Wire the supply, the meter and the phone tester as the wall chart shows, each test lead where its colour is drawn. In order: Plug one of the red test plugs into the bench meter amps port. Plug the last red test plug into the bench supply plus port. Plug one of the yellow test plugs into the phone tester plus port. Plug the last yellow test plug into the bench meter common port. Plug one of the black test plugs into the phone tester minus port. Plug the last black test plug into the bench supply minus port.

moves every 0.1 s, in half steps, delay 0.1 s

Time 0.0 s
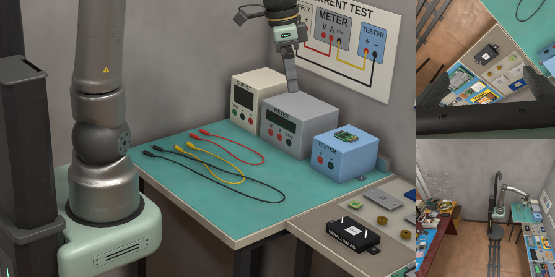C527 R546637591519597488506510599110e456559559

hold
R498504506500506503500
R494508516502516507500
R485516535504532511500
R475526553508550518500
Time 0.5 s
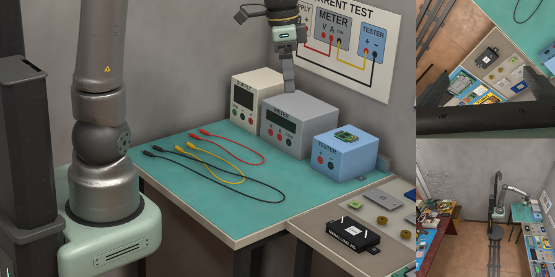C527 R545638593515598488515510598110e457559561

R470534567513564522500
R468536573517570520500
R466538574518570519500
R466536574522570517500
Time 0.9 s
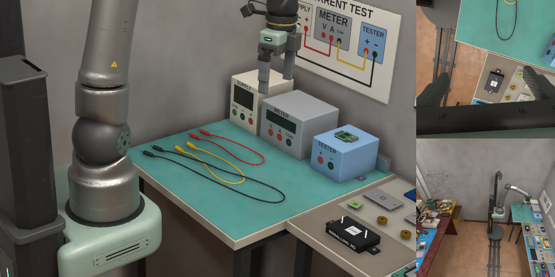C527 R539646608496600496558506581110e462561572

R468536573525572514500
R466536572525572511500
R468536570526570507500
R470534567526566504500
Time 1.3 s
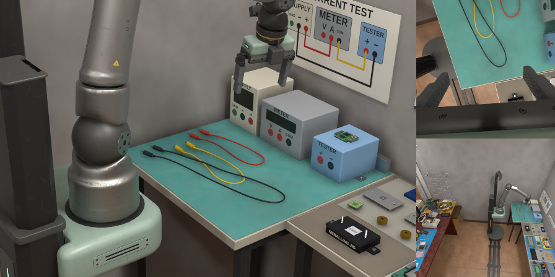C527 R532654624490598518592502539110e464561576

R475526553521554503500
R484516536514536499500
R491508519507520498500
hold
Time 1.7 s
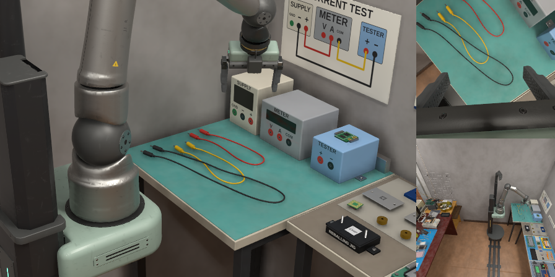C527 R527659635498594534600500505110e461561573

hold
R500500500
R500500500500500500460
R498508509500500500460
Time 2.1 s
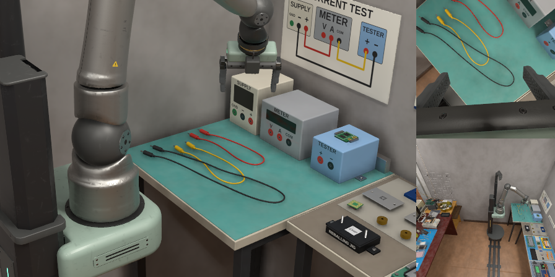C527 R527659635499594534600500503110e460560572

R493518523500498500460
R485536548500490500460
R478556571503480500463e517518574
R473572588503472500500e524528591
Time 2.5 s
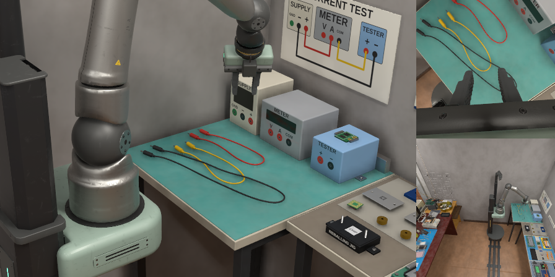C527 R524665642497594535600500508028e462561577

R471576594502468501500e530536593
R471578594502466501500e534542591
R468578597503464500500e532548587
R468578597503464500500e531554586
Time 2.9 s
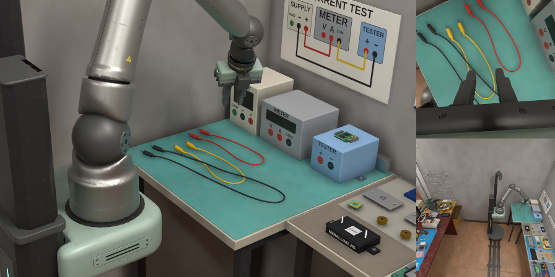C527 R518682663488593534594501533028e468569598

R471576597503466500500
R471576597503466500500
R469576598503466500500
R469576595502468501500
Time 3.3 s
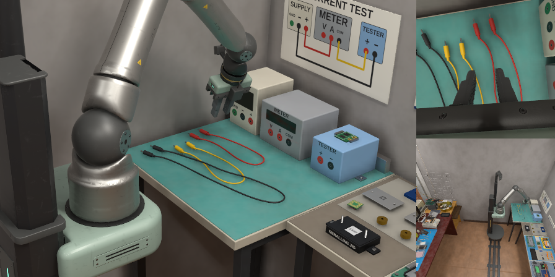C527 R511699684479593530583500557028e475583616

R470572591502472501500e514582571
R478558574503480500500e506570556
R485540551
R493520526
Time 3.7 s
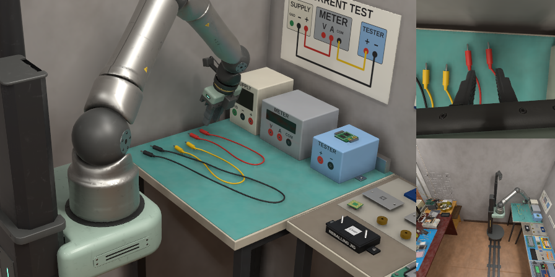C527 R505714702473593527571500571028e478599631

R498506511
hold
hold
R499502502
R495516506
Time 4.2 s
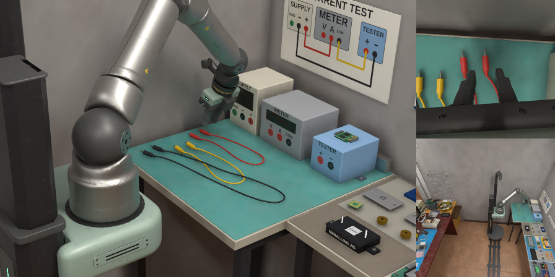C527 R505715705474592527571500570028e478603633

R489532512
R488540514
R488538511
R492524506
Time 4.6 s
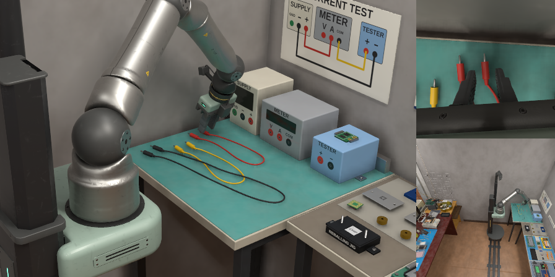C527 R503722707473593527571500570028e479607636

R496512505
hold
hold
R500500500500500500471
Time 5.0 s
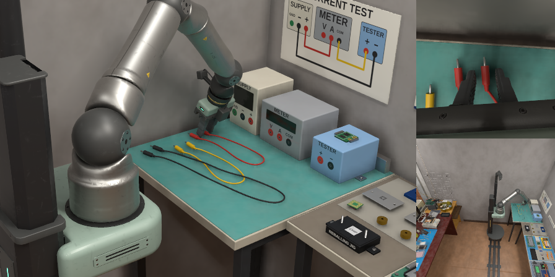C527 R502725708474593527571500570028e479609637

hold
hold
hold
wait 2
R501482498
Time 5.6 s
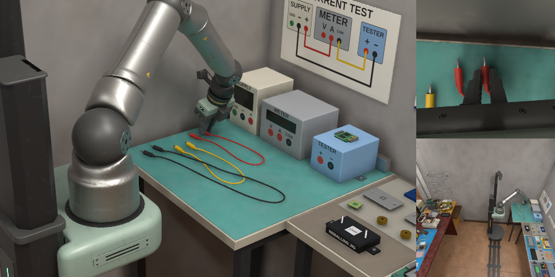C527 R502725708474592527571500570010e479609637

R504464495500506500500
R519450485500528500500
R535450472499552502500e478448473
R550462461499568502500e476450473
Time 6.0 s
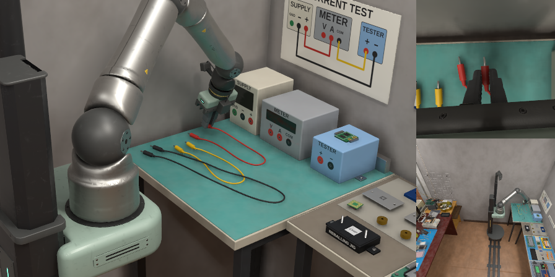C527 R505717705478592531581500559010e478603634

R558482455500578500500e481460476
R563494449498580499500e482470481
R563496449498580499500e478480489
R562498451498580499500e474488499
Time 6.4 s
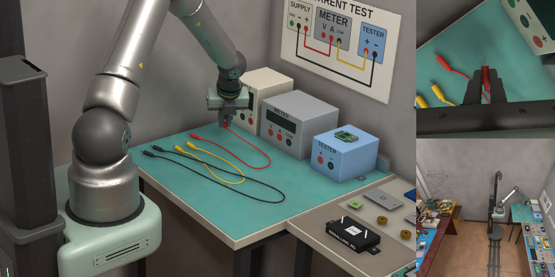C527 R518712695498593538600500504010e473594629

R562500451500580500500e469498508
R565500451500580500500
R565502451497578500500
R568506456497572500500
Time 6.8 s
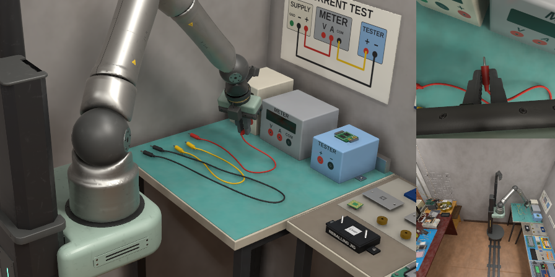C527 R532712684520593532584500446010e467593630

R571512464500560500500
R560516483500536500500
R540518500
R519512506e509520511
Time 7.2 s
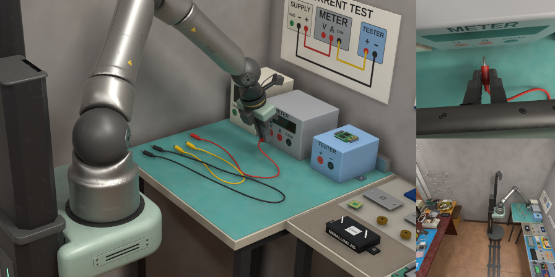C527 R545715678529593522559500419010e464601637

hold
hold
hold
R505500504
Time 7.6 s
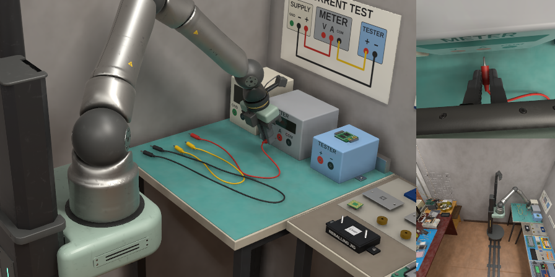C527 R547716679530593522559500420010e465604638

R511500509
R513500509499500502500
R513500509
R515500510
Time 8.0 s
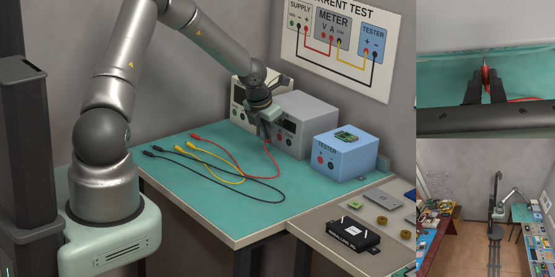C527 R549716680529593521559500420010e466606639

R515500510
R511500509
hold
hold
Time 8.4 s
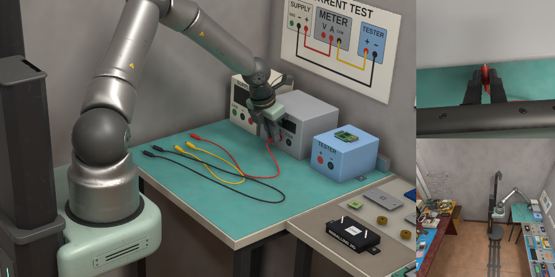C527 R551716682528594521559500420010e467608640

hold
R511500509503500497500
R515502513
R515502513503500497500
hold
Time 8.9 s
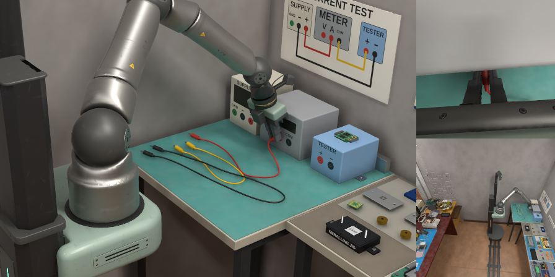C527 R552716682529593521559500419010e468609640

R505500504
R500500500501500498500
R497500500
hold
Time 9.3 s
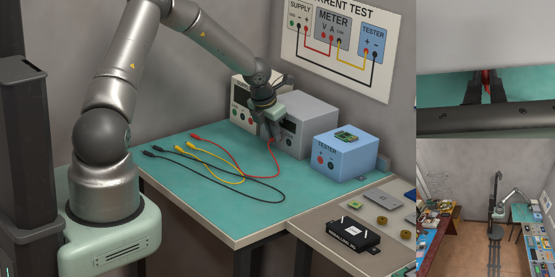C527 R552716682529593521559500419010e468608640

hold
R498500499499500502517
hold
hold
hold
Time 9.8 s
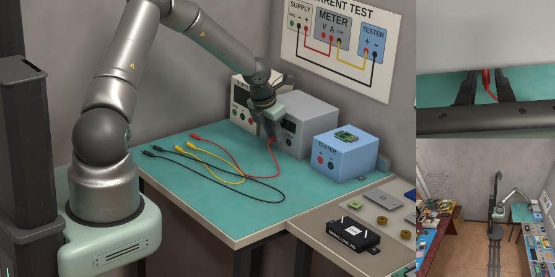C527 R552716682529593521559500419027e468608640

R496492499500498500500
R490480496500494500500
R473474500501478498500e494462479
R451476507503454500500e508446464
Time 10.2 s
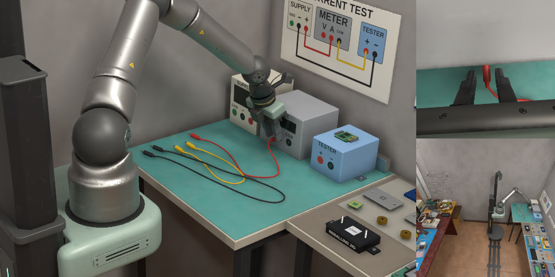C527 R550714682529593521561500420027e467606639

R434486514503438500500
R429496517501428498500
R426504523501424498500
R426506523503424500500
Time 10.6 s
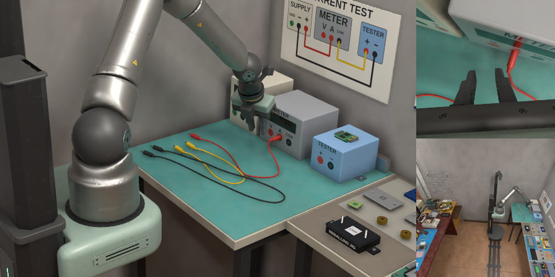C527 R537711685518593533588500453027e471595630

R426506523502424501500e526492483
R426506523502422501500e518502495
R425510525503422500500
R428508524503424500500
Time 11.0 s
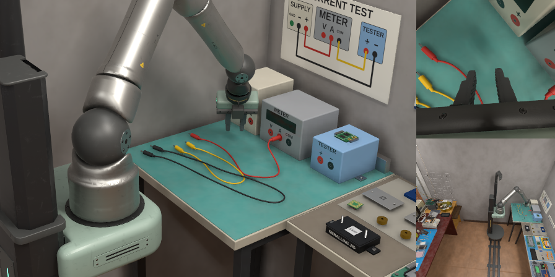C527 R521712690496592538599500510027e477592626

R426508523502428501500
R428508524502432501500
R439506518502450501500
R453504514502474501500e484508512
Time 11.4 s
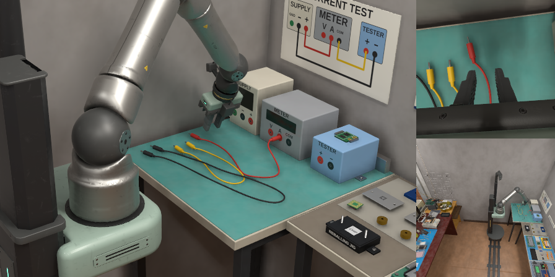C527 R505714695476592532579500561027e479595628

R471502509e484504510
R486502504e495502503
hold
hold
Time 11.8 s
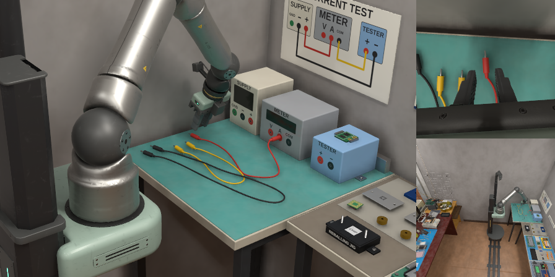C527 R498715698472591529571500570027e477596629

hold
R496518505
R492536509500502500500
R489542512
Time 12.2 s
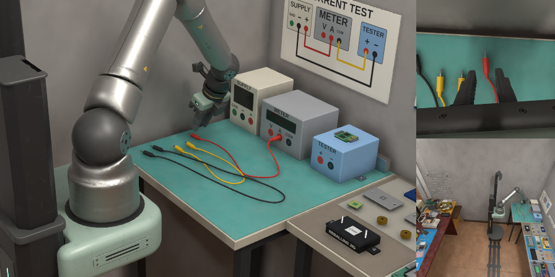C527 R497716698472591530571499570027e477597630

R491536511
R493524508
R498512506
R499504502
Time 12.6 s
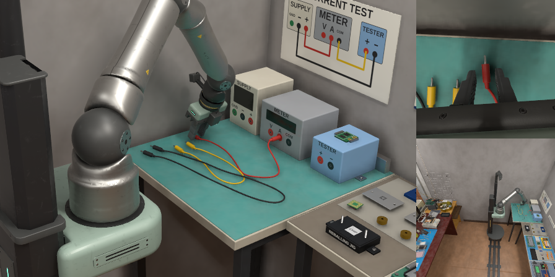C527 R496724700472591530572500569027e479602633

hold
R500500500500500500472
R500500500
hold
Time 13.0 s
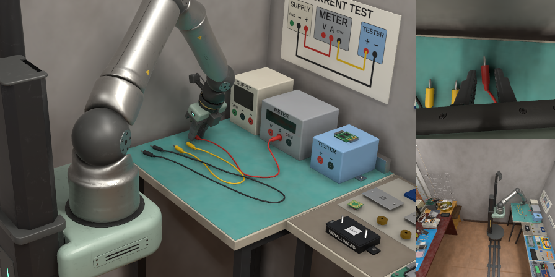C527 R495724700472591530572500569013e479603633

hold
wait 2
R501482498500506500500
R503464500500516500500
R513454501500540500500
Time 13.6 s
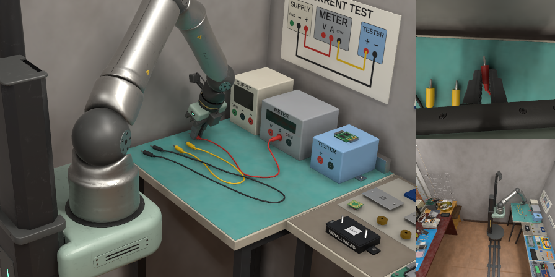C527 R496723700472591530573500568010e478601633

R528458501497566500500e462460483
R541466502499582502500e454468489
R548476503500586500500
R557486502498588499500
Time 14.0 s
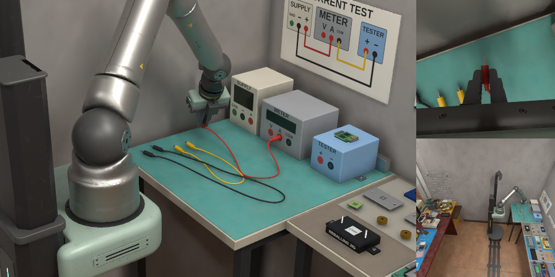C527 R501714700488591539596501530010e471594629

R557494502498588499500
R557500505500588500500
R558502506500588500500e412550548
R557506508498586499500e406576558
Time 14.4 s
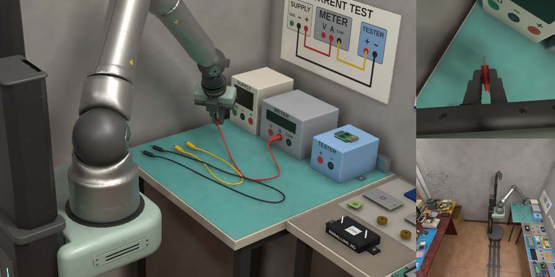C527 R514712701514592538593501464010e459595633

R553508512500578497500e423588555
R546514514501550498500e464574541
R535518515500522500500
R522514509500506500500
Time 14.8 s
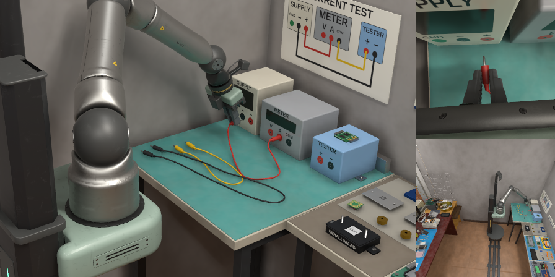C527 R525714703532592525562500421010e444612644

hold
hold
hold
R506500505
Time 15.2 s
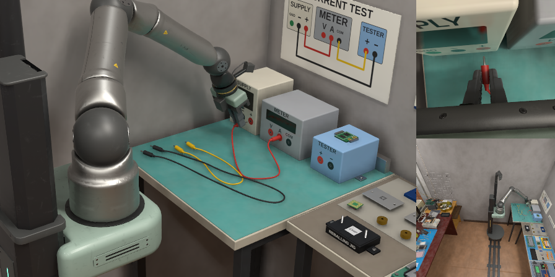C527 R528716704533591524559500420010e446615646

R511500509499500502500
R513502509
R513500509
R514498512
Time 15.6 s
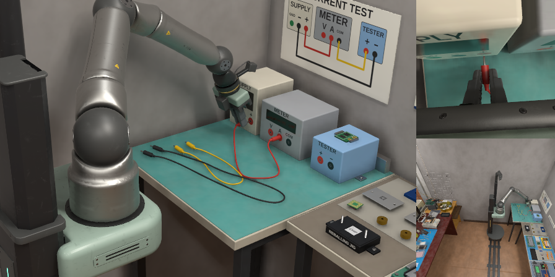C527 R530716706532592523559500420010e447617647

R514500512
R511500509
R506500505
hold
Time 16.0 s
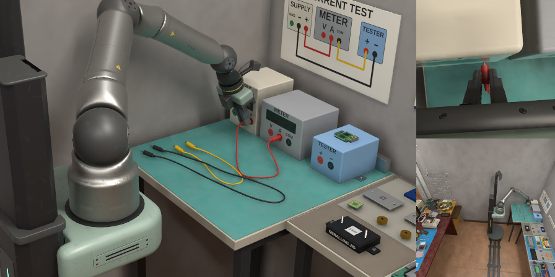C527 R532716707531592523559500419010e449618647

hold
R512502511503500497500
R519502514504500495500
R518502513
R512500511
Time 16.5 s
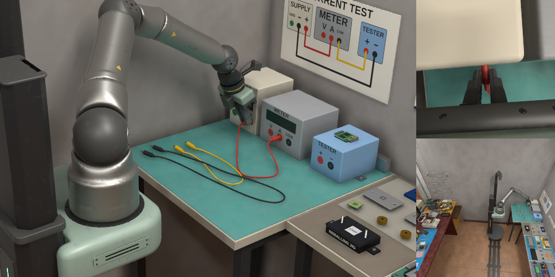C527 R533716708532592523559500419010e450619648

R506500505
R497500500501500498500
R497498497
hold
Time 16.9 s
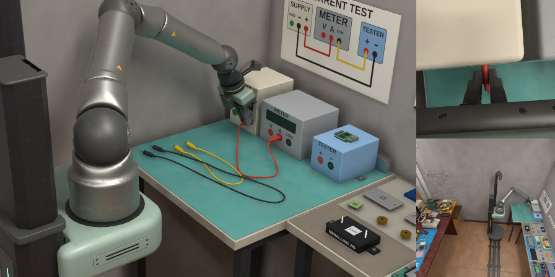C527 R533716708532592523559500419010e450619647

hold
hold
R497498497499500502517
hold
R498498499500500500500
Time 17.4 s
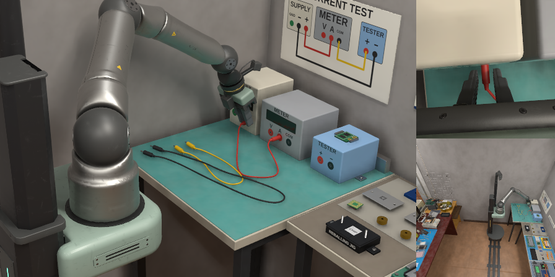C527 R533716708532592523559500419028e450618647

hold
R494496498500496500500
R485486490500490500500
R472480481500474500500
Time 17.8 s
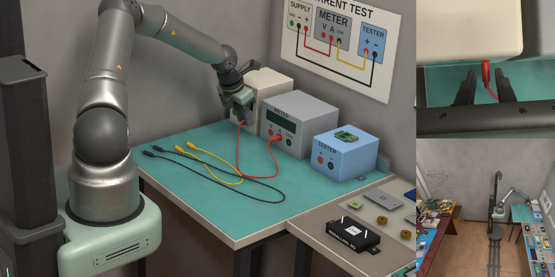C527 R532715707531592524561500421027e450617647

R460480470499450502500e524420457
R449484464499432502500e549410444
R444492461499422502500e564416439
R441498461499418502500e569436443
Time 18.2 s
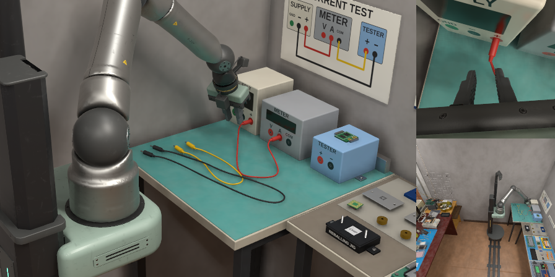C527 R522711701519592534587500451027e455602638

R441506461499418502500e562454451
R439508460497418500500
R441510461497418500500
R441510461499420502500
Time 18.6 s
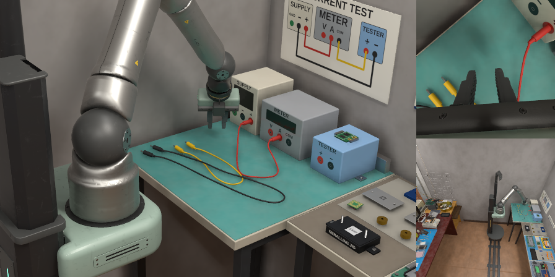C527 R509712692496593537599500511027e468591627

R442512463499424502500
R450510466500440500500
R460506473500468500500e497494495
R473504482500488500500
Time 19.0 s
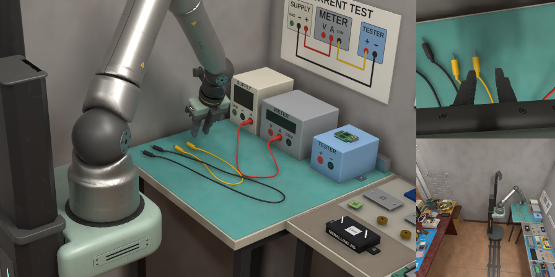C527 R497714684479593531582500557027e475589623

hold
hold
hold
hold
R495520506
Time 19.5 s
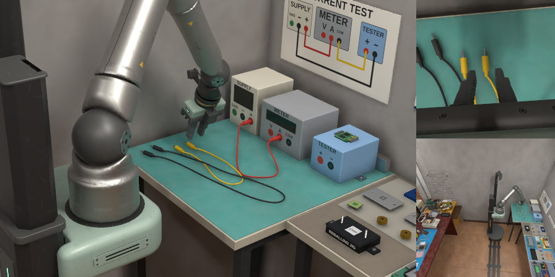C527 R495715683478593530580500560027e474588623

R489536512
R491542513
R492536512
R495524509
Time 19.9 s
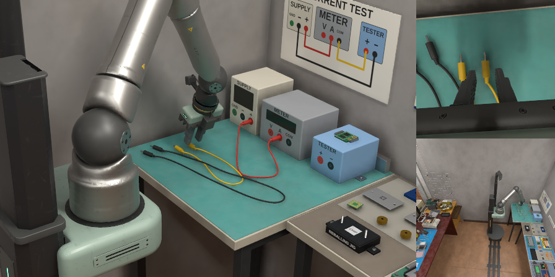C527 R493721685478593530580500559027e475592626

R497512503
R499504502
hold
hold
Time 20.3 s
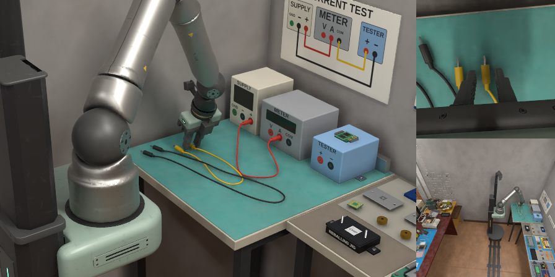C527 R492725686478593530580500559027e476594628

R500500500500500500472
hold
hold
hold
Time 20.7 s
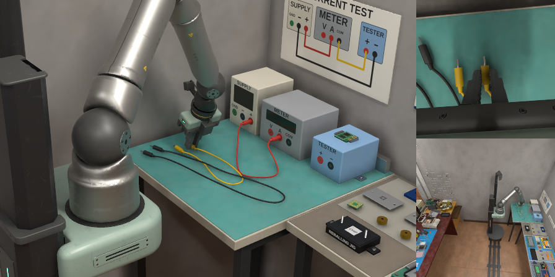C527 R492725686478593530580500559011e476594628

hold
hold
R501480498
R507460495500502500500
R529448483500514500500
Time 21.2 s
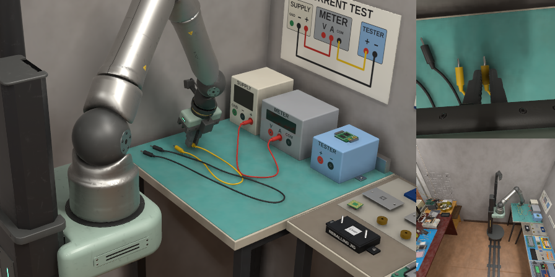C527 R493722686478593530581500559010e476593627

R557448468497530500500
R581462454499548502500e501470469
R593484446500562500500
R600498444498568499500
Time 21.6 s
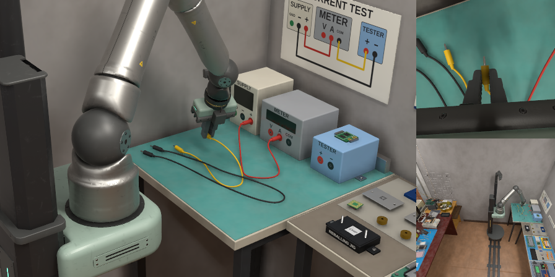C527 R506712678487593535594500535010e475586620

R601500443498568499500
R601498443500568500500
R600500441500568500500e512502495
R598500443498568499500
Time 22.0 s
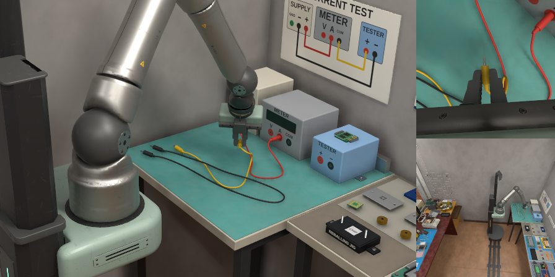C527 R529712665506593536599501483010e480584616

R598500443498568499500
R600498444500568500500
R600502444500566500500
R602506451500554500500e516538533
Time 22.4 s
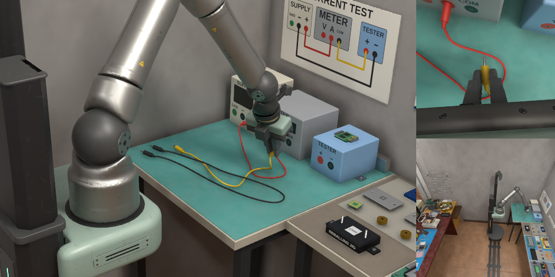C527 R551712652523593528577501436010e482587618

R598512461498536499500
R574516483498518499500
R547518501
R522512506
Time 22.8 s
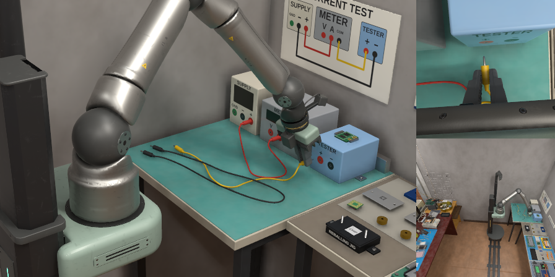C527 R569715646529593521560500420010e488596624

R505504504500500500500
hold
hold
R506500502
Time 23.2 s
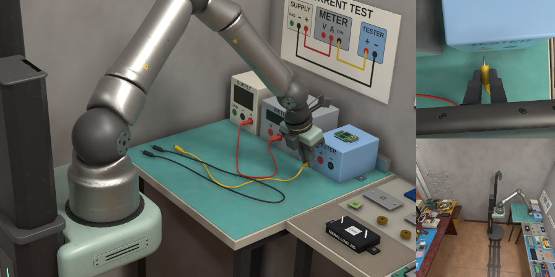C527 R570716646529593521560500420010e489598625

R512500508
R513502509
R513502509
R515498510
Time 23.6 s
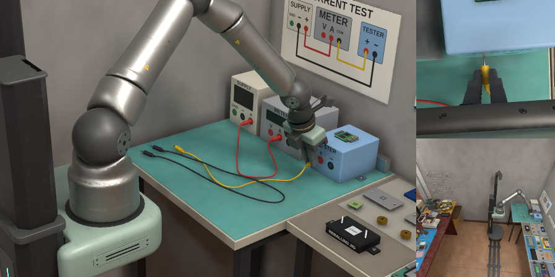C527 R573716648529593521560500420010e490600625

R518498513
hold
R506500505
hold
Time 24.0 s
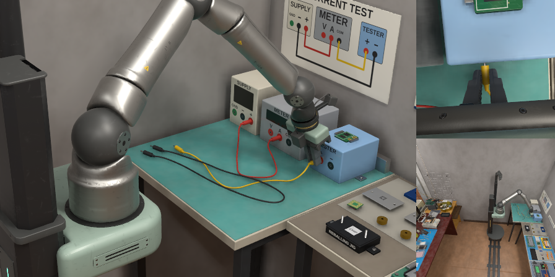C527 R574716649528594521560500420010e491601627

hold
R512502511503500497500
R519502514504500495500
R519502514
hold
R506500505500500497500
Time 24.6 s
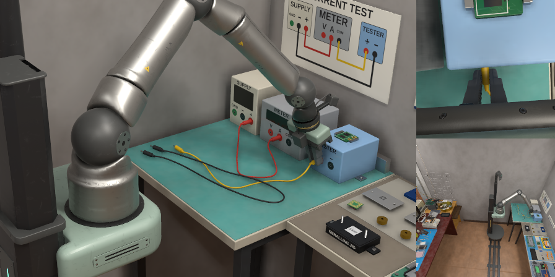C527 R576716650528593522560500420010e492602627

R500500500498500499500
R498500499
hold
hold
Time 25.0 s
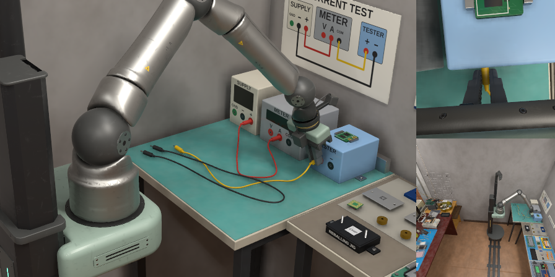C527 R576716650529593521560500420010e491602627

R498500499502500501517
hold
R498498499
hold
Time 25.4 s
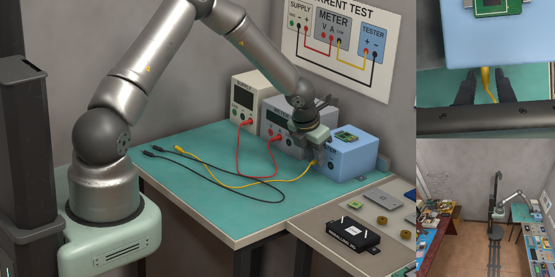C527 R575716650529593522560501420027e492601626

R494492500
R487480497498498499500
R463472502498486499500e474468490
R429476514500468500500e469454478
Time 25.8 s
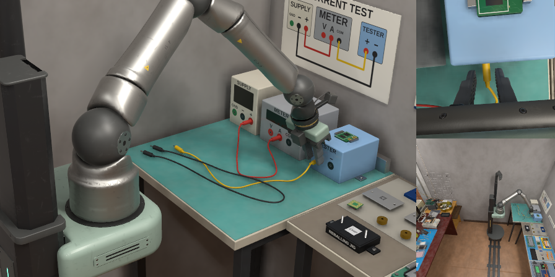C527 R574714649529593521560500420027e490599626

R402486526500452500500
R394496532500444500500
R392504538500440500500
R392508538500438500500
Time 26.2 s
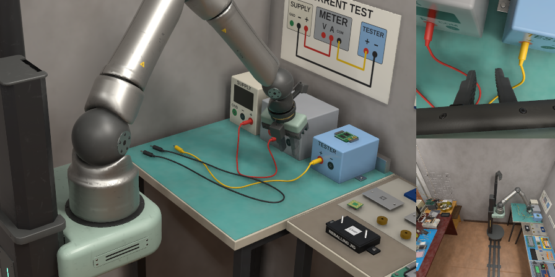C527 R555711654521593530583500444027e484589619

R389508538502436501500e486482485
R390506537502436501500e484488494
R390506537499436502500
R392506538500438500500
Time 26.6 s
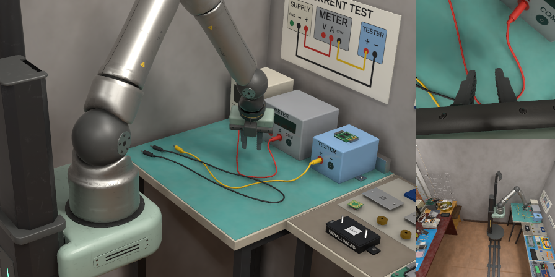C527 R531712663504593536599500489027e481584615

R391508540500438500500
R390508537500438500500
R392506535500442503500
R395506535500450503500e469506520
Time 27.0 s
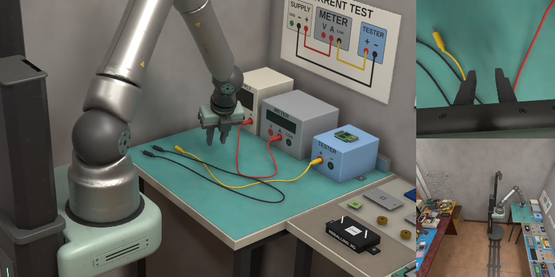C527 R506714671488593534593499536027e477584616

R411506531500464500500
R438504522500484500500
R465500512
hold
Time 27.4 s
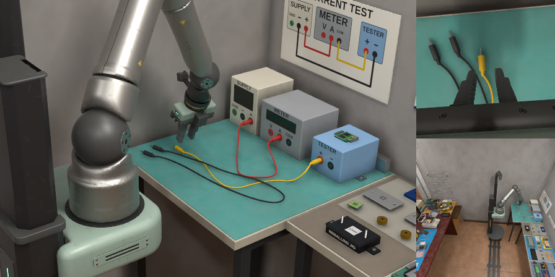C527 R487715678478593529580500560027e471585620

R499500502
hold
hold
R496508507500500500497
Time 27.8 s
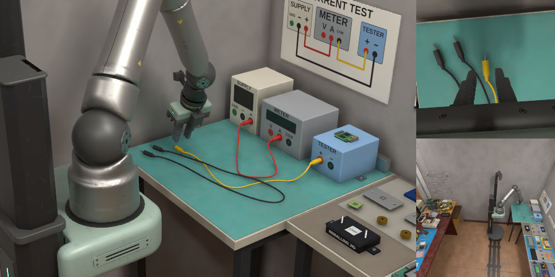C527 R486715678478593529580500560027e471584620

R490518515500500500497
R486532519
R486540519
R491534516
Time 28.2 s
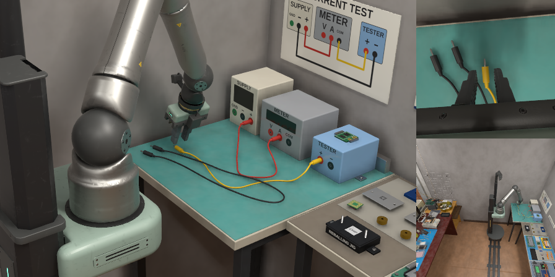C527 R484719681478593529580500560024e471587623

R495520509
R497510503
R500506500
R509502489
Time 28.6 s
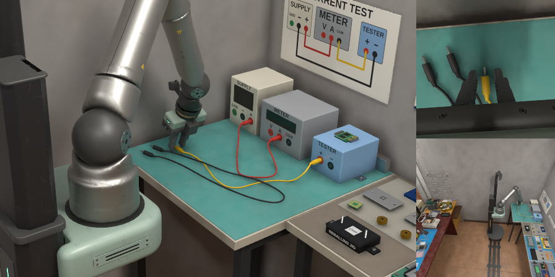C527 R482724684478593529580500560024e473591626

R516502479
R514500481500498500500e508496494
R508500488500498500475e501498498
R502500494
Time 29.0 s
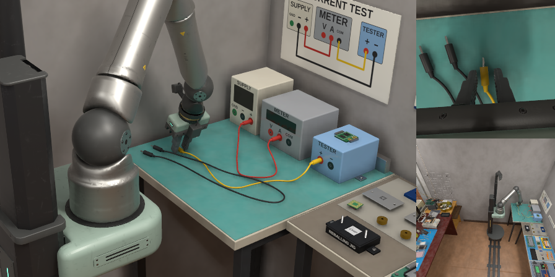C527 R485724680478593529580500560024e475591625

hold
hold
hold
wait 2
R500482500
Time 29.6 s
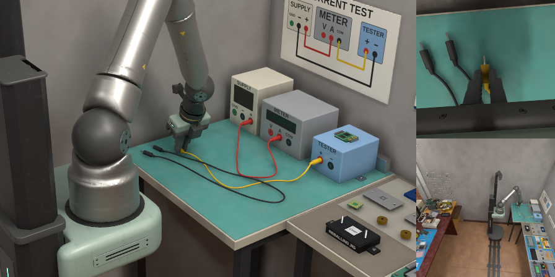C527 R485724680478593529580500560010e475591625

R505462497500504500500
R531450492500524500500
R557448489500546500500
R581462486500562500500
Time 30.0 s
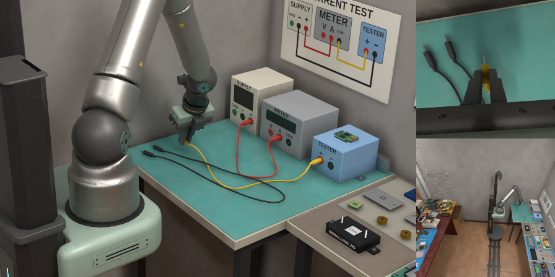C527 R490716679482593532587500549010e472586621

R594482484500572500500e496490489
R599496481498576499500
R599498481498576499500
R601498482500576500500
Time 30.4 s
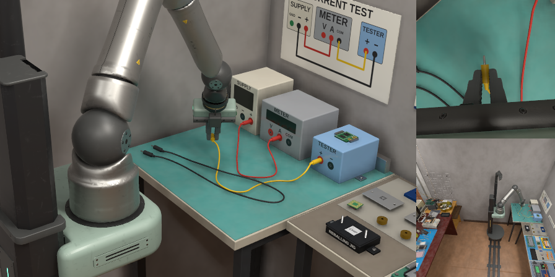C527 R510712675501593536600500497010e472583618

R598500482500578500500
R598500482498578499500
R600500484498574499500e468544554
R603504489500566500500e480558559
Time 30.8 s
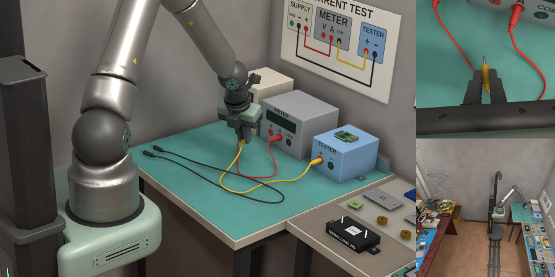C527 R532712671521593529581500442010e470587623

R597510495500552500500e499564555
R574518504500530500500
R545520510
R520512507
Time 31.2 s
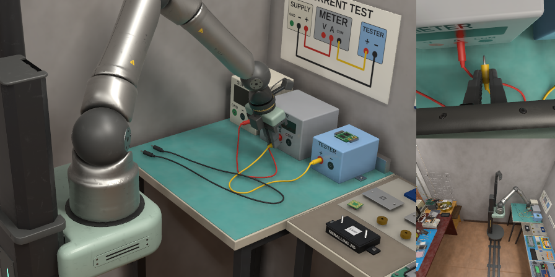C527 R550715670528594521559500419010e469600635

hold
hold
hold
R506500505
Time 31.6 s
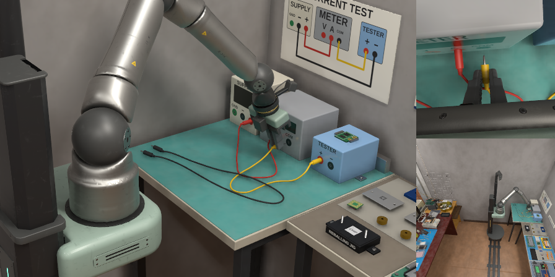C527 R552716671529593521559500419010e471602636

R512500508499500502500
R513500509
R513500509
R515500510
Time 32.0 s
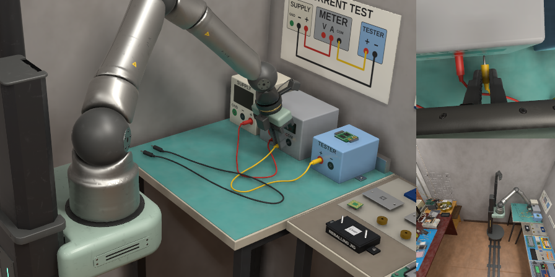C527 R554716673528594520559500419010e471604637

R516500512
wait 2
R505500504
hold
R506500505
R511500509500500500500
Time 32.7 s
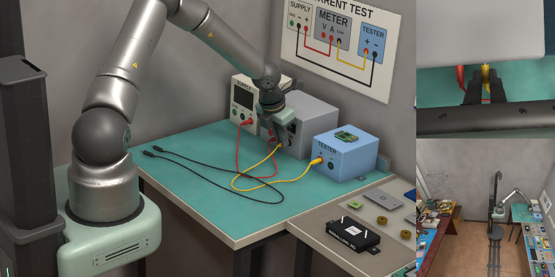C527 R556716674527594520559500419010e472606638

R516500512499500502500
R516500512
hold
R506500505
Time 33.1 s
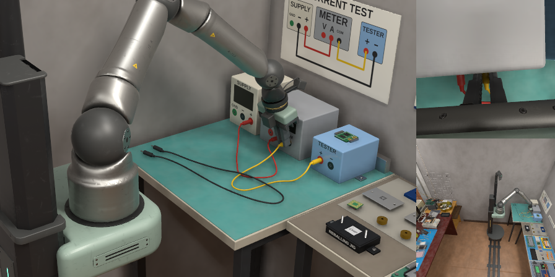C527 R557716675525595518559500419010e473608639

R500498500501500498500
R498498499
hold
hold
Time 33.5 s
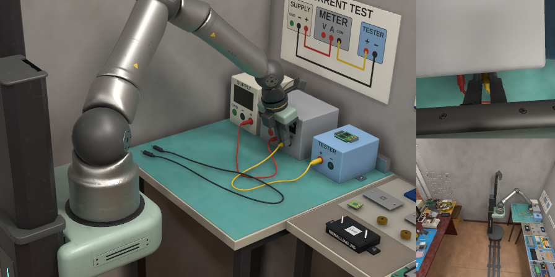C527 R557716675526595519559500419010e473607638

R498498499500500500518
hold
hold
hold
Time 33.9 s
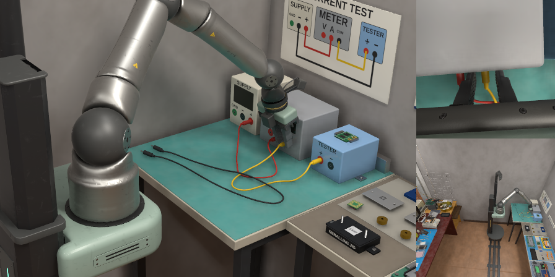C527 R557716674526595519559500419028e473607638

R493494496
R482484490500496500500
R461476487500482500500e482460479
R432476486500460500500e483440461
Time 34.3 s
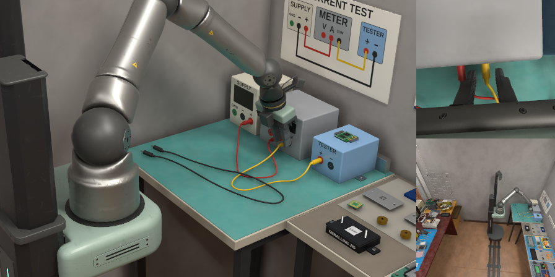C527 R555714673526595519560500420028e472604637

R412482491501442498500
R403492498501432498500
R400502505500428500500
R399506509500428500500
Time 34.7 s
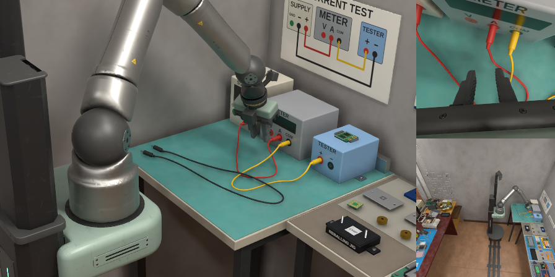C527 R537710672517594529586500450028e471590626

R400506511503428500500e509476471
R400508511503426500500
R399508509502426501500
R400508511502426501500
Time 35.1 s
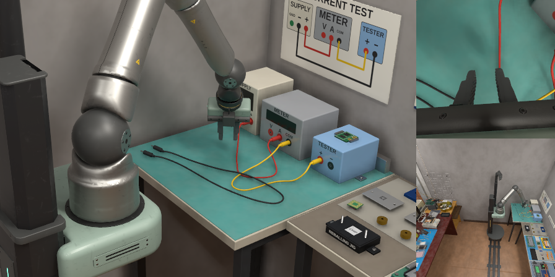C527 R515712674500594534600499503028e473584619

R400508511502426501500
R399508509502428501500e488504508
R399508509502432501500e480504514
R400508511500440503500e477506514
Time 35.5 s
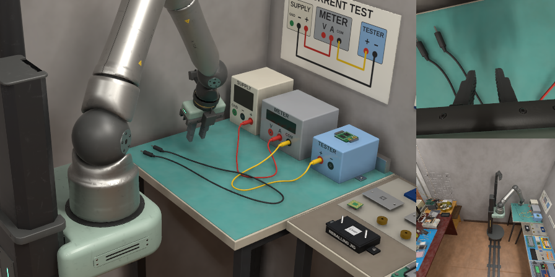C527 R493713676481593530583499556028e472584619

R417506510499458502500
R439504505500480500500
R463502502
hold
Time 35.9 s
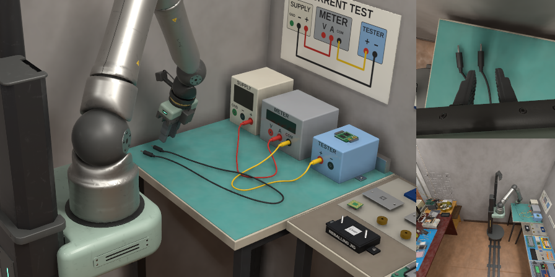C527 R474715678472593522561500579028e467584621

hold
hold
hold
R495518503500508500500
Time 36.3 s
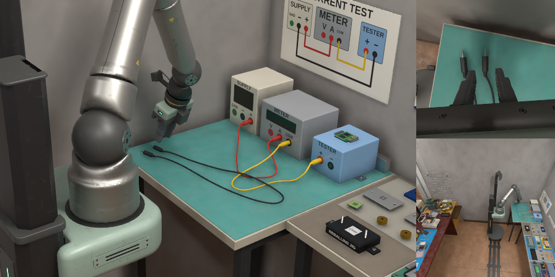C527 R473715678471593522561500579028e467584621

R489536506500516500500
R486542509500514500500
R489536509500508500500
R492524506
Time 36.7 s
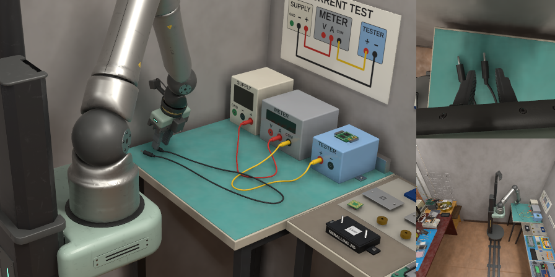C527 R470722680474593524568500574028e468588624

R497512503
R499504502
hold
hold
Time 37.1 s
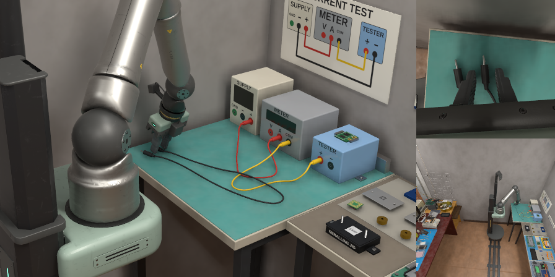C527 R470725680474593525568500573028e469590626

R500500500500500500472
hold
hold
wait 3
R500482500
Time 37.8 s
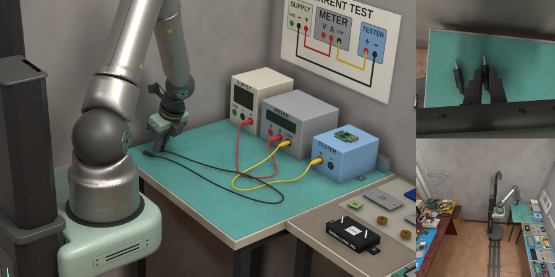C527 R470725680474593525568500573010e469590626

R505462497
R529448485500508500500e487466470
R559446475500518500500e497464460
R583462464500536500500e516470461
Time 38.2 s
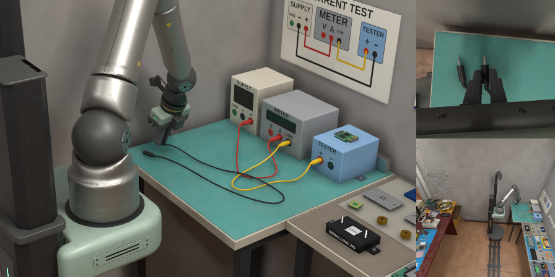C527 R473718679475593525570500572010e467585622

R601484455500552500500e528482468
R606498452499558502500
R608500453500560500500
R608500453498562499500
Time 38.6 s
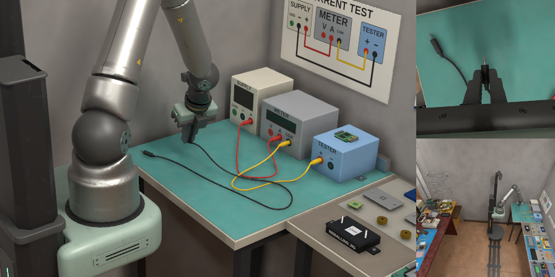C527 R493712670484593533590500543010e472580615

R607500451498562499500
R608500453500560500500e522502490
R608498453500560500500
R606500455498562499500
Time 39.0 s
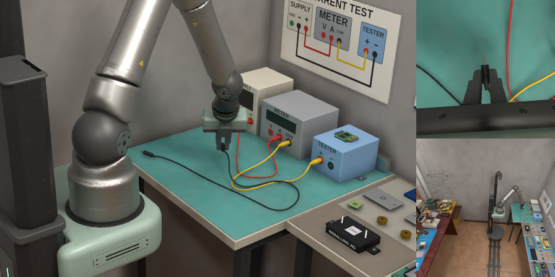C527 R517712659501593536600500498010e479580611

R608500453498562499500
R605500454500560500500
R606498452500560500500
R608498453500560500500e512528529
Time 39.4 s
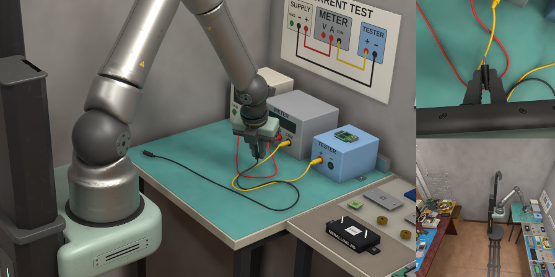C527 R540712649517593531588500452010e484582611

R608500456498556499500e514538539
R607506463498540499500e530544532
R603512471500522500500e545548521
R577518488500510500500
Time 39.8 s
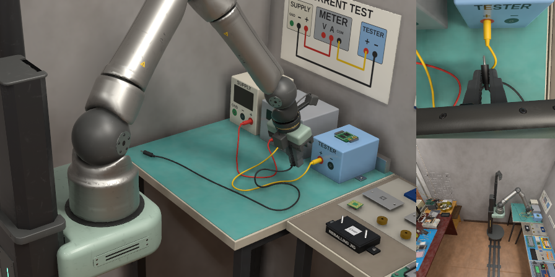C527 R564713639527594522563500422010e488590618

R544518504
R517512507
hold
hold
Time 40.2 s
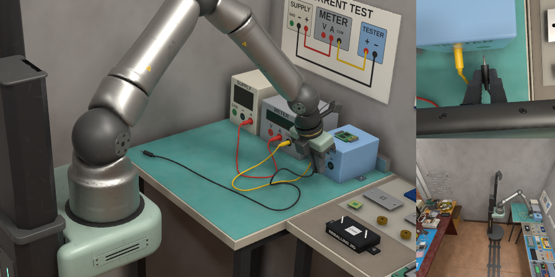C527 R576716638528594521559500419010e495598621

R499498502
hold
hold
R506500505
R512500508
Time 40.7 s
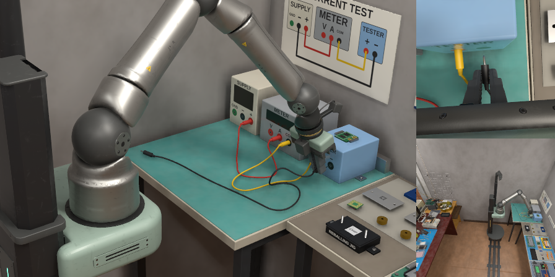C527 R576716639528594521559500419010e495598621

R513502509
R513502509
R515500510
R515500510
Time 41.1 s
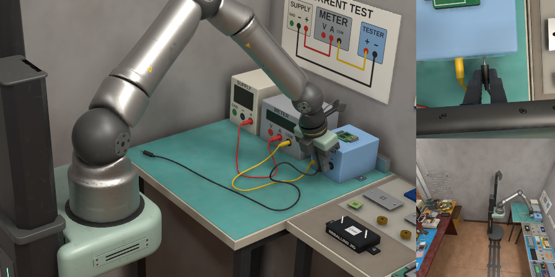C527 R579716640528594521559500419010e496600622

R512500511
hold
R506500505
hold
R508500507
R514500512
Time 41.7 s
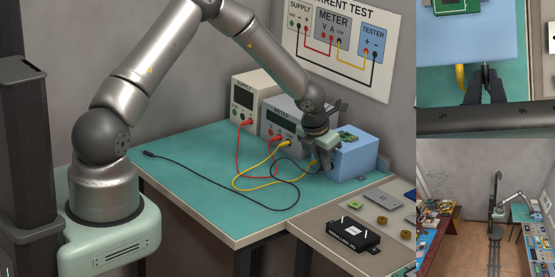C527 R580716641528594520559500419010e496601623

R518500516
R520500517
R514500512
R506500505501500498500
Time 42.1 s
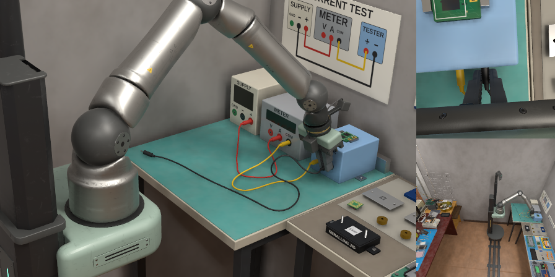C527 R581716642527594520559500419010e496603624

R499498502500500500500
R497498500
hold
hold
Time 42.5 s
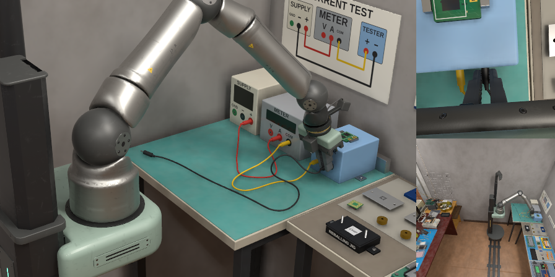C527 R581716642527594520559500419010e496602624

R497498500500500500518
hold
hold
hold
R497494497
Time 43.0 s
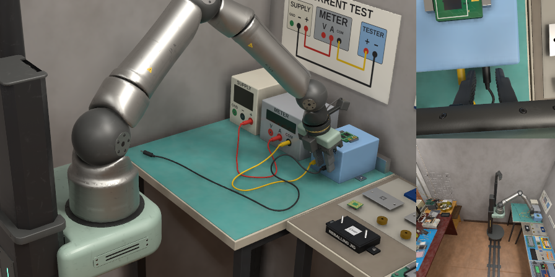C527 R580716642527594519559500419028e496602624

R488480495500498500500
R465472501500490500500e474468490
R430474510500474500500e463452481
R403484519501460498500e465442467
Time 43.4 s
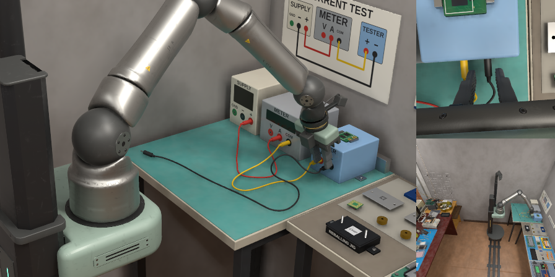C527 R577712642526594520562500421028e493598622

R394496524501448498500e476446460
R391502527501442498500e485456460
R390504528503442500500e489464464
R390506528503442500500e490472472
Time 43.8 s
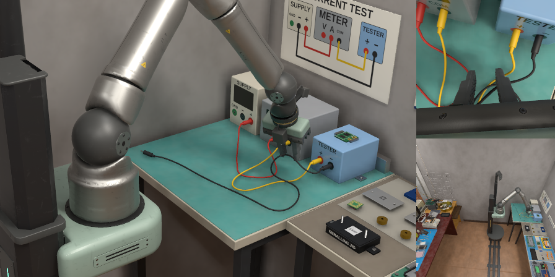C527 R554711647518594530586499449028e487586614

R391506530503440500500
R389506530502440501500
R390506528502442501500
R390506528503440500500
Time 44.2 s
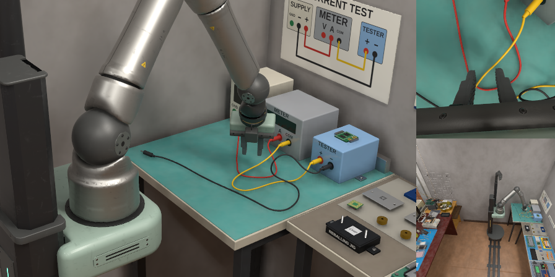C527 R530712653504593536600500491028e484581609

R391506530504440501500
R390506528503442503500e478500513
R390506528502442501500
R391506527502442501500
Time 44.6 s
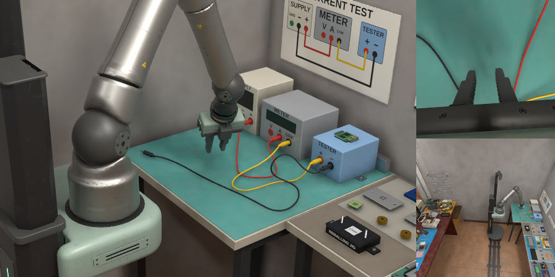C527 R506713660486592536593500536028e481580609

R393506528503442503500
R393506528502448501500
R394504527500460503500
R411502523500474503500
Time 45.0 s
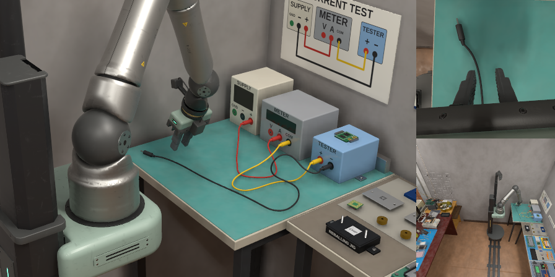C527 R482714666472592528570499572028e475581614

R440502517e472502513
R468502509500498500500
R487500502
hold
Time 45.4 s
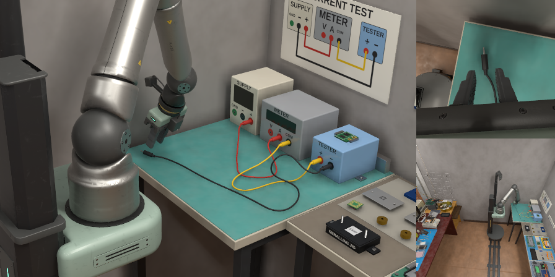C527 R467715670468591524561500579028e469581617

hold
hold
R495518506
R488536511
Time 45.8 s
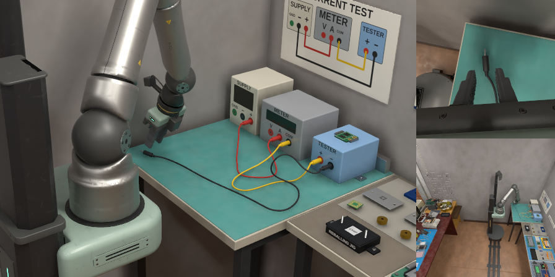C527 R467715670468591525561500579028e469581617

R487542512
R486536509
R489524506
R496512505
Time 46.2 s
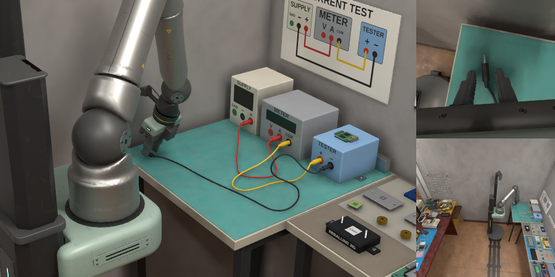C527 R464724672468591524561500579028e472587622

R499504502
hold
hold
R500500500500500500472
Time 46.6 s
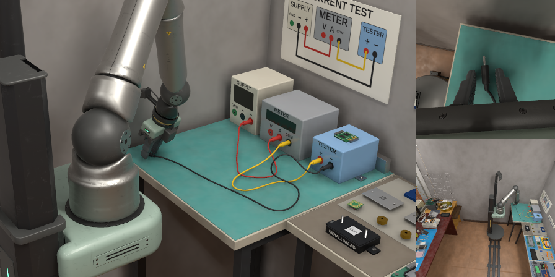C527 R463725673468591525561500579028e473588623

hold
hold
hold
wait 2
R501480498
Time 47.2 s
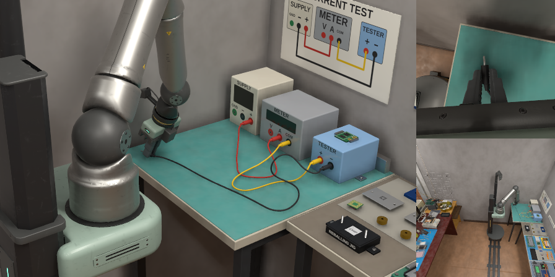C527 R463725673468591525561500579010e473588623

R507460504
R531448519
R558448537500506500500
R574464549500534500500e491496498
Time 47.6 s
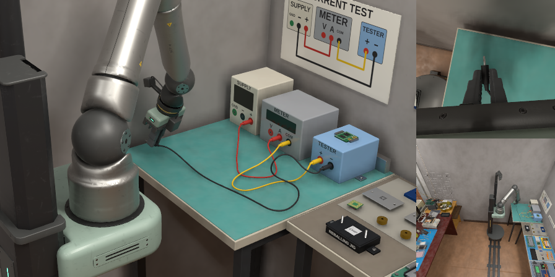C527 R468716676468591525561500579010e470584620

R577484552500562500500e493504505
R574496549500576500500e493506508
R572498545501582498500e488506511
R568498544501586498500
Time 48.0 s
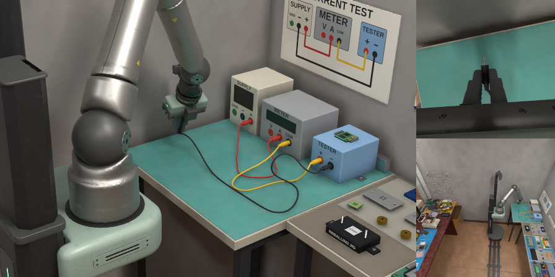C527 R485712686482591537591501542010e468584620

R567500545500586500500
R567502545500584500500
R567504545498584499500
R567506545498586499500e397568566
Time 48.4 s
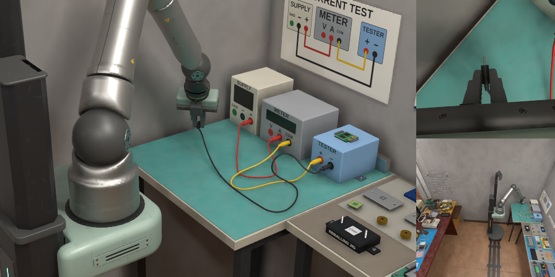C527 R500712696508592540598501479010e461588626

R565508547501584498500e391592572
R570508551501578498500
R570510551501566498500
R557514542498540499500
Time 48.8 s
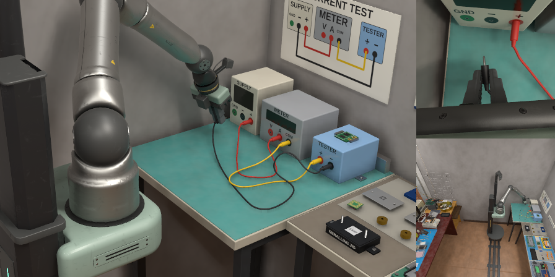C527 R515714707529592528568500427010e441607641

R539510529500516500500
R521504513
hold
R500502500
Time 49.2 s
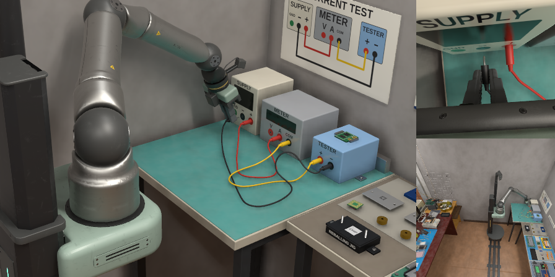C527 R522716712532592524559500419010e441619647

hold
hold
R505500504
R512500508499500502500
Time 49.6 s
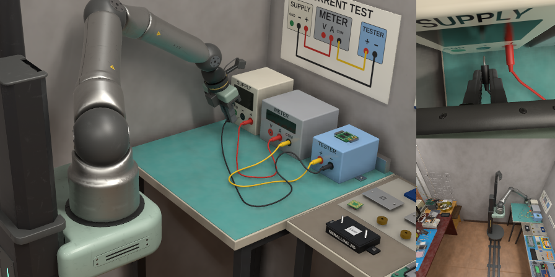C527 R522716712532591524559500419010e441619647

R515502510
R515500510
R515500510
R516500512
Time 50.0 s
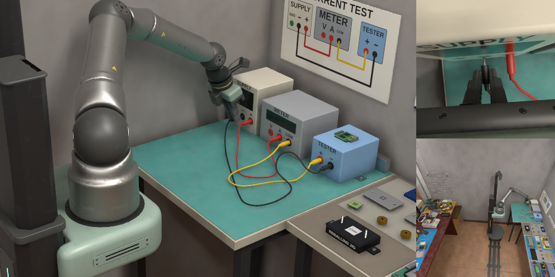C527 R525716714532592523559500419010e444622648

R511500509
hold
hold
R515502510503498497500
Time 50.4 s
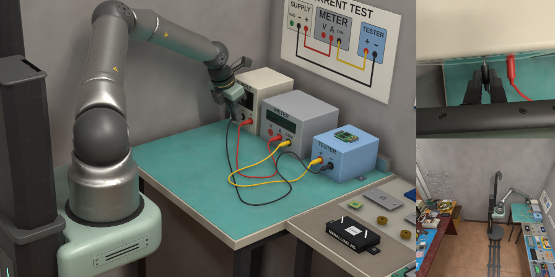C527 R526716715531592523559500419010e446623649

R521502516
R519502514503500497500
hold
R506500505503500497500
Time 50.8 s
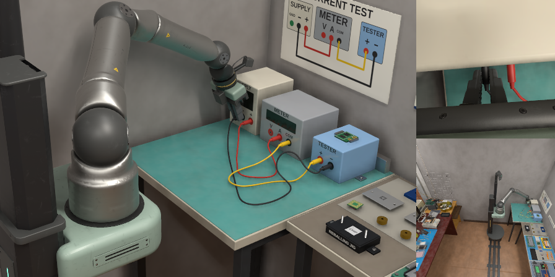C527 R527716716531592523559500419010e447624649

R498500499501500498500
R497500497
R497500497500500500500e494502500
Re493506502
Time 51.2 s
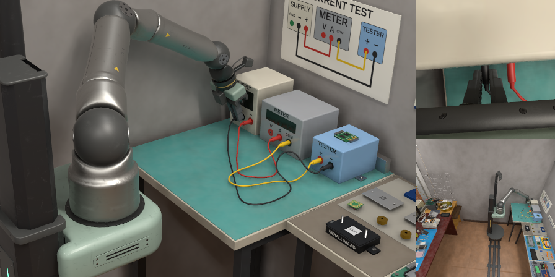C527 R527716716532592523559500419010e447623649

hold
hold
R497500497499500502517
hold
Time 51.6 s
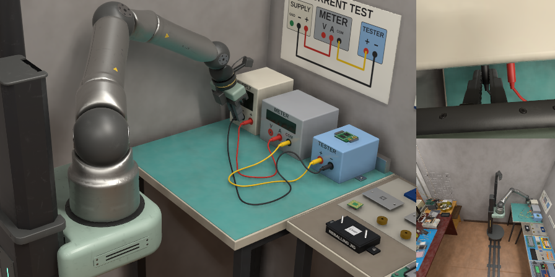C527 R527716716532592523559500419010e446624649

R498498499
hold
R500498500
R495486496
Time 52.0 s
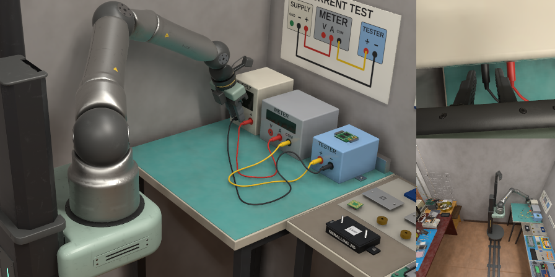C527 R527716715531592523559500419027e446623649

R491472489500502500500
R490450469500506500500
R491432450501510498540
R495424429501514498540
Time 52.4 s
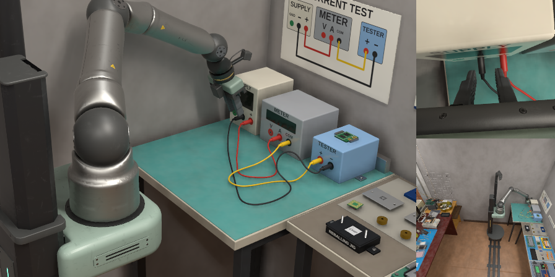C527 R525708711532592522557500418030e443618647

R500428415498514499540e465436461
R507432407498514499540e469440459
R508436406500514500525e475440456
R509440412500514500500
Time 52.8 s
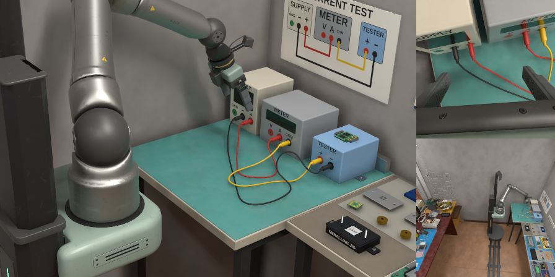C527 R526692692535592519548500412110e436603638

R508446422498512499500
R506460442498508499500
R503476463
R502488483
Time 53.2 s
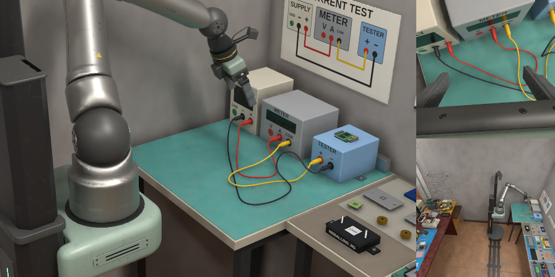C527 R527682677537591517541500409110e432592629

hold
hold
hold
hold
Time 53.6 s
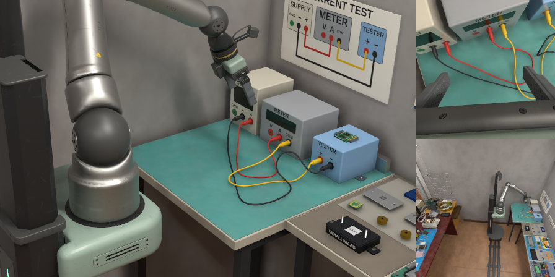C527 R527681676537592517541500409110e432591628

hold
hold
hold
hold
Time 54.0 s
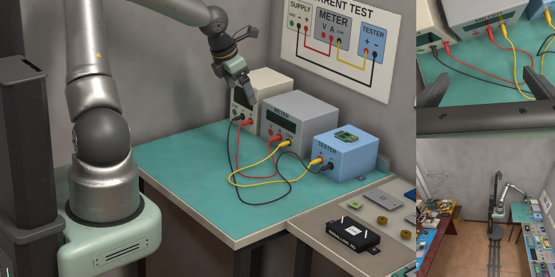C527 R527681676537592517541500409110e432591628

hold
hold
hold
hold
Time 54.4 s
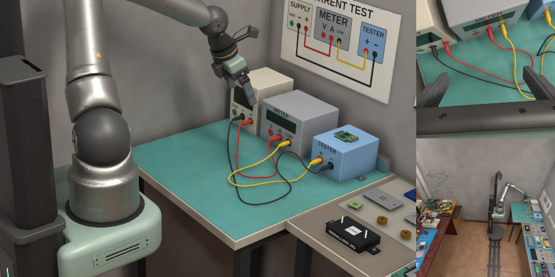C527 R527681676537592517541500409110e432591628

done
